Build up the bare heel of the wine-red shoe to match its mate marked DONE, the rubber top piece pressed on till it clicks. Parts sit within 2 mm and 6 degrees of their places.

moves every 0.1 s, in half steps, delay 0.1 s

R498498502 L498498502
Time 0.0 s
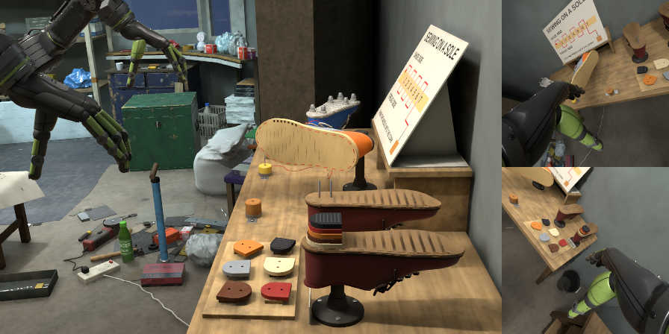C520 R437562431500600501597500525096t515488623i521606624m504606625r487607622l472604602e378558374 L443555563500600499403500475096t515512623i521394624m504394625r487393622l472396602e364541599

B502500500
B509500500
B518500500
B528500500
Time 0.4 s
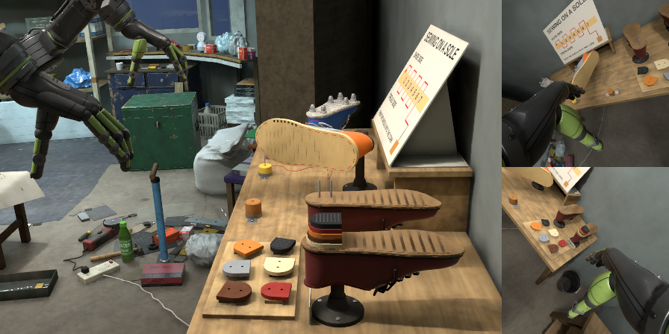C520 R438562432500600501597500525096t515488623i521606624m504606625r487607622l472604602e380558374 L444555564500600500403500475096t515512623i521394624m504394625r487393622l472396602e366541600

B536500500
B543500500
B549500500
B555500500
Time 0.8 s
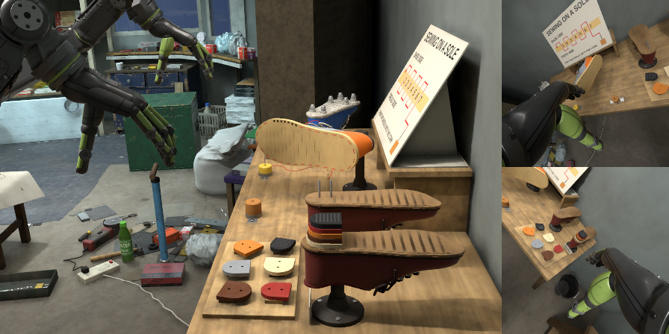C520 R455562436500600501597500525096t515488623i521606624m504606625r487607622l472604602e394558378 L461555568500600500403500475096t515512623i521394624m504394625r487393622l472396602e380541603

B558500500
B561500500
B561500500
B560500500
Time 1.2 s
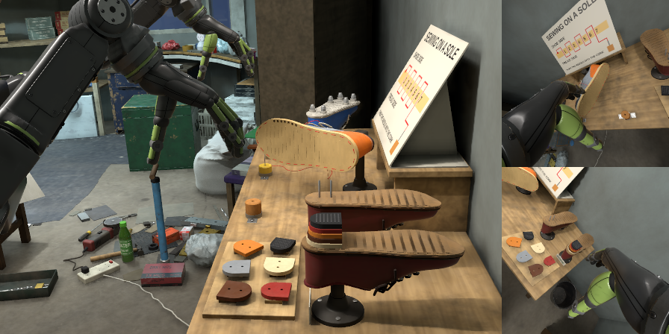C520 R479562442500600501597500525096t515488623i521606624m504606625r487607622l472604602e418558384 L485555574500600500403500475096t515512623i521394624m504394625r487393622l472396602e404541609

B558500500
B554500500
B550500500
B544500500
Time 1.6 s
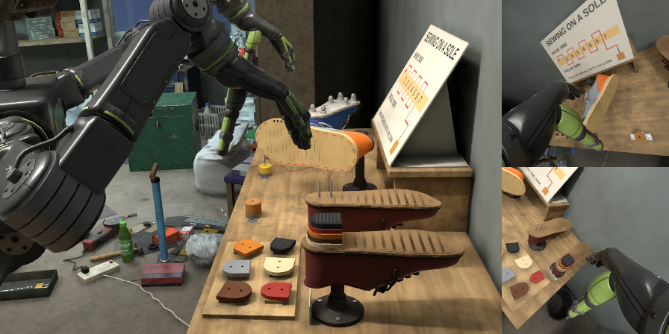C520 R503562448499600501597500525096t515488623i521606624m504606625r487607622l472604602e441558390 L509555580500600500403500475096t515512623i521394624m504394625r487393622l472396602e428541616

R496496501 B536500500
B528500500
B519500500
B511500500
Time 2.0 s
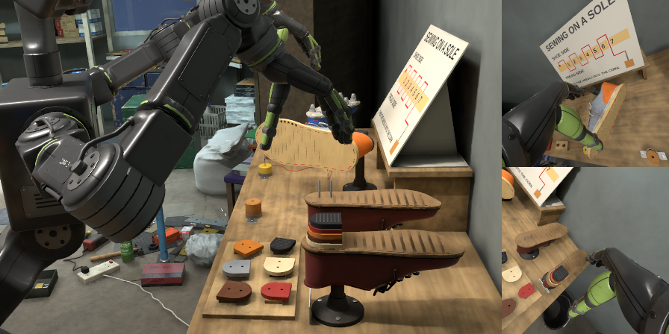C520 R517562452499600501597500525096t515488623i521606624m504606625r487607622l472604602e457558394 L523555584500600500403499475096t515512623i521394624m504394625r487393622l472396602e443541620

hold
hold
hold
hold
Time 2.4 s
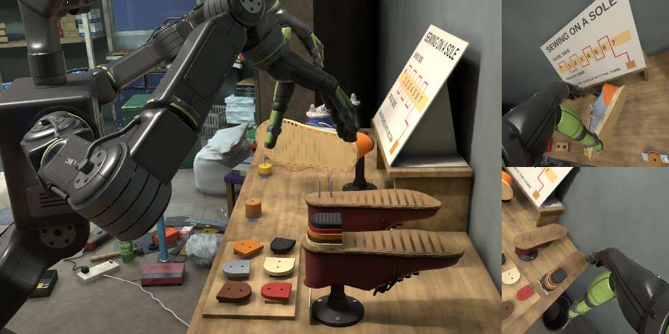C520 R518562452500600501597500525096t515488623i521606624m504606625r487607622l472604602e460558394 L524555584500600500403500475096t515512623i521394624m504394625r487393622l472396602e446541620

hold
hold
hold
hold
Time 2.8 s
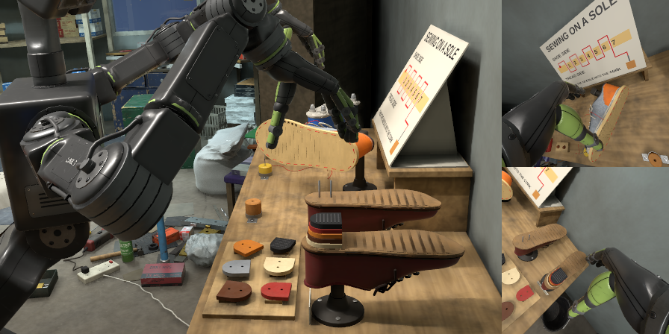C520 R519562452500600501597500525096t515488623i521606624m504606625r487607622l472604602e460558395 L525555584500600500403500475096t515512623i521394624m504394625r487393622l472396602e446541620

hold
Rr500499500 L498498502
Ri501500500m501500500r500480501l501492504
Ri502500500m502500500r501448487l503463506
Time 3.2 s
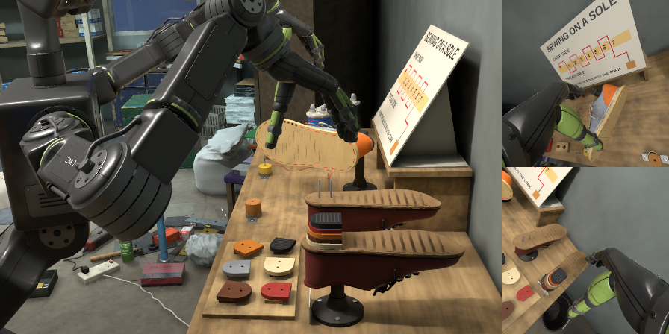C520 R518562452500600501597500525096t515488623i521606624m504606625r487605622l472604602e460558395 L524555584500600500403500475096t515512623i521394624m504394625r487393622l472396602e446541620

Ri502500500r502438457l507439486
Rr502460448l506448460
Rr502488462l504475456
Rr501499488l500497472
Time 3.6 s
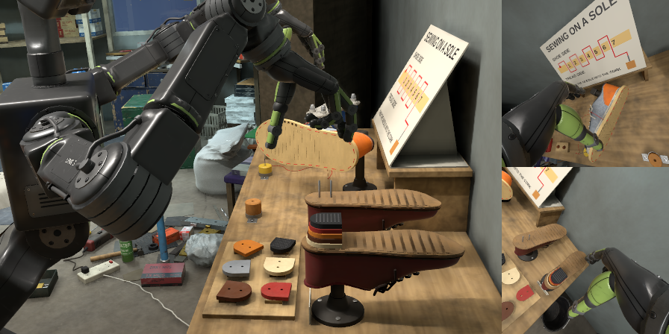C520 R518562452500600501597500525096t515488623i523606624m506606625r490540575l479539578e460558395 L525555584500600500403500475096t515512623i521394624m504394625r487393622l472396602e446541620

Rr500500498l500500492
R497500504t500505501i500493501m500494500r500500497l500501496
R496510511t500512501i500485501m500488500
R492524521500502500500t500513501i501486501m500488500
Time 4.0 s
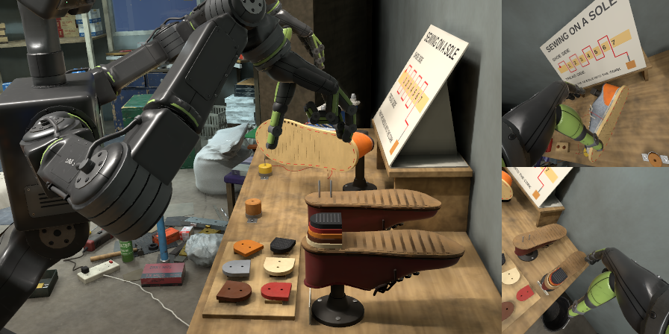C520 R518563453500600501597500525096t515491624i523600625m506603625r490540567l478539561e460558395 L525555584500600500403500475096t515512623i521394624m504394625r487393622l472396602e446541620

R488544536500504500500t500511500i501496500m500489500
R484560548500508500500t500505500i500497500m500495500
R482572556500512500500i499500500m501500500
R482576558500516498500t500509500i500495500m500497500r500500499l501500499
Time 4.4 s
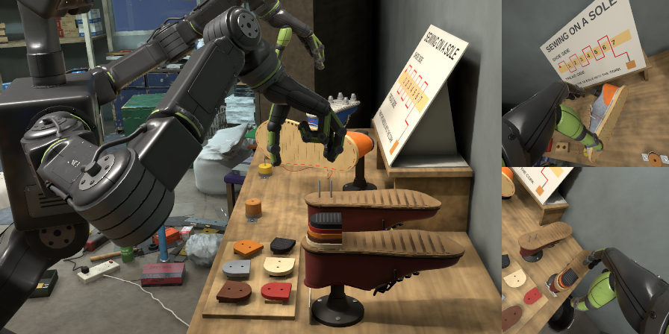C520 R516573461499600501598500520072t515504624i524590626m506590625r490540566l478539560e461560395 L525555584500600500403500475096t515512623i521394624m504394625r487393622l472396602e446541620

R480578559500518498500t500501500i500501500m500499500r500501500l501500500
R480578559500518500500t500507500i500497500m500495500r500500499l500500499
R482578560500520500500t500497500i500501500m500499500r500500501l500500501
R482580560500520500500t500497500
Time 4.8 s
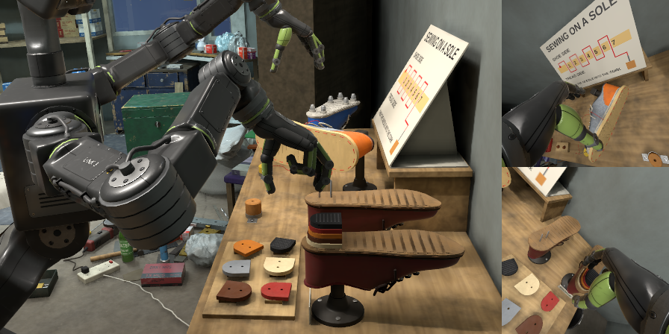C520 R512591473500600501600500508064t515509624i523588626m506588625r490540565l479539559e466563398 L525555584500600500403500475096t515512623i521394624m504394625r487393622l472396602e446541620

R482580560500520500500i500501500m500501500e553520548
R482580558500520500500m500501500
R482578556500518498500
R481578554500518498500
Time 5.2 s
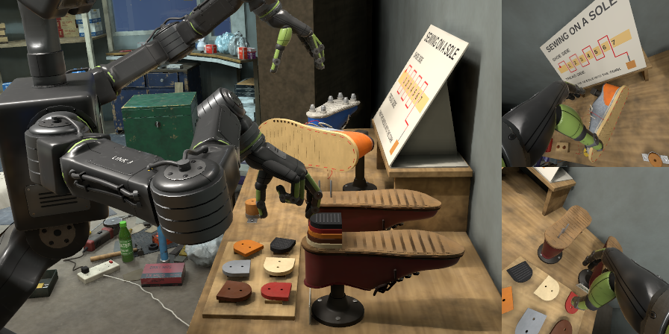C520 R509608485500600501600501493069t515505624i524589626m506588625r490540567l479539560e478568409 L525555584500600500403500475096t515512623i521394624m504394625r487393622l472396602e446541620

R484570546500516500500
R488558536500514500500
R490546523
R494532511500504500500
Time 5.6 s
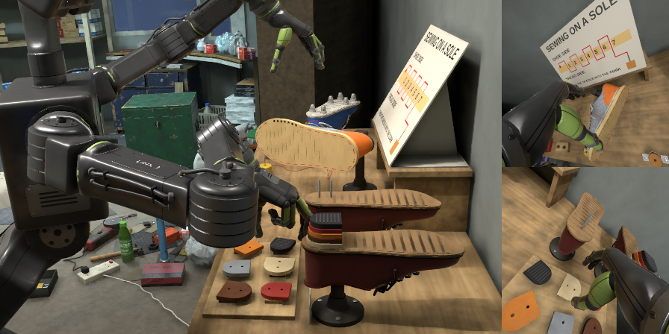C520 R506623494500600501598500482069t515505624i524589626m506589625r490540567l479539560e486576421 L525555585500600500403500475096t515512623i521394624m504394625r487393622l472396602e446541620

R497514504
hold
R498498500
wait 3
R498496500
hold
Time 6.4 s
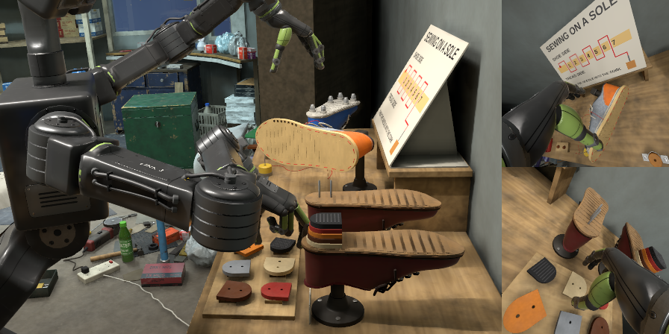C520 R506626495500600501598501481069t515505624i524589626m506589625r490540567l479539560e487579423 L525555585500600499403500475096t515512623i521394624m504394625r487393622l472396602e446541620

R498496500
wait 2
R498508500
R498520498
R498530498
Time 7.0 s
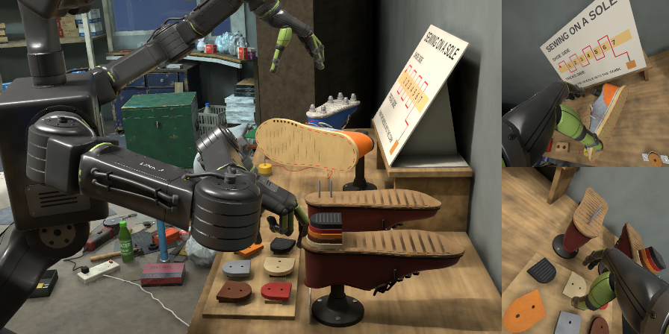C520 R506627495500600501598500481069t515505624i524589626m506589625r490540567l479539560e487579423 L524555585500600499403500475096t515512623i521394624m504394625r487393622l472396602e446541620

R498534500
R498534500
R498528500500498498500
R498522500
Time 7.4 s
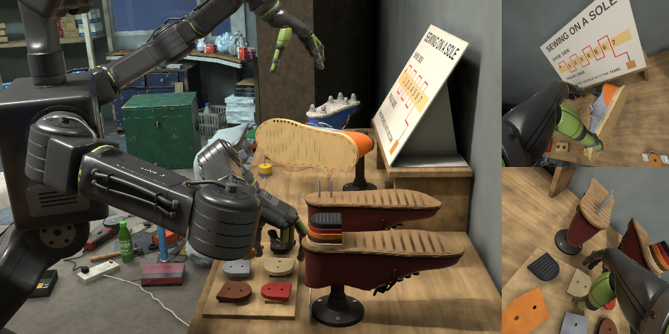C520 R506634495500600501598501481069t515505624i524589626m506589625r490540567l479539560e486582423 L525555584500600499403500475096t515512623i521394624m504394625r487393622l472396602e446541620

R498514500
R498506500
hold
hold
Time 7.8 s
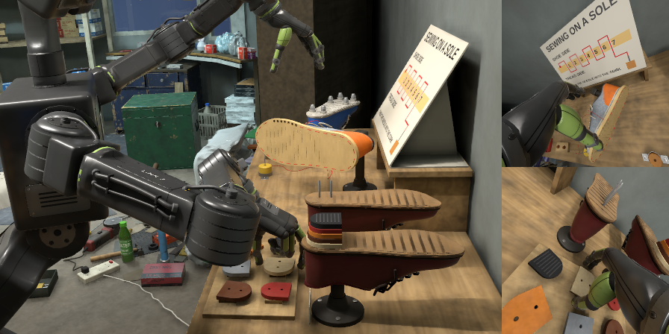C520 R506638495500600501598500482069t515505624i524589626m506589625r490540567l479539560e485584422 L525555584500600499403500475096t515512623i521394624m504394625r487393622l472396602e446541620

Rt500505500i500497500m500495500
hold
Rt500505500i500496500m500495500
Rt500504500i500496500m500495500
Rt500504500i500496500m500495500
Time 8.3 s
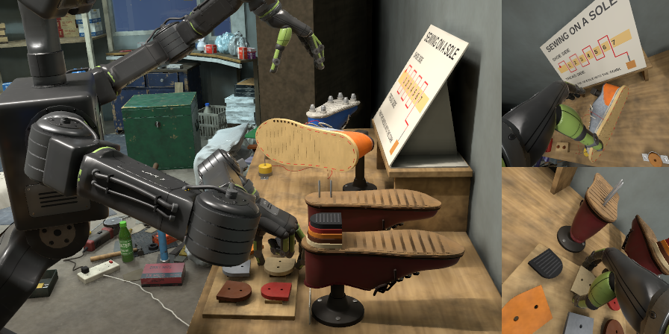C520 R506638495500600501598500482060t515510624i523586626m506584625r490540567l479539560e485584422 L525555585500600499403500475096t515512623i521394624m504394625r487393622l472396602e446541620

Rt500499500i500496500m501500500
Ri500496500m500501500
Ri500500499
Rt500506500i500500499m500497500r500500499l500500499
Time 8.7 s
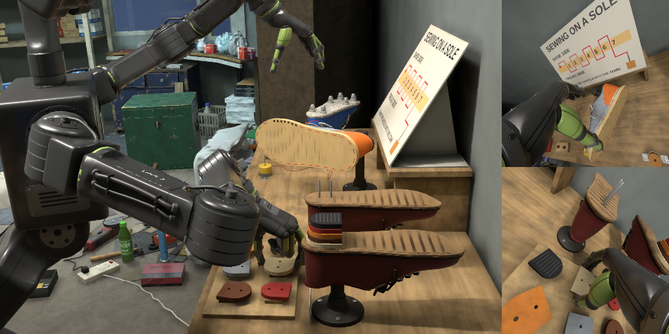C520 R506638495500600501598500482058t515509624i524582626m507583626r490540567l479539560e485584422 L525555585500600499403500475096t515512623i521394624m504394625r487393622l472396602e446541620

Rt500508500i500499500m500496499r500500497l500500497
Ri500497500m500496499
R498494500i500496500m500496499r500500497l501500497
R498490500r500500497
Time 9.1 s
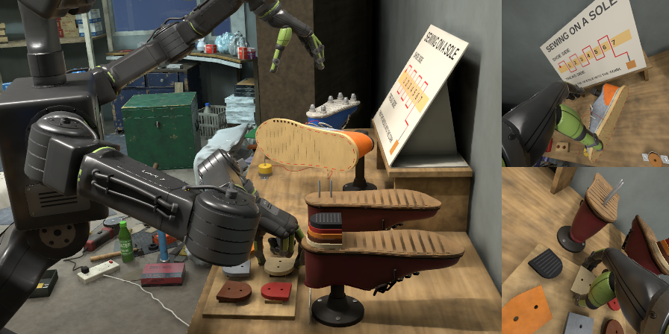C520 R506638495500600501598500482056t515511625i524582625m506582625r490540564l479539558e485584422 L525555585500600499403500475096t515512623i521394624m504394625r487393622l472396602e446541620

R500478500500504500500r500500497l500500498
R500464502500510500500l500501498
R503438505500528500500e527456535
R507414509500548500500r500501499l500501499e540424551
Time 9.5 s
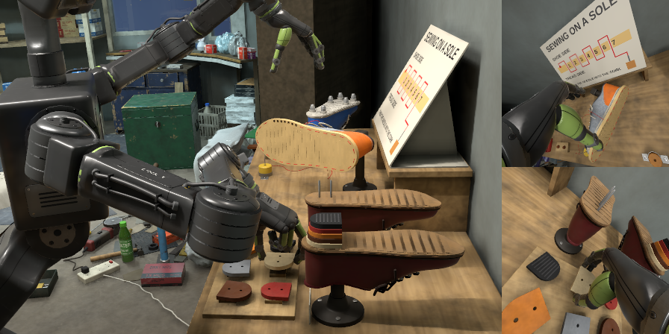C520 R506633495500600501598500478055t515511625i524581625m506581625r490540561l479540555e486582423 L525555584500600500403500475096t515512623i521394624m504394625r487393622l472396602e446541620

R516398513500566500500e542400574
R523394518500578502500e533384581
R531396521500584502500r499501499e518368586
R536396524500586500500e502362585
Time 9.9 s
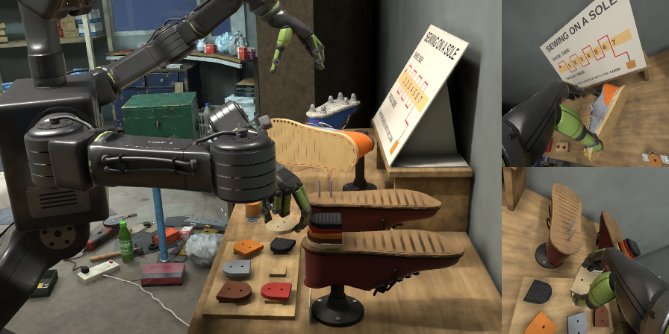C520 R510615497500600501579501439055t515511625i524581625m506581625r491541560l479541554e494563436 L525555585500600499403500475096t515512623i521394624m504394625r487393622l472396602e446542620

R542402527500584500500e487376587
R544408528500582502500e479396590
R542420525500578502500e474416591
R539438523500568500500e473438589
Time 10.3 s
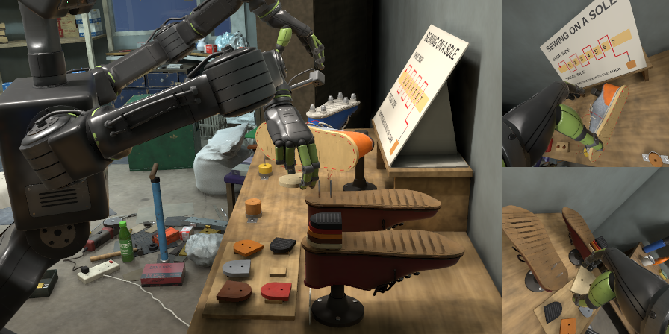C520 R519595502500600500527500404055t515511625i524581625m506581625r490541559l478541554e492537455 L524555585500600499403500475096t515512623i521394624m504394625r487393622l472396602e446541620

R531466519500548498500e482470570
R520488512500528498500e493494543
R510498504e499502520
Re501502506
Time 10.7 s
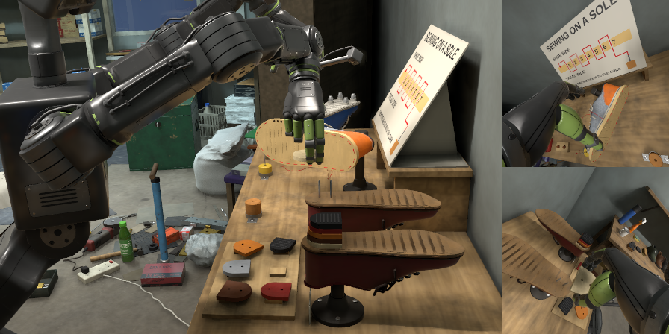C520 R526586507501600500490500401055t515511625i524581625m506581625r490541559l478541554e488529469 L524555585500600499403500475096t515512623i521394624m504394625r487393622l472396602e446541620

hold
hold
hold
hold
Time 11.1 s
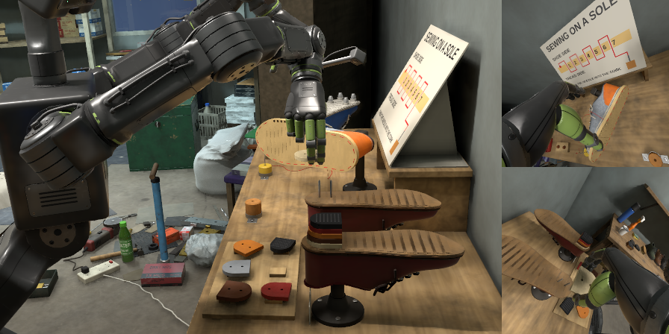C520 R527586507501600500489500401055t515511625i524581625m506581625r490541559l478541554e488529470 L524555585500600499403500475096t515512623i521394624m504394625r487393622l472396602e446541620

R498500498
R496500497500502500500
hold
R498498498t501506500
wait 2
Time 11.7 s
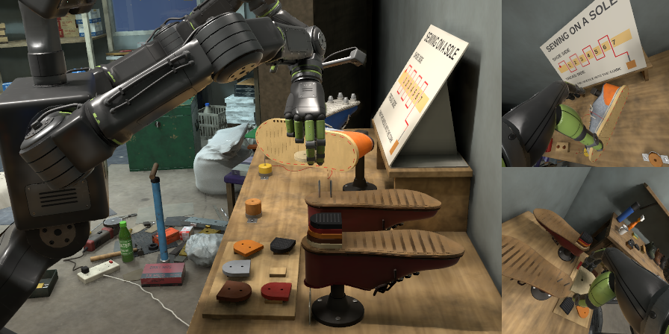C520 R527587507501600500488500401055t515511625i524581625m506581625r490541559l478541554e489529470 L524555585500600499403500475096t515512623i521394624m504394625r487393622l472396602e446541620

R509506497
R519514495502498498500
R525526494503498496500
R528530493501498496500
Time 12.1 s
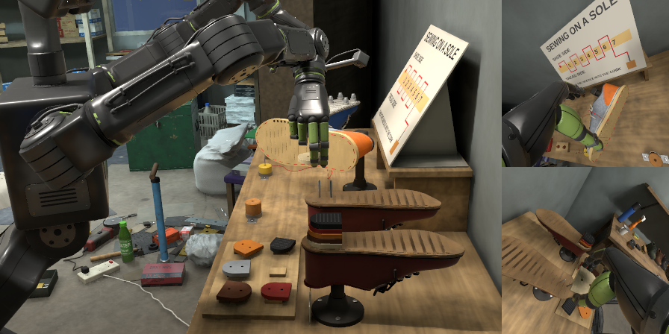C520 R529588506501600500489501401055t516511625i524581625m506581625r490541559l478541554e489530470 L524555585500600499403500475096t515512623i521394624m504394625r487393622l472396602e446541620

R519530495
R507524497
R500512498
R498502498502500498500
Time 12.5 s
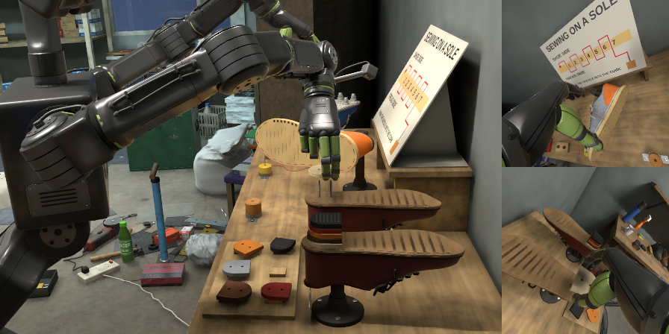C520 R533595506502600501490501401055t516511625i524581625m506581625r490541559l478541554e491534471 L525555585500600499403500475096t515512623i521394624m504394625r487393622l472396602e446541620

hold
hold
R498506502
R498514502502500502500
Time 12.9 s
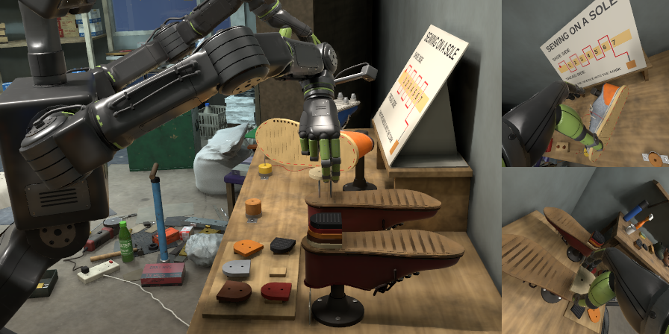C520 R533595505503600502490502401055t516511625i524581625m506581625r490541559l478541554e491534470 L524555585500600499403500475096t515512623i521394624m504394625r487393622l472396602e446541620

R498514500
R498512498
R498512500
R498514500
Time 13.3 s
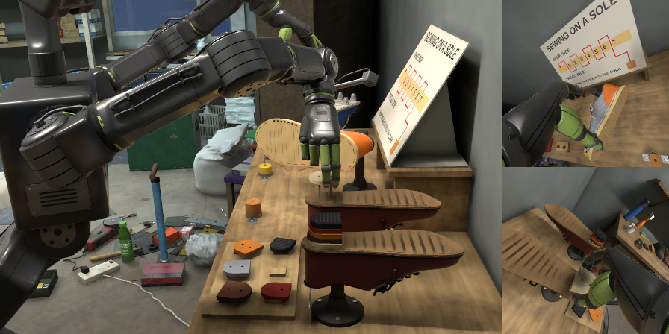C520 R533598506502600502490502401055t516511625i524581625m506581625r490541559l478541554e492536470 L525555585500600499403500475096t515512623i521394624m504394625r487393622l472396602e446541620

R498518500
R498524498
R498526498
R498524500
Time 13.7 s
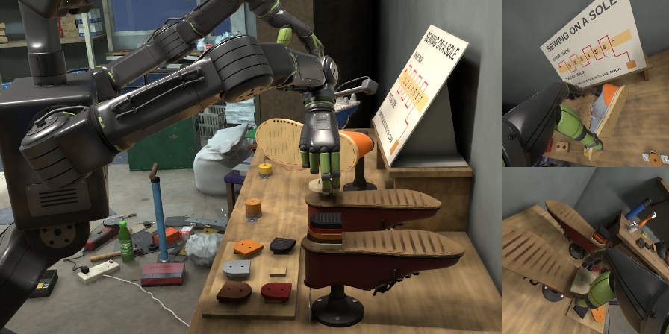C520 R533603506502600502490502401055t516511625i524581625m506581625r490541559l478541554e493538470 L524555585500600499403500475096t515512623i521394624m504394625r487393622l472396602e446541620

R498516500
R498508500
hold
hold
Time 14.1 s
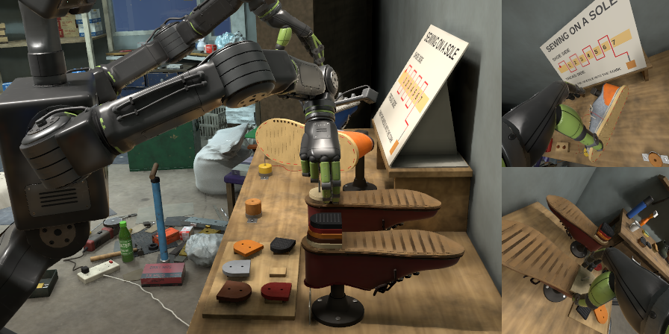C520 R533607506502600502490502401055t516511625i524581625m506581625r490541559l478541554e493540470 L524555585500600499403500475096t515512623i521394624m504394625r487393622l472396602e446541620

hold
Rt500502500i500499500m500499500
R498502500t501500500i500499500m500499500
R498500500t500498500i500502500m500502500
R498494500t500496500i500504500m500504500
R498480498t500495500i500505500m500505500
R493462495t500497500
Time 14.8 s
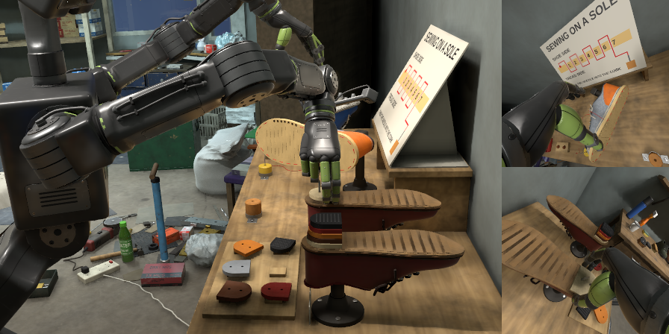C520 R533606506502600502490502401061t516508625i524585625m506584625r490541559l478541554e493540470 L525555585500600499403500475096t515512623i521394624m504394625r487393622l472396602e446541620

R474444483500502500500i500502500m500503500r500500502l500500502e487462480
R456436470500504500500l500499504e477442466
R435458452500506500500i500501500e472438449
R419488442500508500500r500500502l501499503
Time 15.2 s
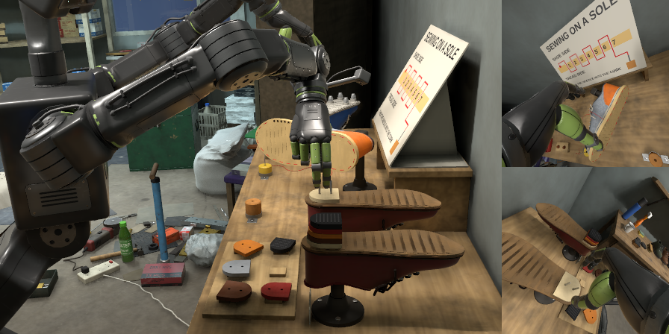C520 R527595502502600502488503401066t516506625i524587625m507587625r490541561l478540557e490531466 L524555585500600499403500475096t515512623i521394624m504394625r487393622l472396602e446541620

R413514437498510502500r500500502
R415528439498510502500r500500502
R417538441500510502500r500500502l500500501
R417542441500510502500e489502443
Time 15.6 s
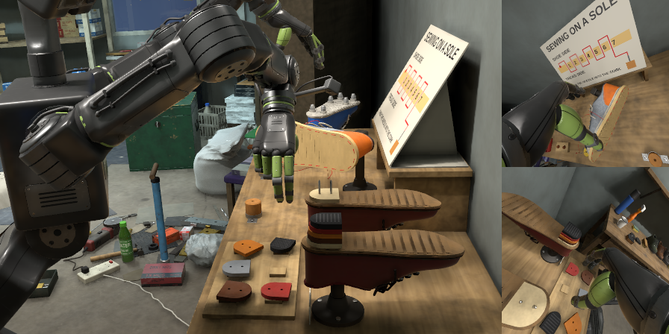C520 R509599489502600501481502402066t516506625i524588625m507588625r490541564l479539559e486525451 L524555585500600499403500475096t515512623i521394624m504394625r487393622l472396602e446541620

R418550444500512502500r500500502e495514448
R422556446498512502500r500499501e502526452
R427564449497510504500r500499501e506532463
R437568455499508504500
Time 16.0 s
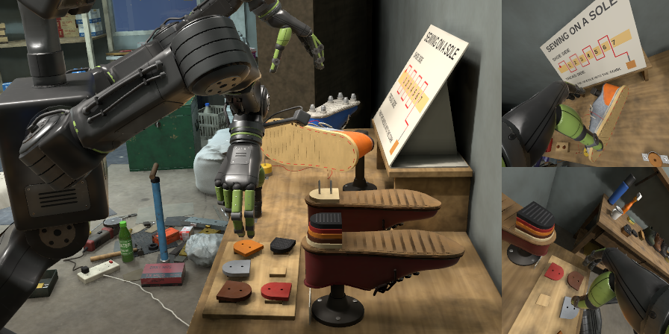C520 R492610477502600501473501404067t516506625i524588625m507588625r490541565l478539559e484528439 L524555585500600499403500475096t515512623i521394624m504394625r487393622l472396602e446541620

R451570465500508502500
R466566476500508500500e516544489
R482552489e517544495
R491538494500502502500t499500499e515540496
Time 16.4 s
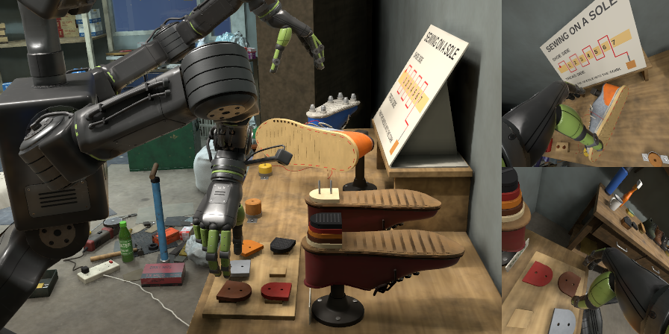C520 R482625471501600500468500405067t516506625i524588625m507588625r490540566l478539559e487536435 L525555585500600499403500475096t515512623i521394624m504394625r487393622l472396602e446541620

R498520500e510526502
Rt499499500m500500501e504512501
hold
hold
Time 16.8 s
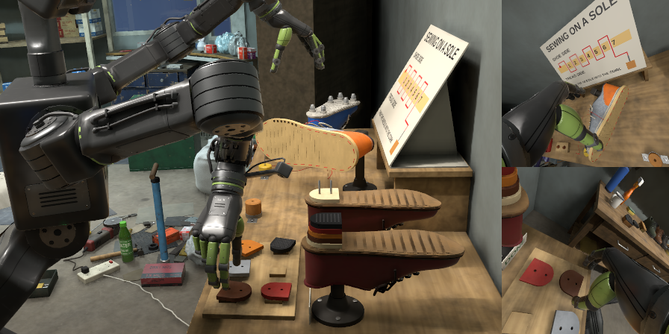C520 R482629471500600500467500405067t515505624i524588625m507588625r490540566l478539559e489541434 L525555585500600499403500475096t515512623i521394624m504394625r487393622l472396602e446541620

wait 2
R496514499t500501500i500499500
R496530497e510532504
R496534497e511542496
R498530500500502498500e509536497
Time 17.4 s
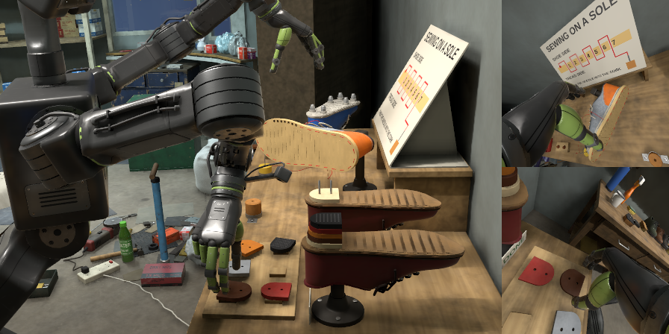C520 R481632471500600500467500405067t515506625i524587625m507588626r490540566l478539559e490544434 L524555585500600499403500475096t515512623i521394624m504394625r487393622l472396602e446541620

R498524500
R498516500
hold
hold
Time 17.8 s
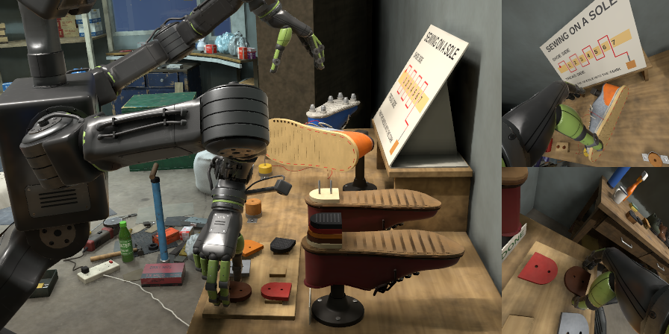C520 R481637470500600500467500406066t515506625i524587625m507588626r490540566l478539559e491550434 L525555585500600499403500475096t515512623i521394624m504394625r487393622l472396602e446541620

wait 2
Rt500504500i500494500m500495500
hold
Rt500504500i500494500m500495500
Rt500504500i500495500m500495500
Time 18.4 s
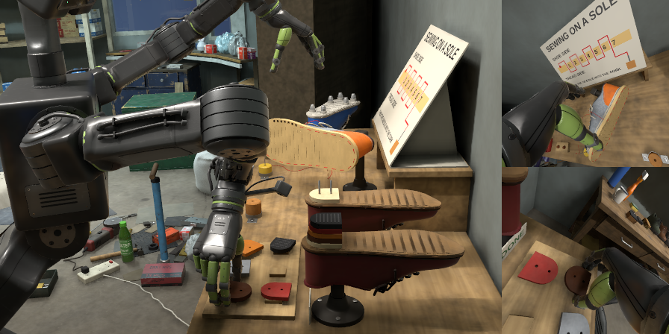C520 R481638470500600500467500406060t515509625i524582625m506584626r490540566l478539559e491550434 L525555585500600499403500475096t515512623i521394624m504394625r487393622l472396602e446541620

Rt500504500i500495500m500495500
Rt500499500i499500500m500494500
Ri500501500m500498500
Rt500505500i500498500m500499499
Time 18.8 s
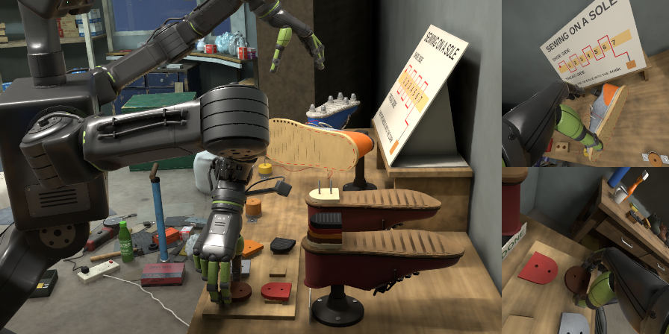C520 R481638470501600500467500406054t515510625i524579625m506579626r490540566l478539559e491550434 L525555585500600499403500475096t515512623i521394624m504394625r487393622l472396602e446541620

Rt500508500i500497500m500499499r500500497l501500497
R498496500i500497500m500498499
R498492500i500497500r500500497
R500486500m500497500r500500497l500500498
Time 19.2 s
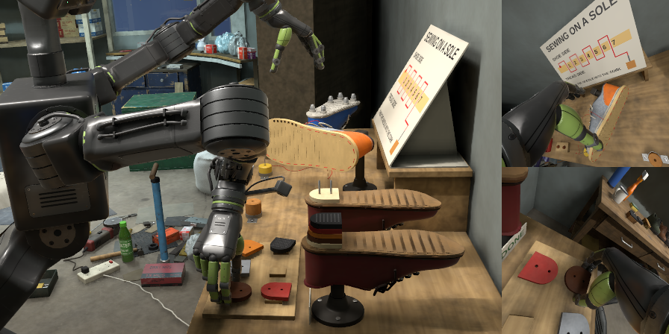C520 R481638470501600500467500406052t515511625i524579625m506579625r490540563l479539557e491550434 L525555585500600499403500475096t515512623i521394624m504394625r487393622l472396602e446541620

R502482502500502500500l500500498
R505470507500508500500r500501498l500501498
R514458513500518500500
R525448518500532500500
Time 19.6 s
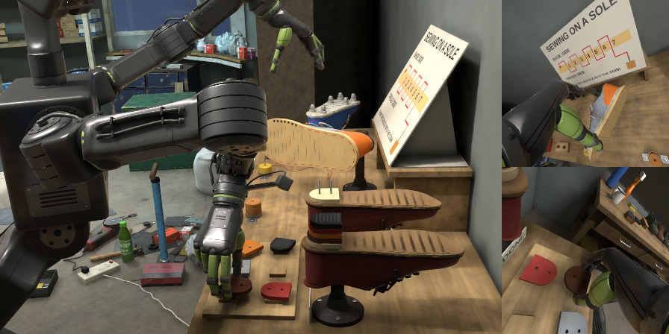C520 R482634471500600500464500407052t515511625i524578625m507579626r490540561l479540555e490548433 L524555584500600499403500475096t515512623i521394624m504394625r487393622l472396602e446541620

R532446524500546500500r500501499l500500499
R538448529500562500500
R541448531502574500500e496486501
R543450532502580500500e496486501
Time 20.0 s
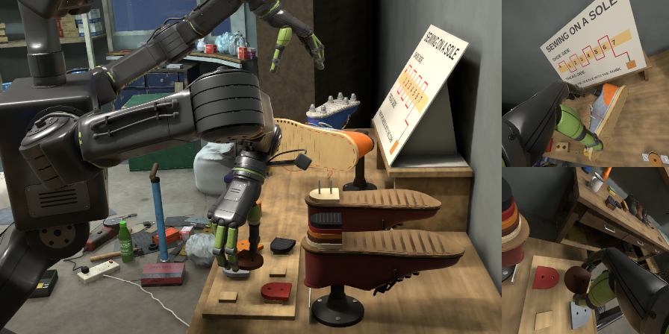C520 R489623476500600500436500423052t515511625i524578625m507578626r490542559l478540554e489544433 L524555585500600499403500475096t515512623i521394624m504394625r487393622l472396602e446541620

R545452534502584500500e496490499
R545454534502588500500
R545454534500588500500
R545456534500586500500
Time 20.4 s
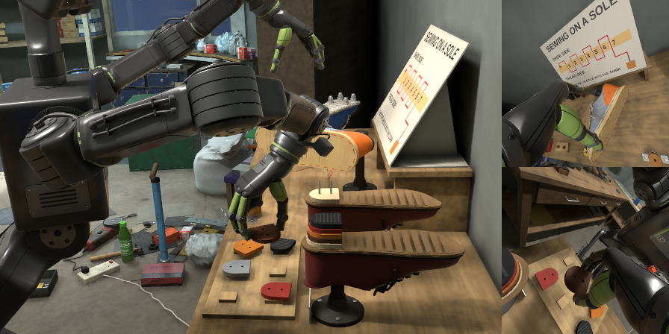C520 R499613483500600500403500476052t515511625i524578625m507578626r490542559l478540554e488542433 L525555585500600499403500475096t515512623i521394624m504394625r487393622l472396602e446541620

R547456534500588500500
R547458534500588500500e490486488
R549458535500588498500e488482488
R549460535500586498500e488482488
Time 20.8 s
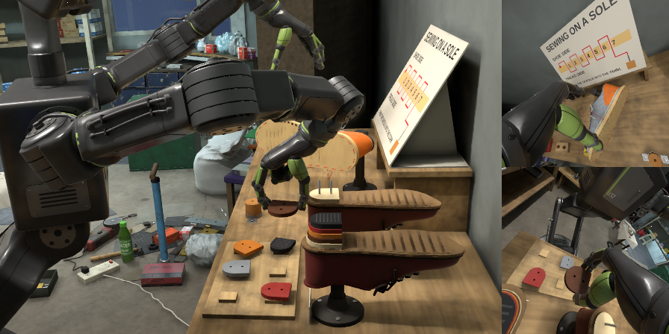C520 R510604491499600500408499540052t515511625i524578625m507578626r490542559l478540554e487540431 L525555584500600499403500475096t515512623i521394624m504394625r487393622l472396602e446541620

R549462537500586498500e489490484
R549462537500586498500e489492484
R549466537500586498500
R547472536500578498500
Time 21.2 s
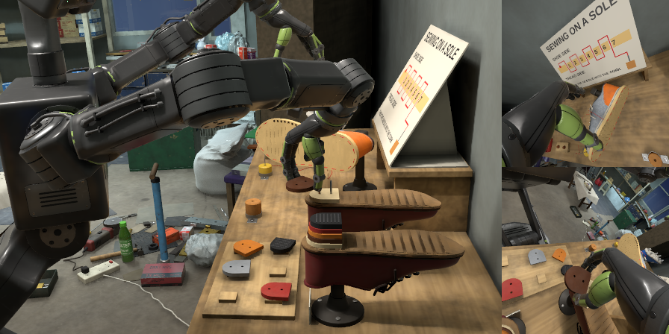C520 R521596498499600499451500587052t515511625i524578625m507578626r490542559l478540554e484537428 L525555584500600499403500475096t515512623i521394624m504394625r487393622l472396602e446541620

R541480533500568498500e495486503
R534492528500554498500e499494504
R525506520500540498500
R512514512500524498500
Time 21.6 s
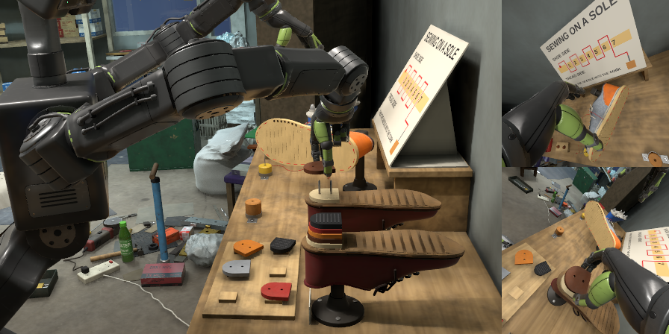C520 R531592505499600500500500600052t515511625i524578625m507578626r490542559l478540554e483533428 L524555585500600499403500475096t515512623i521394624m504394625r487393622l472396602e446541620

R503516505500512500500
R498510502500506500500t501506499
Re502508498
hold
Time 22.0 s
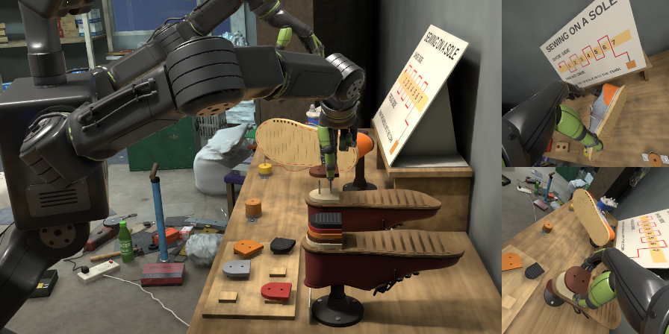C520 R533595507499600500512500599052t515512625i524578625m507579626r490542559l478540554e483533429 L525555584500600499403500475096t515512623i521394624m504394625r487393622l472396602e446541620

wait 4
R498496502
hold
hold
hold
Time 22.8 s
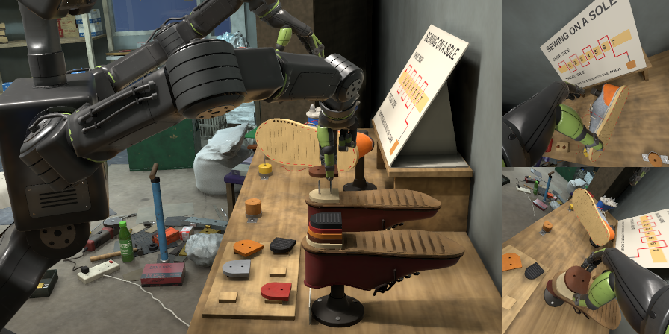C520 R533595507499600500512500599052t515512624i524578626m507579626r490542559l478540554e483534428 L525555584500600499403500475096t515512623i521394624m504394625r487393622l472396602e446541620

R498502498502500502500
R501508496503500507500
R501510496503500507500
R500510498
R498510500
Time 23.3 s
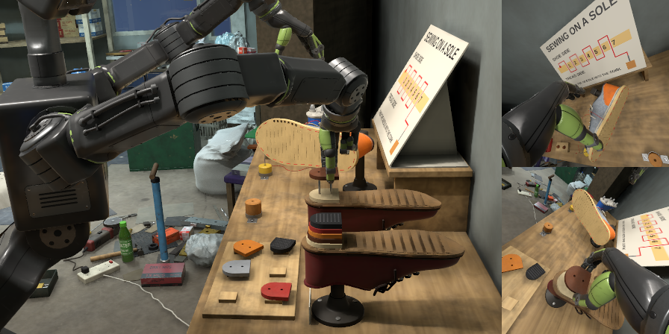C520 R533596507496600502512499599052t515512624i524578626m507579626r490542559l478540554e484536428 L525555584500600499403500475096t515512623i521394624m504394625r487393622l472396602e446541620

R498510500
R498512500
R498514500
R496520501
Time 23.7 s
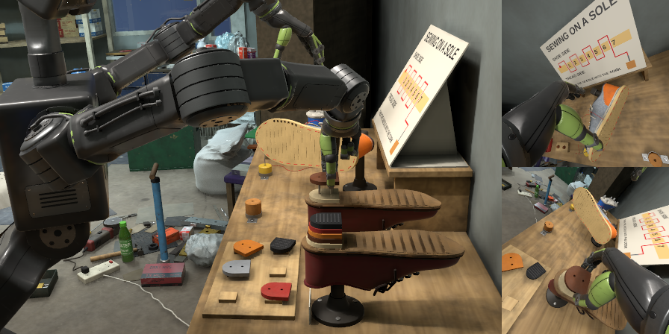C520 R533599507495600502512498599052t515512624i524578626m507579626r490542559l478540554e484537428 L524555584500600499403500475096t515512623i521394624m504394625r487393622l472396602e446541620

R496522499
R498520500
R498514500
hold
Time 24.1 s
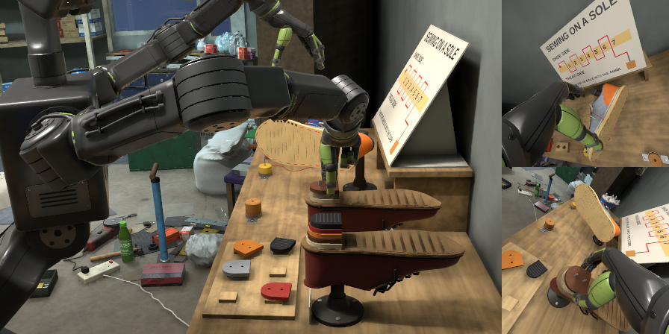C520 R533604507495600502513498599052t515512624i524578626m507579626r490542559l478540554e485539428 L525555585500600499403500475096t515512623i521394624m504394625r487393622l472396602e446541620

R498500500
hold
hold
Rt500502500i500498500m500499500
Rt499500500i500499500m500499500
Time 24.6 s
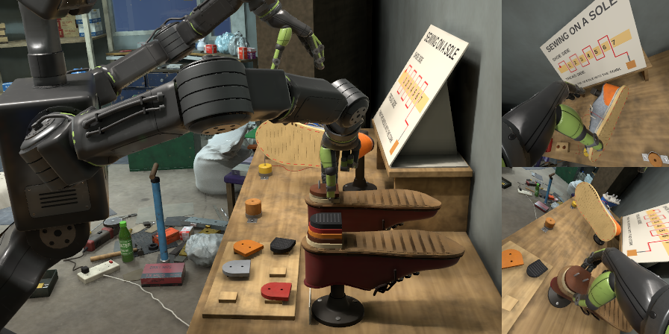C520 R533605507495600502512498599052t515512624i524578626m507579626r490542559l478540554e485539428 L524555585500600499403500475096t515512623i521394624m504394625r487393622l472396602e446541620

Rt500498500i500502500m500502500
R498494502t500496500i500504500m500504500
R498488500t500494500i500508500m500508500r500500502l500500501
R496480501t500497500i500506500r500498503l501499503
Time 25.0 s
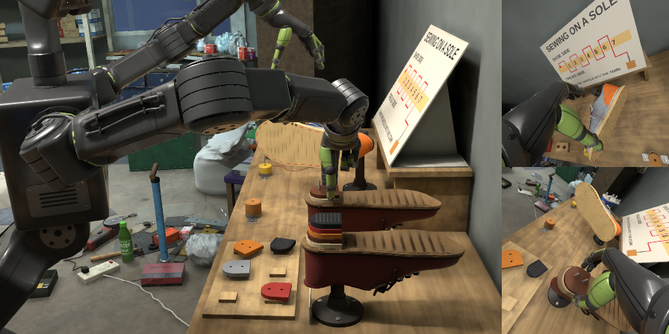C520 R533604507495600502512498599058t515509624i524582626m507582626r490542559l478540554e485539428 L525555584500600499403500475096t515512623i521394624m504394625r487393622l472396602e446541620

R486474502m500503499r500498503l501498503
R471472503500496500500t500501500r500499503l501499503
R455482504502484500500l500500502
R440494506502470500500r500500502
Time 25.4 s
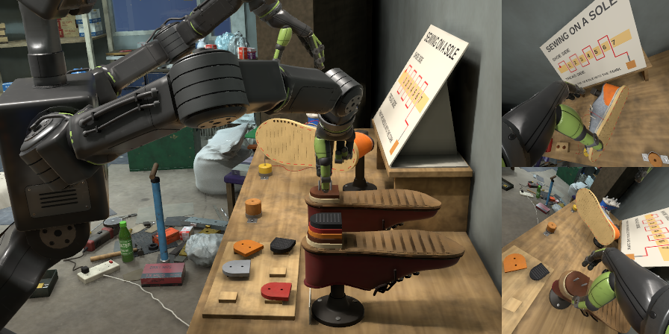C520 R529599507495600502510498599065t515507624i524586626m507586625r490540563l479539557e484537427 L525555584500600499403500475096t515512623i521394624m504394625r487393622l472396602e446541620

R434508505502452498500r500500502l500500502
R432516507503434496500
R434522507503420496500
R436526509502410498500
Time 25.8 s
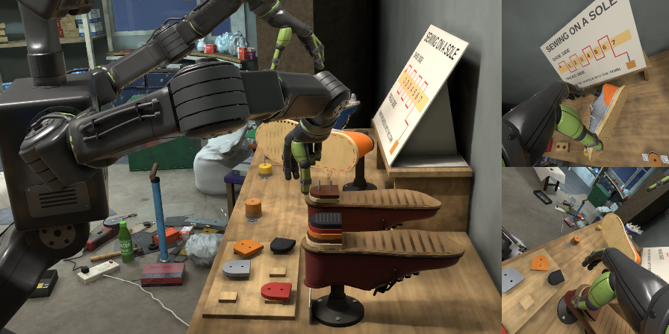C520 R516602508496600502470497595064t515507624i524586626m507586625r490540566l479539559e484540425 L524555584500600500403500475096t515512623i521394624m504394625r487393622l472396602e446541620

R437530510500408498500
R438532508500406498500
R442534506500408498500e528516564
R444540507500408498500e525516567
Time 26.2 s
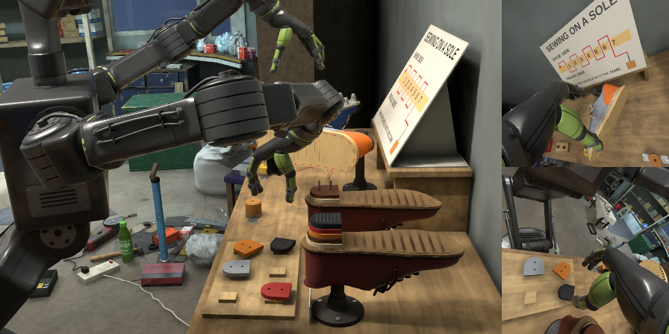C520 R503608510497600501417497555064t515507624i524586626m507586625r490540566l479539559e490546434 L525555585500600500403500475096t515512623i521394624m504394625r487393622l472396602e446541620

R448544507500408498500e522518571
R454546506500408498500e520522574
R465546504500408498500e516520574
R475544502500412498500
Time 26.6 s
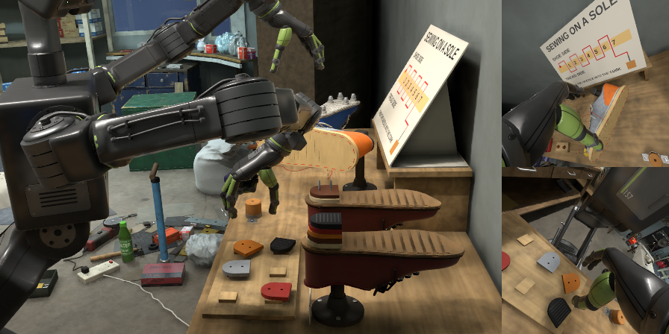C520 R493618511499600500401499490064t515507624i524586626m507586625r490540566l479539559e495550449 L525555585500600499403500475096t515512623i521394624m504394625r487393622l472396602e446541620

R484540501500424498500
R490534500500436498500
R496524499498456498500
R498518500498474500500
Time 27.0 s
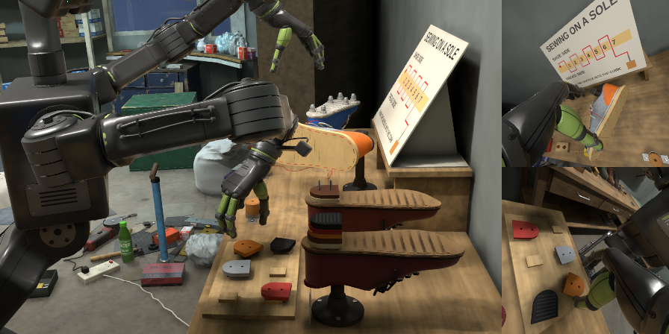C520 R490627512499600500420500440064t515507624i524586626m507586625r490540566l479539559e497553461 L524555585500600499403500475096t515512623i521394624m504394625r487393622l472396602e446541620

R498508500500490500500
hold
hold
R498498498500500500500
hold
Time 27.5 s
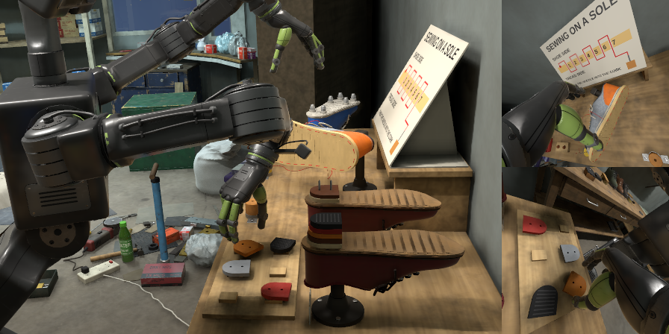C520 R490629512500600500424500434064t515507624i524586626m507586625r490540566l479539559e497555463 L524555585500600499403500475096t515512623i521394624m504394625r487393622l472396602e446541620

R500506498t500501500i500499500m500499500
R501522496
R499532496
R498534498500498498500
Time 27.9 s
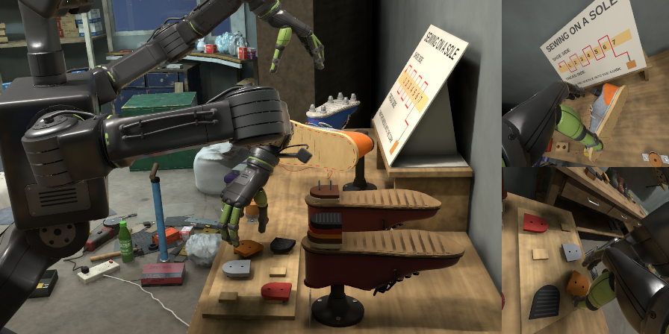C520 R490632511499600500425499434063t515508624i524586626m507586625r490540566l479539559e497556464 L524555585500600499403500475096t515512623i521394624m504394625r487393622l472396602e446541620

R498528500
R498520500500500500500
R498512498
hold
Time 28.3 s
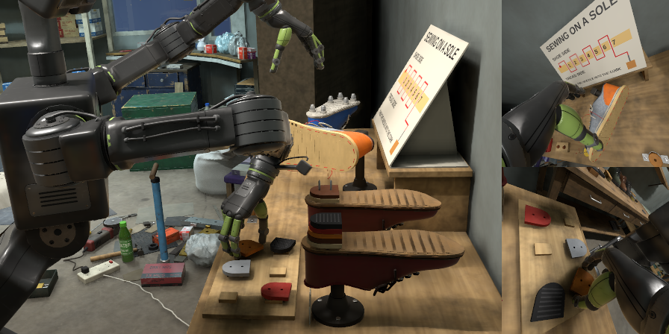C520 R490638512500600500425500434063t515508624i524586626m507585625r490540566l479539559e498560465 L524555585500600499403500475096t515512623i521394624m504394625r487393622l472396602e446541620

hold
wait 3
R500498498
hold
hold
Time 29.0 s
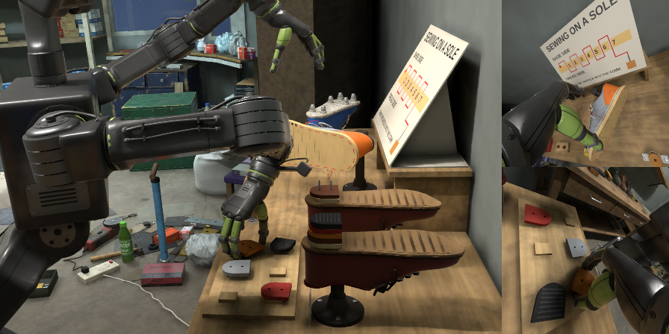C520 R490638511500600500425500434063t515508624i524586626m507585625r490540566l479539559e498560465 L524555585500600499403500475096t515512623i521394624m504394625r487393622l472396602e446541620

hold
Rt500506500i500496500m500495500
hold
Rt500505500i500496500m500495500
Rt500504500i500495500m500495500
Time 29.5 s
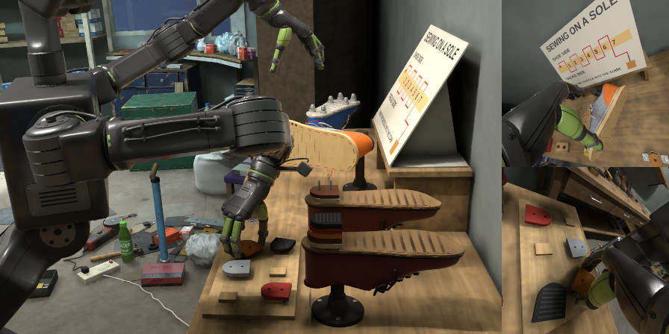C520 R490638511500600500425500434054t515513624i524582626m507581625r490540566l479539559e498560465 L524555585500600499403500475096t515512623i521394624m504394625r487393622l472396602e446541620

Rt500504500i500495500m500495500
Rt500499500i500495500m500501500
Rt500502500i499499500m500499500
Rt500507500i499499500m500498500r500501498l500501498
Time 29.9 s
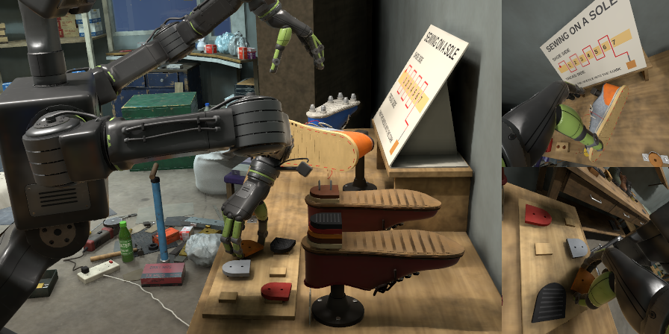C520 R490638511500600500425500434051t515513624i524578626m507579625r490540566l479539559e498560465 L524555585500600499403500475096t515512623i521394624m504394625r487393622l472396602e446541620

R498496498r500500497l501500497
R498492498i500497499m500497499r500500497l501500497
R498484498i500496499m500496499r500500497l500500498
R498474500500498500500r500500497l500501498
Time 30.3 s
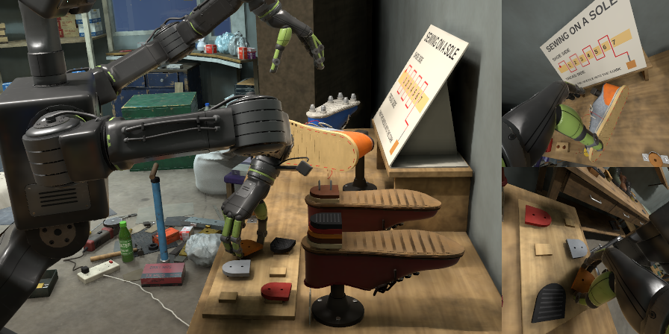C520 R490637511500600500425500434049t515515625i524578625m507578625r490540563l479539556e498560464 L524555585500600499403500475096t515512623i521394624m504394625r487393622l472396602e446541620

R504452499500492500500t500506499r500501498l500501498
R513426496500486500500
R525412494500480500500e492448501
R542408493500472500500r499501499l500501499e486434510
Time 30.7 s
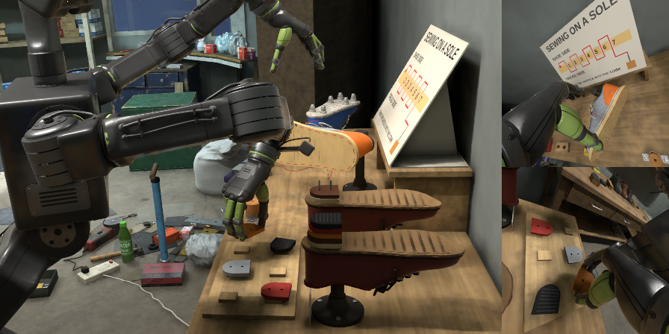C520 R492625511500600500430500429048t515515624i524578625m507578625r490541560l479540554e497554463 L524555585500600499403500475096t515512623i521394624m504394625r487393622l472396602e446541620

R554410493498466500500e478420521
R564414493498464500500e476428522
R569422489500466498500e481450515
R575428488500466498500
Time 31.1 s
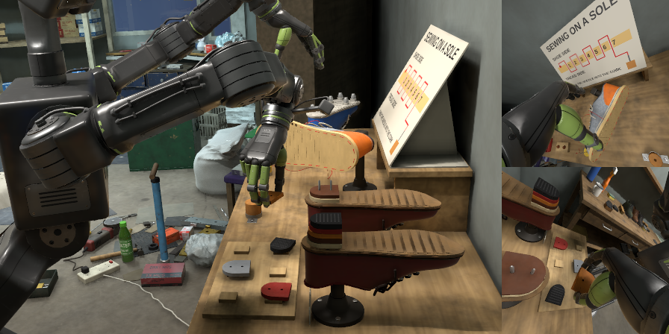C520 R505607509500600500450500414048t515515624i524578625m507578625r490542559l478541554e493539466 L524555585500600499403500475096t515512623i521394624m504394625r487393622l472396602e446541620

R579434487500466500500e487474518
R583442488498464500500e486474524
R581454487498466498500e490486523
R575474488500470498500e499500520
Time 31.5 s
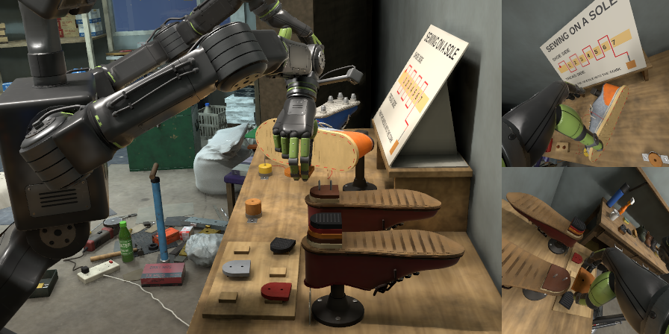C520 R523593507500600500473500404048t515515624i524578625m507578625r490542559l478541554e490532469 L525555585500600499403500475096t515512623i521394624m504394625r487393622l472396602e446541620

R557498489500478498500
R532518493500486498500
R509524497500492498500
hold
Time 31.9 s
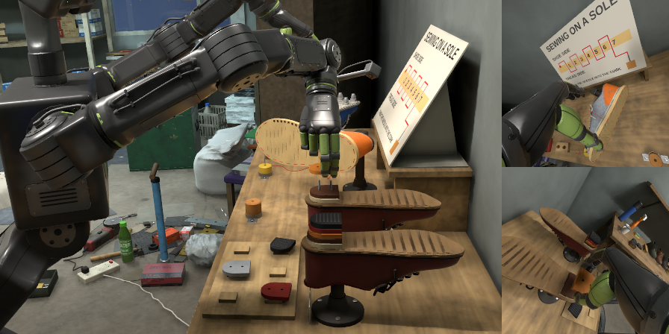C520 R533594505500600500487500401048t515515624i524578625m507578625r490542559l478541554e490533472 L525555585500600499403500475096t515512623i521394624m504394625r487393622l472396602e446541620

hold
R498498500
hold
R500502500500500502500
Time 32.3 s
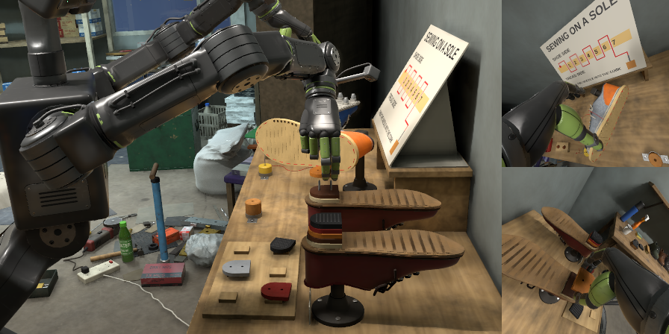C520 R533595505501600500488500401048t515515624i524578625m507578625r490542559l478541554e491534472 L524555585500600499403500475096t515512623i521394624m504394625r487393622l472396602e446541620

R502508498501498504500
R502512498503498507500
R500512500501498504500
R498510500
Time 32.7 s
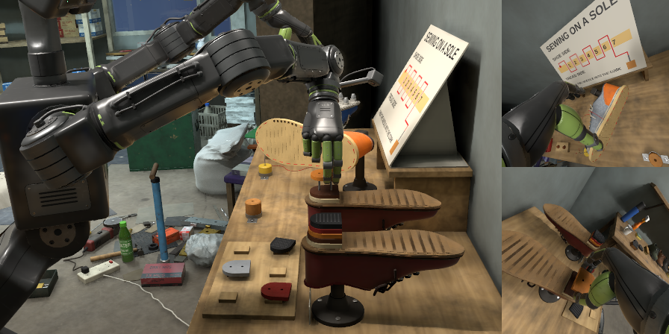C520 R534597506497600501489501401048t515515624i524578625m507578625r490542559l478541554e491535472 L524555585500600499403500475096t515512623i521394624m504394625r487393622l472396602e446541620

R498510500500500500500
R498512498
R498514498
R498514498t501506499
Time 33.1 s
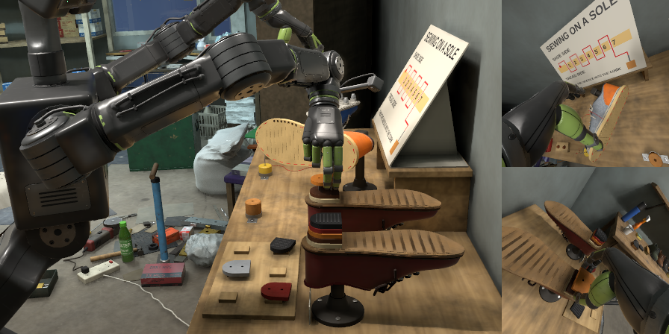C520 R534600506497600501489501401048t515515624i524578625m507578625r490542559l478541554e492537473 L524555585500600499403500475096t515512623i521394624m504394625r487393622l472396602e446541620

R498512498
R498510498
R498508498
R498506498
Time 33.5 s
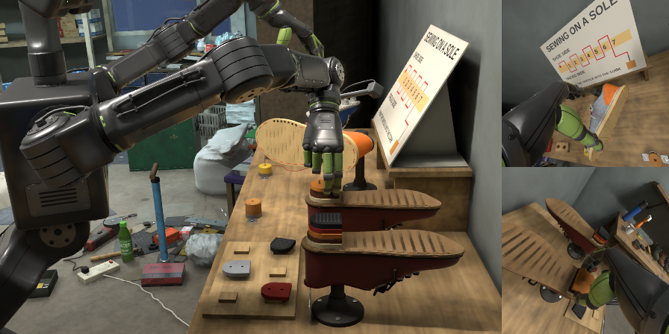C520 R534603506497600501489500401048t515515624i524578625m507578625r490542559l478541554e492538473 L524555585500600499403500475096t515512623i521394624m504394625r487393622l472396602e446541620

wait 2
R498498500
hold
Rt501503500i500499500m500498500
R498500498t500499500i500499500m500499500
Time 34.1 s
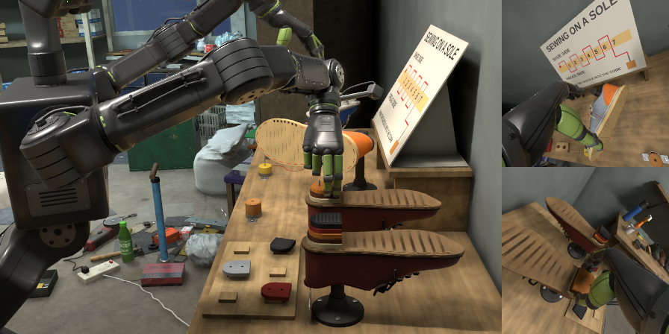C520 R534603506497600501489500401048t515515624i524578625m507578625r490542559l478541554e493539473 L524555585500600499403500475096t515512623i521394624m504394625r487393622l472396602e446541620

Rt500498500i500502500m500502500
R498496498t500496500i500504500m500504500
R498484498t500495500i500506500m500507500r500500502l500499501
R496468497t500497500m500505500r500498503l501498503
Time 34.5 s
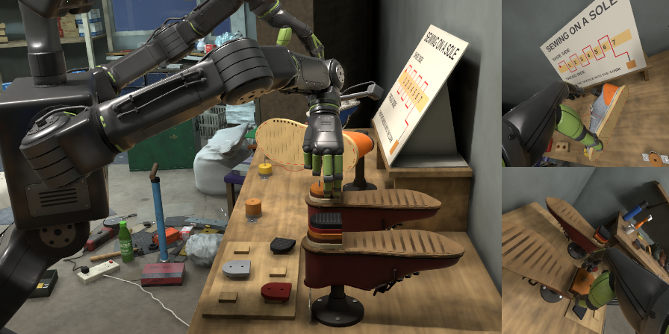C520 R534603506497600501489500401055t515511624i524581625m507581625r490542559l478541554e493539472 L524555585500600499403500475096t515512623i521394624m504394625r487393622l472396602e446541620

R485454483r500499505l500499504
R467444458l501499504
R450454435500502500500r500500502l500500502e475440431
R439478419500504500500r500500502l500500502e471444418
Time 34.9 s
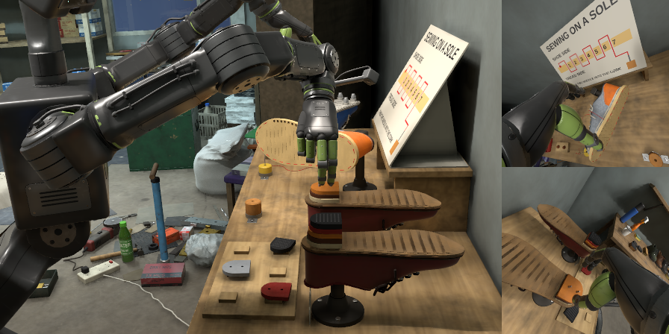C520 R529594500497600501489501401061t515509624i524584625m507585625r490540564l479539558e491533467 L525555585500600499403500475096t515512623i521394624m504394625r487393622l472396602e446541620

R434506412500504500500l500500501e477468409
R434528412500504500500e482488406
R439546419498506498500
R444560426498506500500
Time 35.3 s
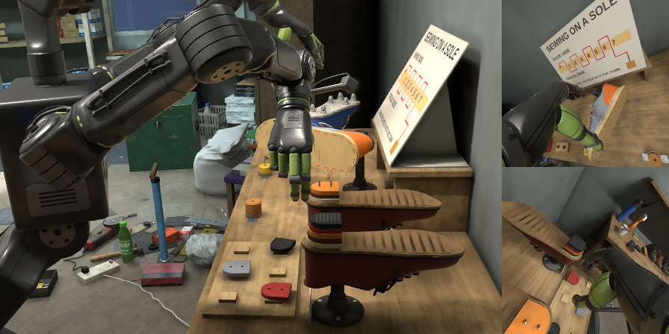C520 R515596482498600501486501401061t515509624i524584625m507585625r490540566l478539559e485525448 L524555585500600499403500475096t515512623i521394624m504394625r487393622l472396602e446541620

R452574437498506500500e500536439
R462588451
R473594465500504500500
R485586481500504500500
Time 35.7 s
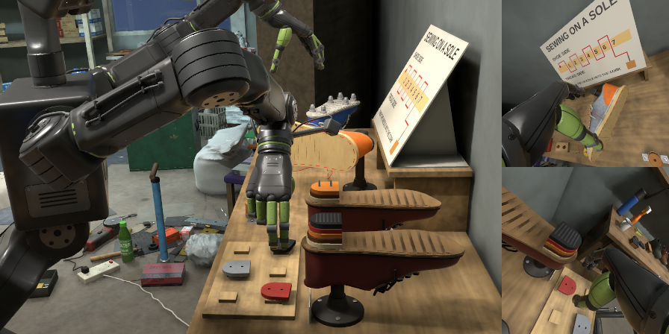C520 R506614470499600501483500401061t515509624i524584625m507585625r490540566l478539559e485531434 L524555584500600499403500475096t515512623i521394624m504394625r487393622l472396602e446541620

R493572493
R496552499500502498500
R498530500e510526502
R498510500
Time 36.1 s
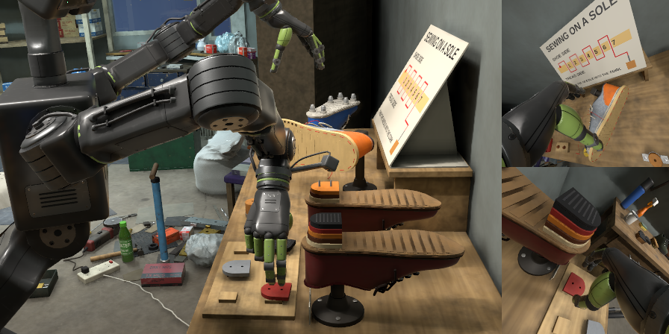C520 R505628468500600501481501402061t515509624i524584625m507585625r490540566l478539559e488539434 L525555585500600499403500475096t515512623i521394624m504394625r487393622l472396602e446541620

R498500500500500500500
R498498500
hold
R498506500t500501500m500499500
R498522500
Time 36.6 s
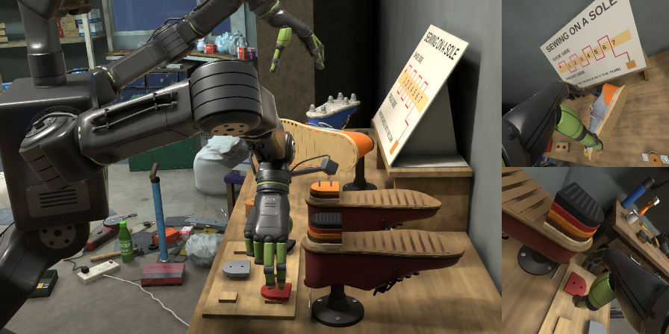C520 R505629468500600501481501402061t515509624i524584625m507585625r490540566l478539559e489541434 L524555585500600499403500475096t515512623i521394624m504394625r487393622l472396602e446541620

R498532500e511536498
R498534500e511542496
R498528498
R498518500
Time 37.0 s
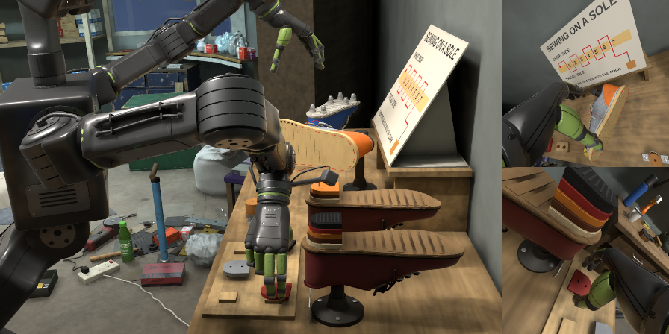C520 R505635468499600500481500402060t515510624i524584625m507584625r490540566l478539559e491547434 L525555585500600499403500475096t515512623i521394624m504394625r487393622l472396602e446541620

R498510500
hold
hold
hold
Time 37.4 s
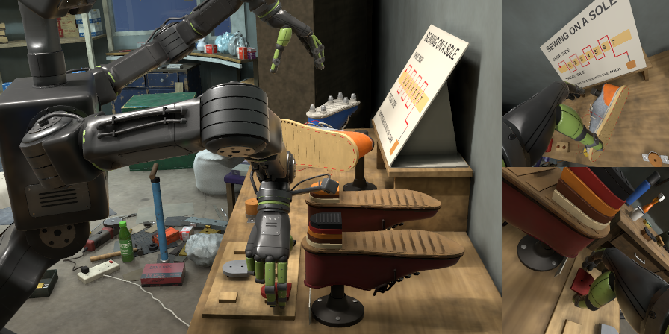C520 R505638468500600501481500402059t515510624i524584625m507584625r490540566l478539559e491549434 L524555585500600499403500475096t515512623i521394624m504394625r487393622l472396602e446541620

Rt500506500i500495500m500495500
hold
Rt500505500i500495500m500495500
Rt500504500i500495500m500495500
Rt500504500i500495500m500495500
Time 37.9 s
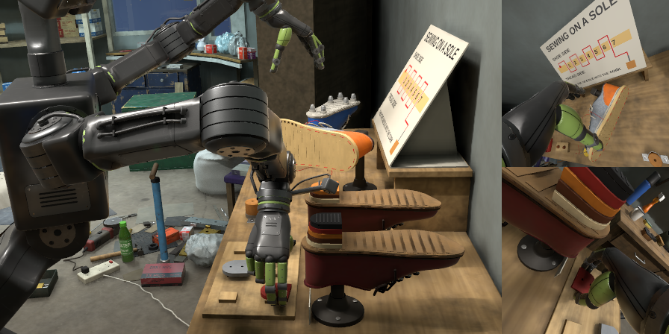C520 R505638468500600501481501402049t515515624i524579625m507578625r490540566l478539559e491549434 L525555585500600499403500475096t515512623i521394624m504394625r487393622l472396602e446541620

Rt500499500i500495500m499500500
Rt500503500i500499500m500499500
Rt501506500r500500497l501500498
R498496502t501507500m500498500
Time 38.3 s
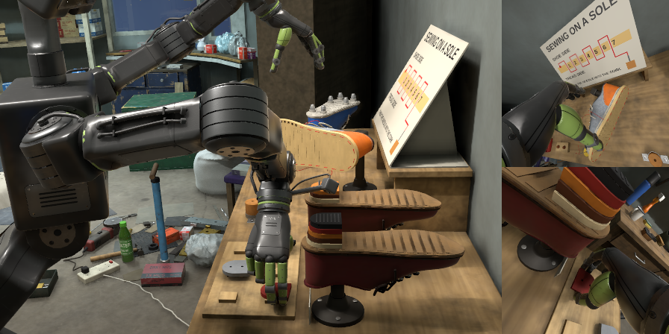C520 R505638468500600501481501402047t515515624i524576625m506577625r490540566l478539559e491549434 L525555585500600499403500475096t515512623i521394624m504394625r487393622l472396602e446541620

R498492502t501507499i499497499m500496499r500500497l501500497
R498484500i499496500r500500497
R498476500l500500498
R498456502t500506500r500501497l500501498
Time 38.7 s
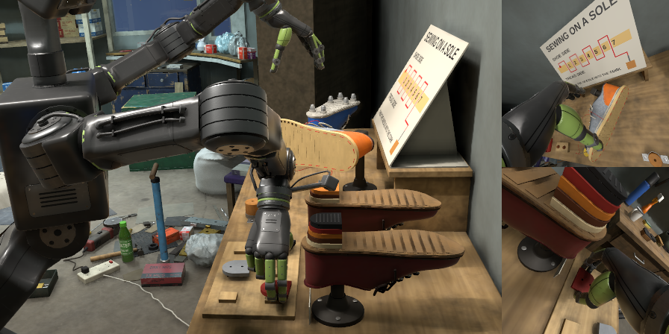C520 R505636468500600501481501402045t515517624i523577625m507576625r490540562l479539556e491548434 L525555585500600499403500475096t515512623i521394624m504394625r487393622l472396602e446541620

R500428502498500500500
R503410507
R508404514500498500500
R514402523500496500500
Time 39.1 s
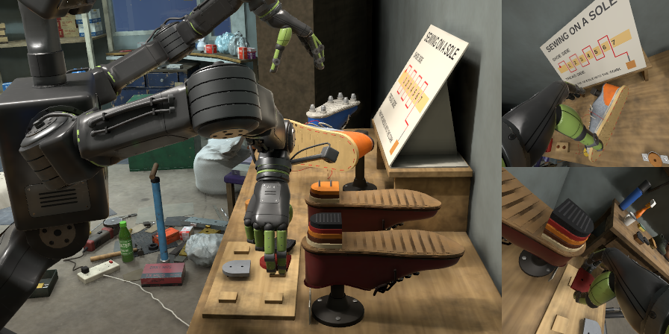C520 R505621469500600500481500402045t515516625i523576626m507576625r490541560l479540554e488542432 L524555584500600499403500475096t515512623i521394624m504394625r487393622l472396602e446541620

R523408534e493456529
R531416546500498500500e499460544
R539426557500496500500e499458563
R545438567e503460580
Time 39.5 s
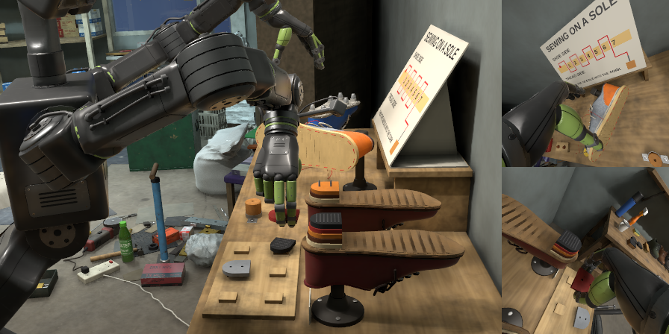C520 R512602477500600500483500401045t515516625i523577626m507576625r490541560l479540554e486533436 L525555585500600500403500475096t515512623i521394624m504394625r487393622l472396602e446541620

R549452571498496498500e508476585
R552464574e512496585
R554476576500496500500
R551488570
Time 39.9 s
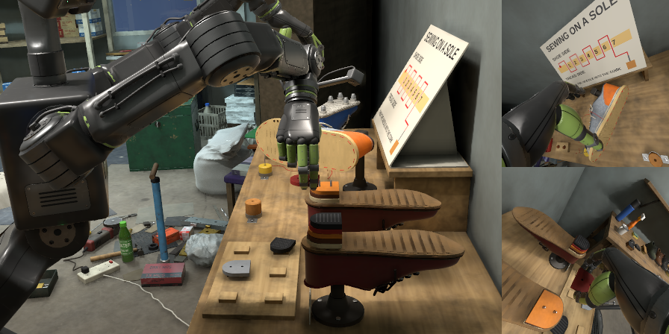C520 R523593493500600499486500401045t515516625i523576626m507576625r490541560l479540554e488527454 L524555585500600499403500475096t515512623i521394624m504394625r487393622l472396602e446541620

R543498560500498498500
R531508544500498498500
R518518525
R508516512
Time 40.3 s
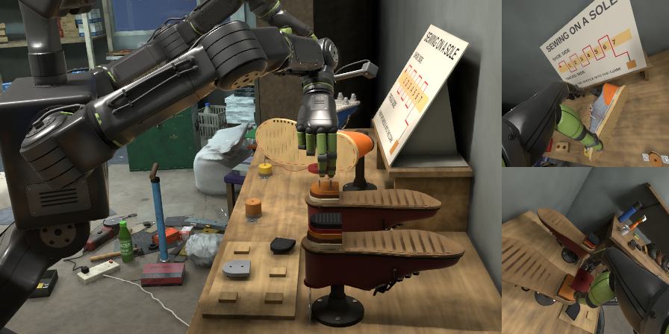C520 R532593505500600499487499401045t515516625i523576626m507576625r490541560l479540554e490532470 L525555585500600499403500475096t515512623i521394624m504394625r487393622l472396602e446541620

R502508502
hold
hold
hold
R500502498503496496500
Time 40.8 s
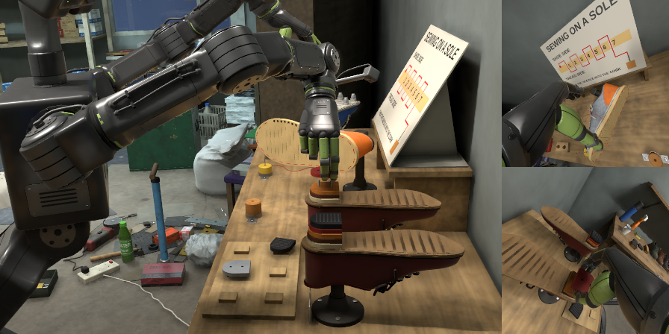C520 R533595505500600499488499401045t515516625i523576626m507576625r490541560l479540554e491534472 L524555585500600499403500475096t515512623i521394624m504394625r487393622l472396602e446541620

R500506498503492494500
R498508500503494494500
R498508498501496496500
R500510498500498498500
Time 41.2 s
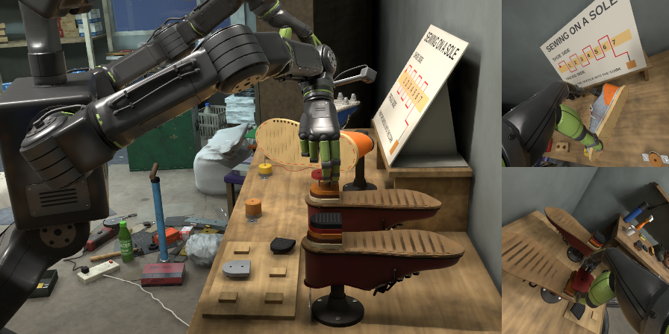C520 R533596506503600501491501400045t515516625i523576626m507576625r490541560l479540554e491534471 L524555585500600499403500475096t515512623i521394624m504394625r487393622l472396602e446541620

R498512498
R498514500t499506499i501497500r500501499l500501499
R498514498
R498510498
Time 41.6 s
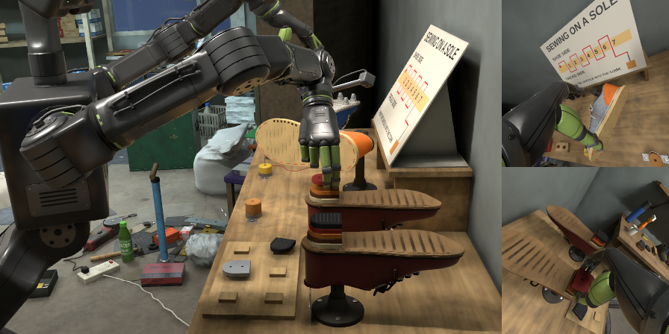C520 R533599506504600501492501400045t515516625i524576626m507576625r490541559l478540554e491535470 L524555585500600499403500475096t515512623i521394624m504394625r487393622l472396602e446541620

R498504498
hold
hold
hold
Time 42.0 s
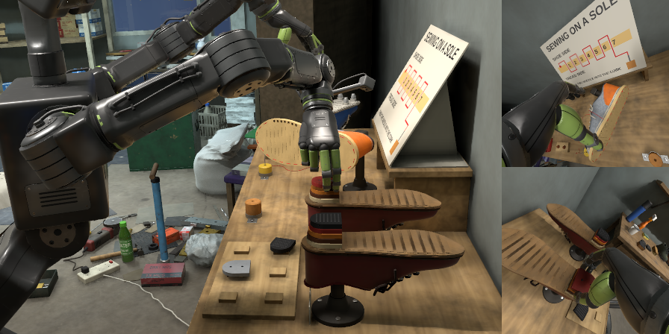C520 R533601506504600501492501400045t514516624i524576626m507576625r490542559l478541553e492535470 L524555585500600499403500475096t515512623i521394624m504394625r487393622l472396602e446541620

Rt500503500i500499500m500499500
R498502498t501500500i500500501m500499500
R498500498t500498500i500502500m500502500
R498494498t500496500i500504500m500504500
R494480501t500494500i500508499m500507500r500500502l500500501
R483466503500498500500t500496500i500506499m500505500l501498503
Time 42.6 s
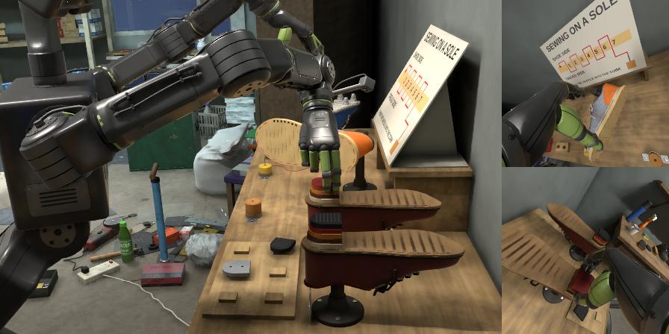C520 R533601506504600501492501400050t515514624i525578626m507578625r490542559l478541553e492535470 L525555585500600499403500475096t515512623i521394624m504394625r487393622l472396602e446541620

R457460513500490500500t500499500i499502499
R431462523500480500500r500500502l500500503
R414486528498460500500l500500503e481462491
R414518528498442502500r500500502l500500502e485472493
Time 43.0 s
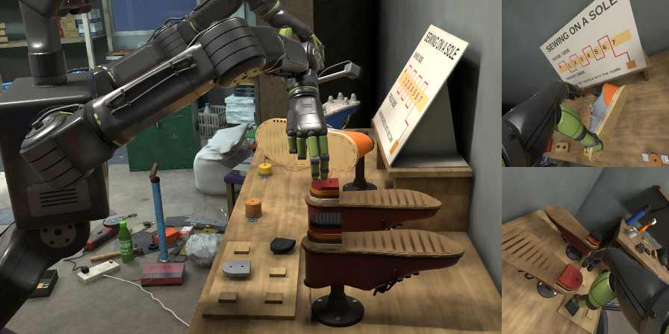C520 R525594509504600501500501400058t515510624i524583625m507583625r490542561l479540556e489530469 L525555585500600499403500475096t515512623i521394624m504394625r487393622l472396602e446541620

R431556523497432504500r500500502
R450580518498428502500r500500502l500500501
R470596509500426502500
R483598503500428502500r500499501
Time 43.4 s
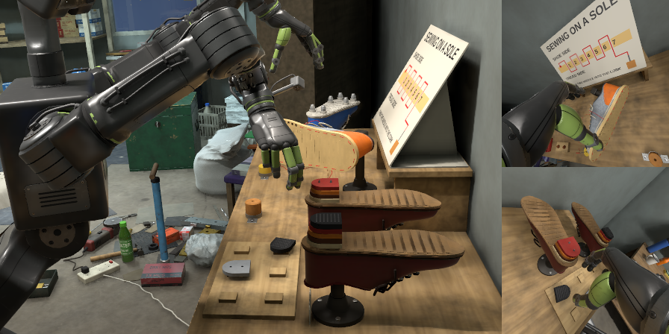C520 R510604514503600501546499411057t515511624i524583625m507583625r490542564l478540559e488528467 L524555585500600499403500475096t515512623i521394624m504394625r487393622l472396602e446541620

R490590500500428502500r500499501
R496574501500434502500
R498556500500450502500r500499501
R498538498500468500500
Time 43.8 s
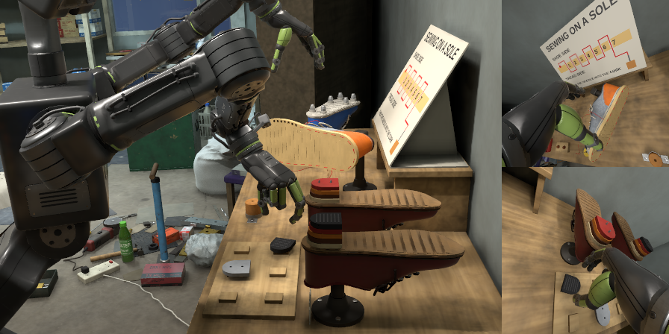C520 R508623515500600501584500446057t515511624i524583625m507583625r490541565l478540559e492535464 L525555585500600499403500475096t515512623i521394624m504394625r487393622l472396602e446541620

R498518498500484500500
hold
Rm500501500
hold
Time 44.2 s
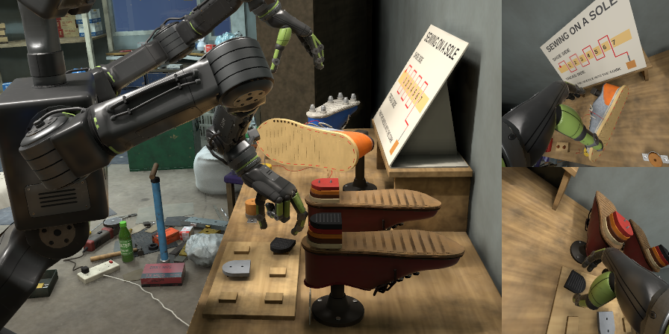C520 R507629515499600500591501460057t515511624i524583625m506582625r490540566l478540559e493538462 L524555585500600499403500475096t515512623i521394624m504394625r487393622l472396602e446541620

R502500498t501501500i500499500m501500500
R505514497502502500500t501506500i500497500m500498500r500500499
R505530497t501512499i500494500m500495499r500500497l501500498
R505536497t500500499i500499500m500501500r500500501l501499500
R505532497500502500500t500496500m500503500r500500501
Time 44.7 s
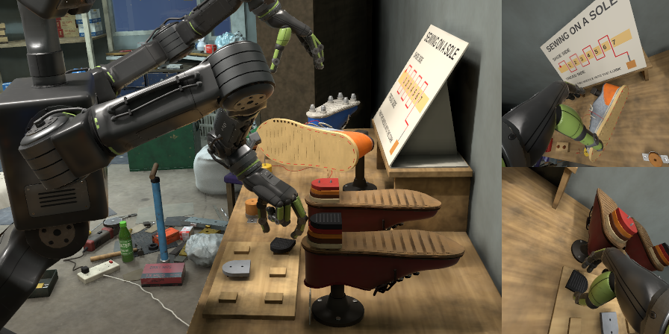C520 R508632515500600501591501459048t515516624i524580625m506578625r490540565l478540559e494540463 L524555585500600499403500475096t515512623i521394624m504394625r487393622l472396602e446541620

R503524496m500506501
R503518496l500500501
Rt500499500m501506500
R502502498
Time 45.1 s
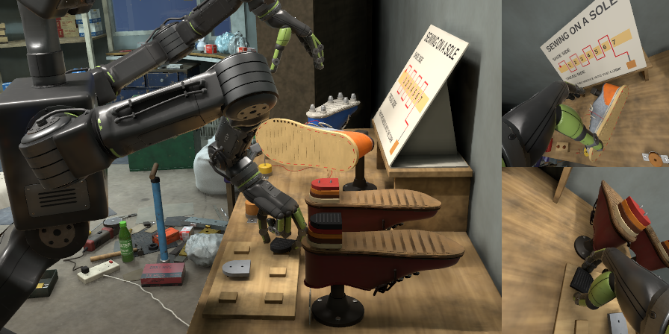C520 R508638515500600501591500458052t515513624i524581625m505580626r490540566l479539559e495544465 L524555585500600499403500475096t515512623i521394624m504394625r487393622l472396602e446541620

hold
hold
Rt500506500i500495500m501497500
Rm501496500
Ri500495500m501495500
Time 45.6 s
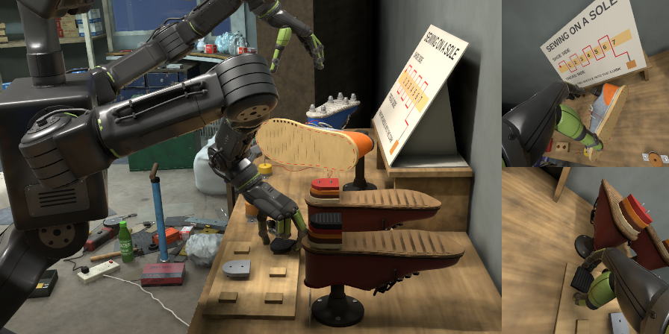C520 R508638514500600501591500458052t515513624i524580625m506580625r490540566l479539560e495544465 L524555585500600499403500475096t515512623i521394624m504394625r487393622l472396602e446541620

Rt500504500i500496500m500495500
Rt500499500i500496500m501500500
Rt500503500i500499500m500499499l500500499
Rt500506499m500498499r500500497l500500498
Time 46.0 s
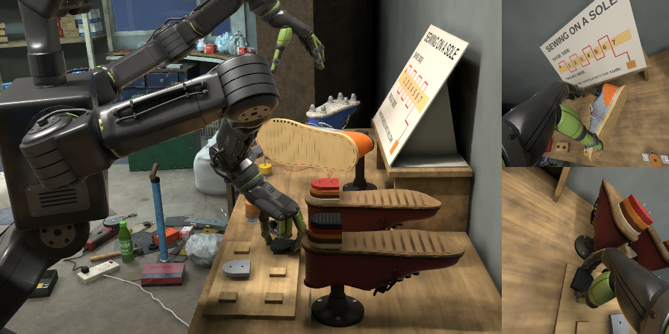C520 R508638514500600501591500458044t515516624i524575625m506575626r490540566l479539560e495544465 L525555585500600499403500475096t515512623i521394624m504394625r487393622l472396602e446541620

R500494500l501500497
R500488498t500507499i500498500m500498500r500500497
R500478498500502500500i500497500m500497500r500500497l501500497e494482499
R498464498500508500500
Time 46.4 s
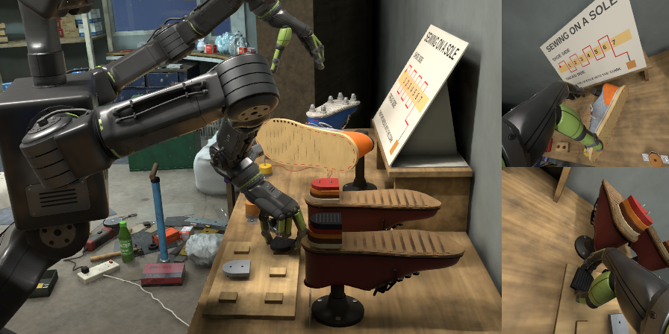C520 R508637515499600501591501458043t515518624i524575625m506575625r490540563l479539557e495544464 L524555585500600499403500475096t515512623i521394624m504394625r487393622l472396602e446541620

R498438498500524500500r500501498l500501498
R500414498500542502500
R502400498500558502500
R503396496500570502500m500497499r499501499l500501499
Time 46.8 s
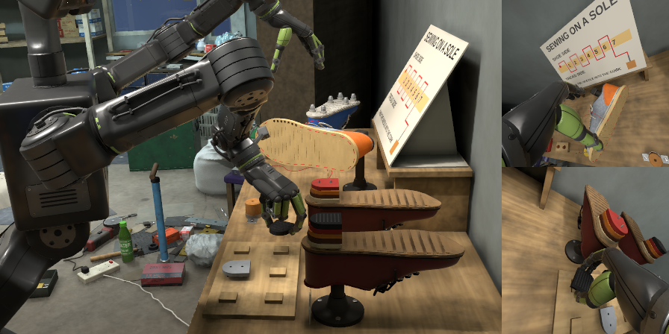C520 R509625514500600501582501443042t515518624i524575626m506575626r490540560l479540554e492537464 L524555585500600499403500475096t515512623i521394624m504394625r487393622l472396602e446541620

R507396495498574502500
R514396492498574502500
R526400488500574500500e484472520
R541410485500574500500e488480520
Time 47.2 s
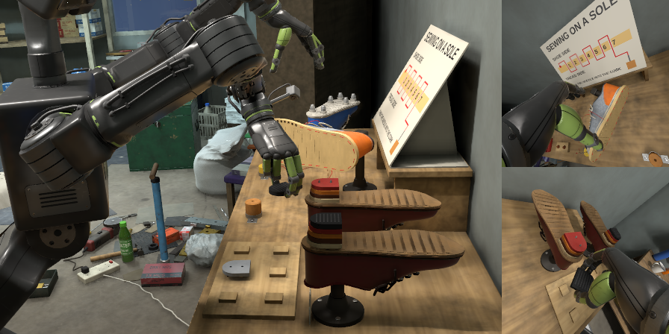C520 R511604514500600501542501409042t515518624i524575626m506575626r490541559l479541554e489529467 L524555585500600499403500475096t515512623i521394624m504394625r487393622l472396602e446541620

R561432478500566502500
R576460472500554502500
R574494472500534500500
R559520478498516498500
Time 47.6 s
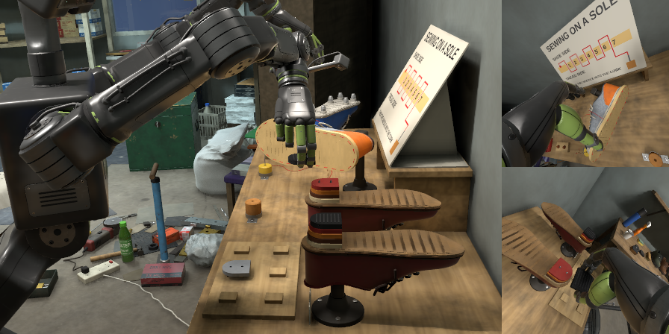C520 R524589510499600501495501400042t515518624i524575626m506575626r490541559l478541554e488528471 L524555585500600499403500475096t515512623i521394624m504394625r487393622l472396602e446541620

R535530486
R517528493
R505516497
hold
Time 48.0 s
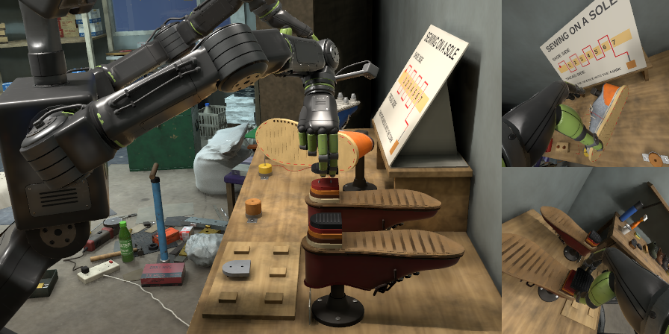C520 R533594506500600500488500401042t515518624i524575626m506575626r490541559l478541554e490534473 L525555585500600499403500475096t515512623i521394624m504394625r487393622l472396602e446541620

R498498498
Rt501506500
R498498498
R497504495500502498500
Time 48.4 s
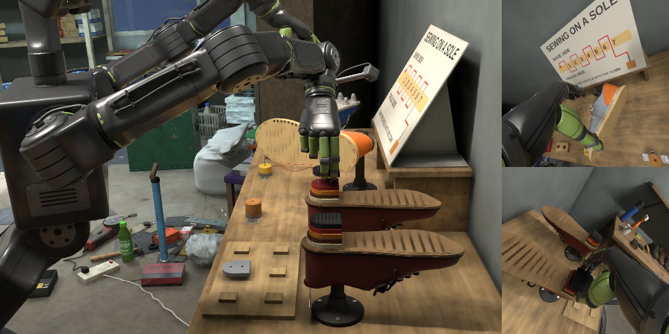C520 R533595506500600500488500401043t515518624i524575626m506575626r490541559l478541554e491534473 L524555585500600499403500475096t515512623i521394624m504394625r487393622l472396602e446541620

R495508495500504498500
R497510495500504498500
R496510497500502498500
R498512498
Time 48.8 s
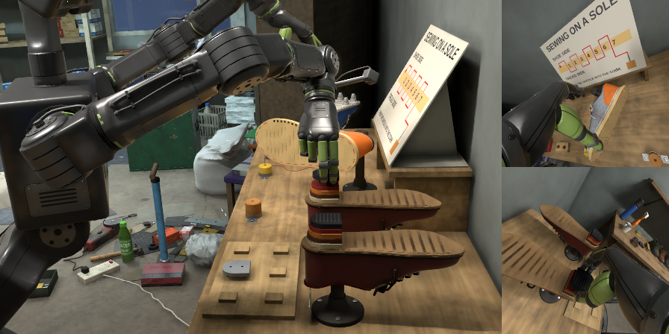C520 R533597506502600500486500401043t516518625i524575626m506575626r490541559l478541554e491534472 L524555585500600499403500475096t515512623i521394624m504394625r487393622l472396602e446541620

R498512498
hold
hold
hold
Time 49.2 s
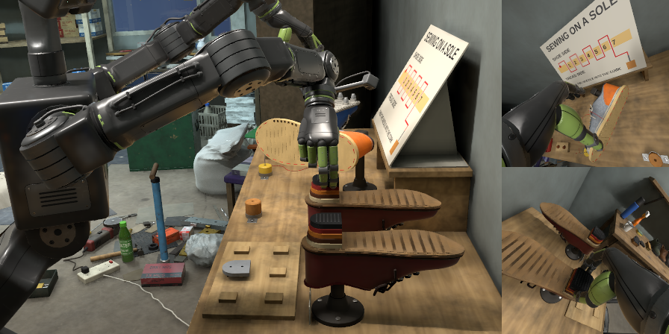C520 R533599506502600500486500401043t515517625i524575626m506575626r490541559l478541554e491536472 L524555585500600499403500475096t515512623i521394624m504394625r487393622l472396602e446541620

R498500498t500503500i500499500m500498500
Rt500501500i500499500m500499500
R498498498t500498500i500502500m500502500
R498494500t500496500i500505500m500505500
R496486499t500495500i500506500m500506500r500500502l500500501
R494478499t500497500r500500503l500500502
R490476500m500501500r500500503l500500503
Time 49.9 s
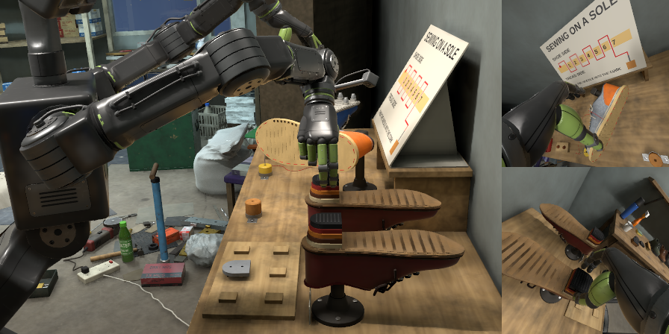C520 R533597506502600500486500401053t515513625i524580626m506580626r490541560l478541554e491535472 L525555585500600499403500475096t515512623i521394624m504394625r487393622l472396602e446541620

R488480500500500502500r500500503
Rt500501500l500500502
Rr500500502
R498498500r500500502
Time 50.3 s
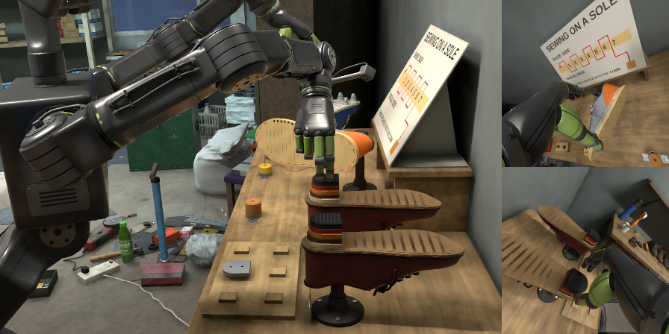C520 R531595506501600500486500401053t515513625i524581626m506581626r490541564l478541557e490533471 L524555585500600499403500475096t515512623i521394624m504394625r487393622l472396602e446541620

Rl501499501
Rt500505500i500495500m500494500r500499501l501498502
hold
Rt500505500i500495500m500494500
Rt500505500i500494500m500494500
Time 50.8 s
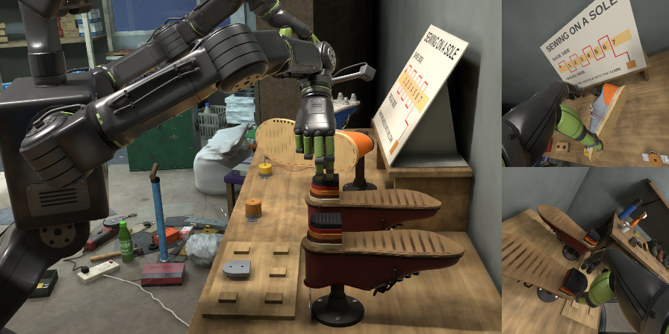C520 R531594506501600500486500401044t515517625i524577626m506575626r490540566l479539560e490533472 L524555585500600499403500475096t515512623i521394624m504394625r487393622l472396602e446541620

Ri500494500m500494500
Rt500505500i500494500m500494500
R498498498t500505500i500494500m500494500
Rt500506500i500494500m500494500
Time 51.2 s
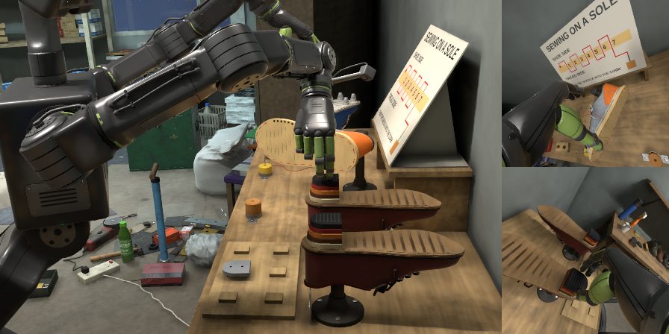C520 R531594506501600500486500401032t516522625i524570626m506568626r490540566l479539560e490533472 L524555585500600499403500475096t515512623i521394624m504394625r487393622l472396602e446541620

Rt499506500i500494500m500494500
Rt499506500i500494500m500494500
Rt500506500i500494500m500494500
Rt500506499i500494499m500494499
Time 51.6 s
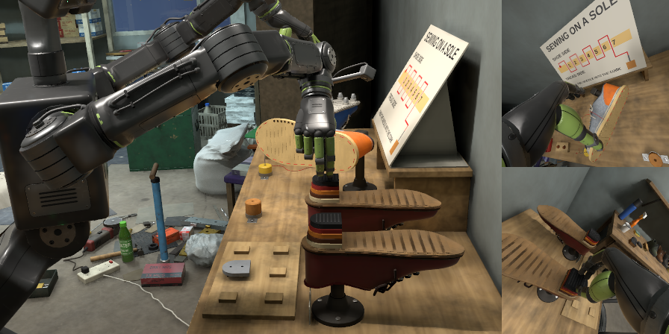C520 R531594506501600500486500401017t515529625i524562626m506560626r490540566l479539560e490533472 L524555585500600499403500475096t515512623i521394624m504394625r487393622l472396602e446541620

Rt500506499i500493499m500494499
Rt500506500i500494500m500494500
Rt500504500m500495500
Rt500504500i500495500
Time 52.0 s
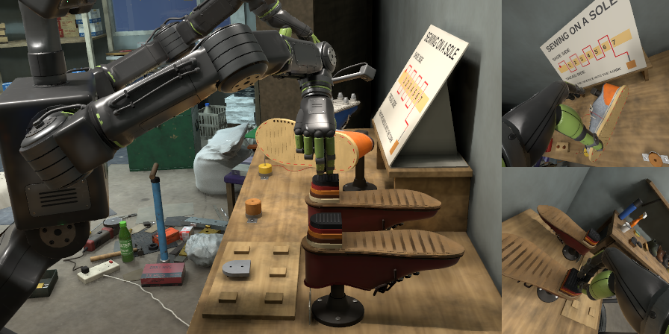C520 R531594506501600500486500401002t515537625i524554626m506553626r490540566l479539560e490533472 L524555585500600499403500475096t515512623i521394624m504394625r487393622l472396602e446541620

Rt500505500
R498504498t500505500
R498512500t500505498i499497499m500497499
R498516500t502517493i497491497m499492496r500500498l500501498
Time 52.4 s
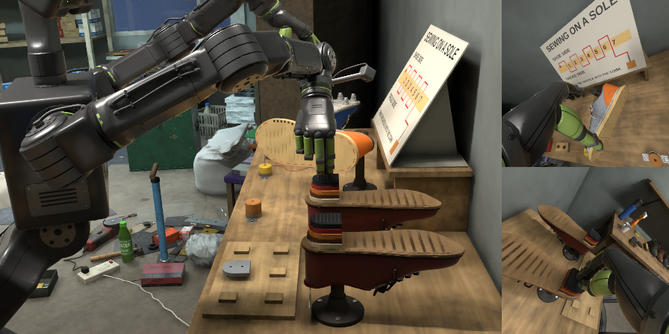C520 R531595506501600500486500401000t515541625i524551626m506551625r490540566l479539560e491533472 L524555585500600499403500475096t515512623i521394624m504394625r487393622l472396602e446541620

R498514498t502521490i496489495m499489494r500500497l501500497
R498518498t504532483i495484492m499485491r500500497l501501497
R498522500t506536478i494482490m499483489r500500497l501501497
R498526502i495482490r500500497
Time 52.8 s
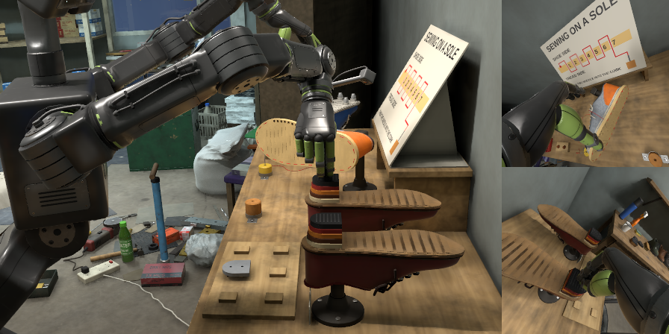C520 R531597506502600499485500401000t515545623i523548625m505548624r490540563l479540556e491534472 L524555585500600499403500475096t515512623i521394624m504394625r487393622l472396602e446541620

R498528502r500500497l500500498
R500532502r500500497l500500498
R499536504i495484491r500501497l500500498
R499538504l500501498
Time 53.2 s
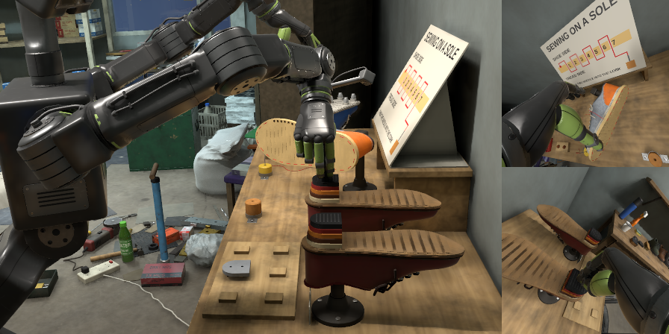C520 R531597505503600499485499401000t514547622i523547624m505547623r490540559l479540553e491535472 L524555585500600499403500475096t515512623i521394624m504394625r487393622l472396602e446541620

Rr500501498l500501498
Rr500501498
Rl500501499
R499534504t506531481i495485492m499485490
R497514504t503516492i499497498m500498497r500500501l500500501
R497492504t501483503i502520503m501523503r500499506l501499503
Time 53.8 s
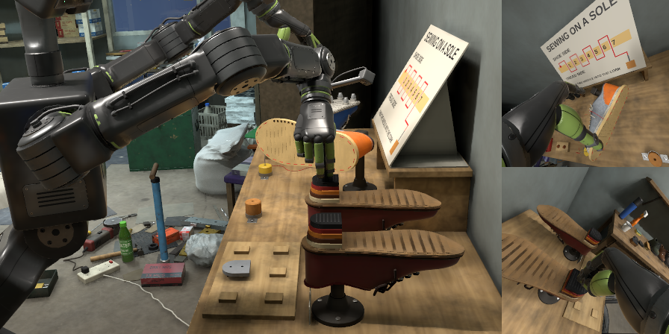C520 R531597505503600499485499401000t514547622i523547624m505547623r490542556l478542551e491535472 L524555585500600499403500475096t515512623i521394624m504394625r487393622l472396602e446541620

R497464504t500461503i501542502m501535503r500499505l501497506
R492438501502500502500t500459503i500535501m501536502r500499508l501498506e485468504
R482424499t500472500i498522498m500522499e477456504
R478424498r500500503l500500503e470450509
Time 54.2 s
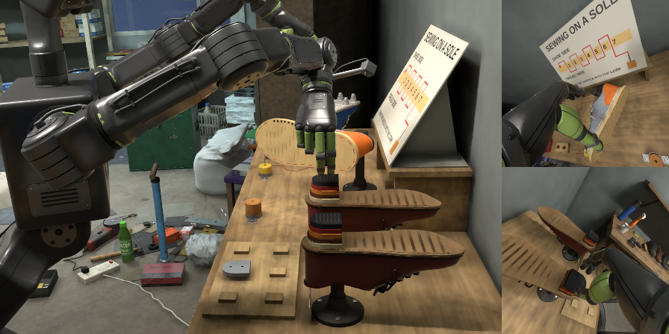C520 R531591507501600500486500401051t515516626i525583627m506580627r490540563l479539557e490531472 L525556585500600499403499475096t515512623i521394624m504394625r487393622l472396602e446541620

R480440499e474458512
R488458500i500501500e480470511
R494480499e490488509
hold
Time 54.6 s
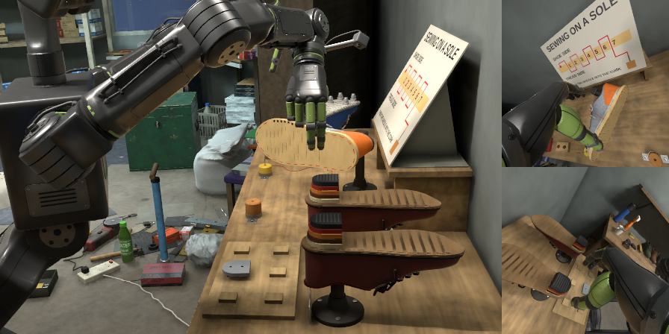C520 R527578507501600500485500401070t515504625i523589625m506590625r490540566l479539559e484522473 L524555585500600499403500475096t515512623i521394624m504394625r487393622l472396602e446541620

hold
hold
hold
hold
R502512498t500504500i500495500m500495500
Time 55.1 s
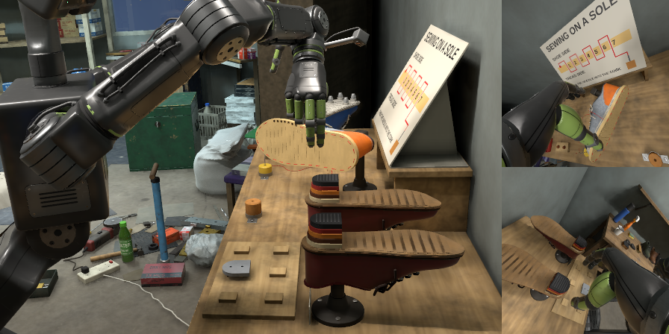C520 R527577507501600500485500401071t515504625i523590625m506590625r490540566l479539560e483522474 L524555585500600499403500475096t515512623i521394624m504394625r487393622l472396602e446541620

R509526497500498500500
R515544496t500504500i500495500m500495500
R517556495500498500500t500503500i500495500m500495500
R515562494500498498500t500504500
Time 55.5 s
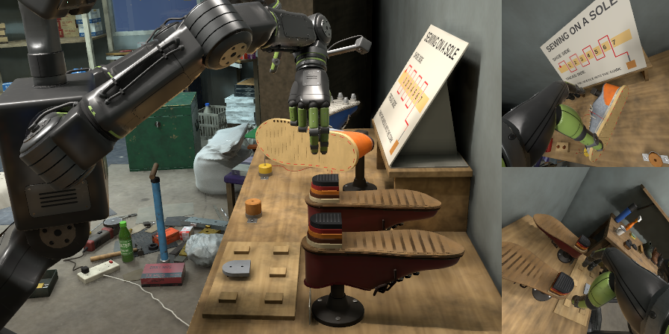C520 R529582506500600500486500401062t515508625i523585625m506585625r490540566l479539560e485524474 L524555585500600499403500475096t515512623i521394624m504394625r487393622l472396602e446541620

R513558496500498498500
R507548497i500499500m500498500
R502538498500498500500t500510499i500494500m500494499r500500498l500500498
R498526498t500503500i500498500m500499500r499500500l501500500
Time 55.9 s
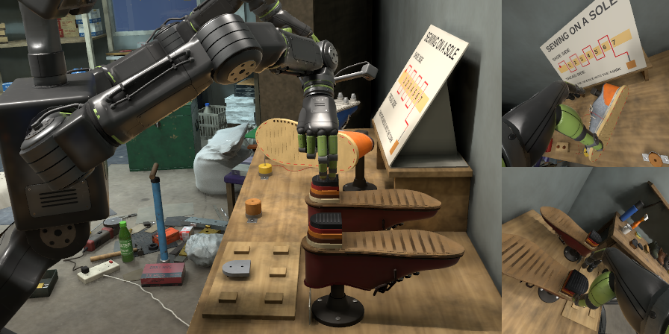C520 R532595506501600500488500401055t515511625i523581625m506581625r490540566l479539560e489530474 L525555585500600499403500475096t515512623i521394624m504394625r487393622l472396602e446541620

R498516498t500499500i500502500m500502500r500500501l500500501
R498506498l500500501
Ri500502500
R498498500
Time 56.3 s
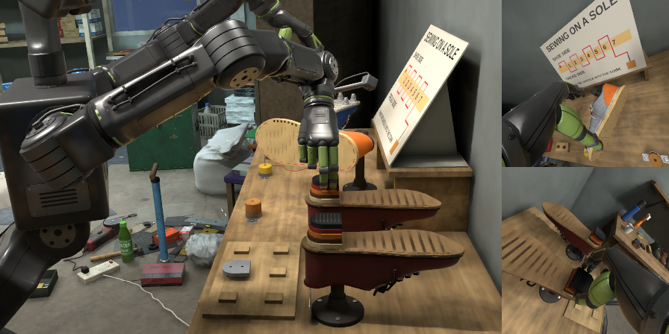C520 R532599506501600500488500401052t515513625i523581625m506580625r490540566l479539560e490532474 L524555585500600499403500475096t515512623i521394624m504394625r487393622l472396602e446541620

hold
Rt500506500i500495500m500495500
hold
Ri500495500m500495500
Rt500504500i500495500m500495500
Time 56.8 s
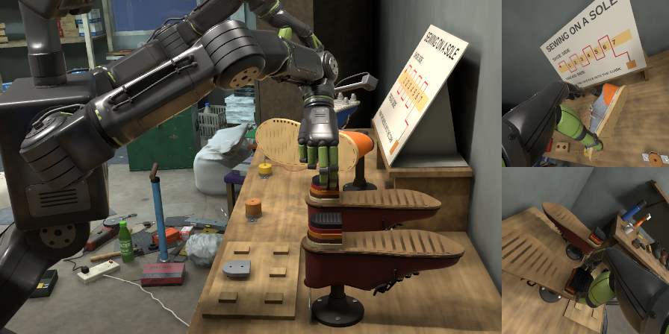C520 R532599506501600500488500401044t515517625i524576626m506576625r490540566l479539560e490532474 L524555585500600499403500475096t515512623i521394624m504394625r487393622l472396602e446541620

Rt500501500i500499500m500499500
Rt500506499i500498499m500498499r500500498l500500498
Rr500500497
Rt500507499i500496499m500497499l501500497
Rt500506499i500496500r500500497
R498496498r500500497l501501498
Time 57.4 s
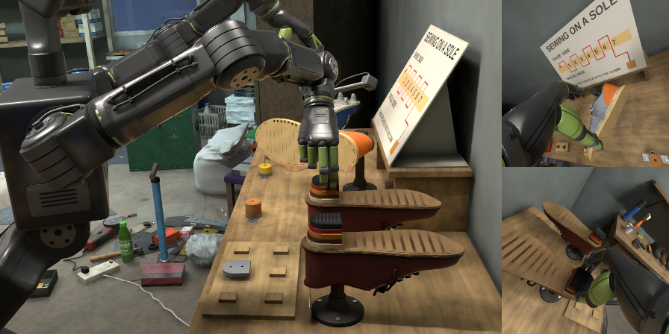C520 R533599506501600500488500401043t515518624i524576625m506576625r490540564l479539557e490532474 L524555585500600499403500475096t515512623i521394624m504394625r487393622l472396602e446541620

R498494498l500501498
hold
R498494498r499501498l500501498
hold
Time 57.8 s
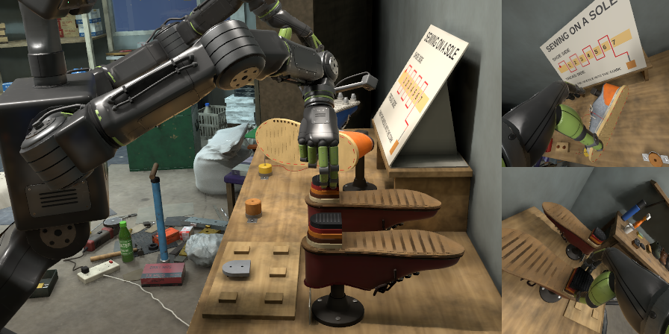C520 R533599506501600500488500401043t515518624i524576625m506576625r491540561l479540555e490532474 L525555585500600499403500475096t515512623i521394624m504394625r487393622l472396602e446541620

hold
Rt500504500i500497500
R498498498t500502500i500499500m500499500
Rt500499500i500501500m500501500
R498494500t500497500i500504500m500504500
R496480499t500495500i500505500m500506500
R494466499t500487500i500512500m500512500r500500502l500499502
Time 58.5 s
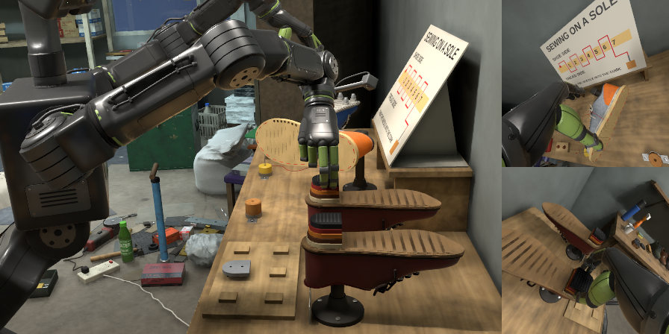C520 R533599506501600500488500401046t515516625i524577626m506577625r490541559l479541553e489532474 L524555585500600499403500475096t515512623i521394624m504394625r487393622l472396602e446541620

R488448498t500489500r500498503l500499504e486472502
R484434499r500498503l500499504
R480430501r500500502l501499503
R480438501r500500502l501499502
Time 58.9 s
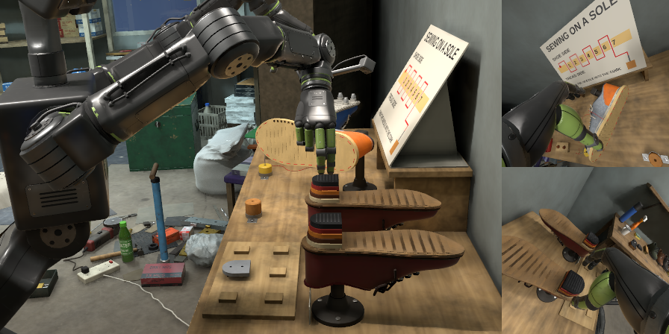C520 R531589506501600500488500401069t515504625i524589626m506589625r490539562l478540557e487527474 L524555585500600499403500475096t515512623i521394624m504394625r487393622l472396602e446541620

R484454499
R488466498r500500502l500500501
R492482499
Rr500501501
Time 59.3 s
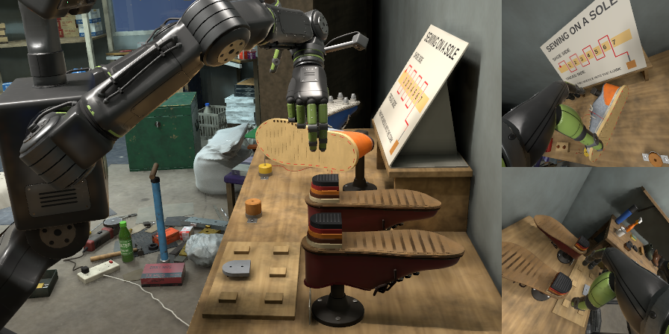C520 R528578506501600500488500401071t515504625i524589626m506589625r490539564l479539559e484522473 L524555585500600499403500475096t515512623i521394624m504394625r487393622l472396602e446541620

Rr500501501
hold
hold
hold
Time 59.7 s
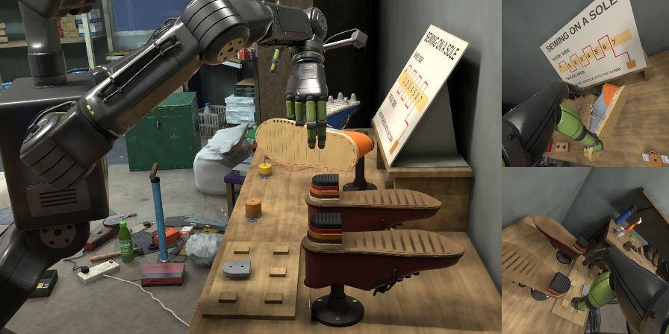C520 R527578506501600500488500401071t515504625i524589626m506589625r490540566l478539559e484521473 L524555585500600499403500475096t515512623i521394624m504394625r487393622l472396602e446541620

hold
hold
hold
hold
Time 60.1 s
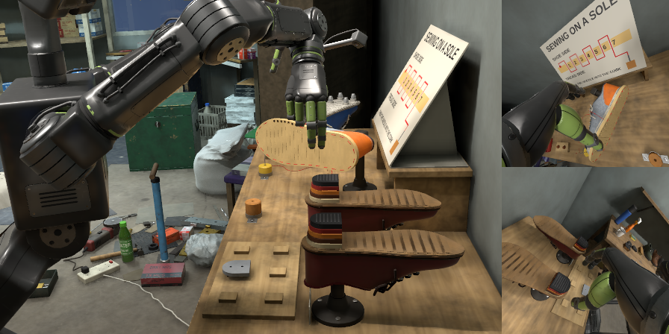C520 R527578506501600500488500401071t515504625i524589626m506589625r490540566l478539559e484522473 L524555585500600499403500475096t515512623i521394624m504394625r487393622l472396602e446541620

done
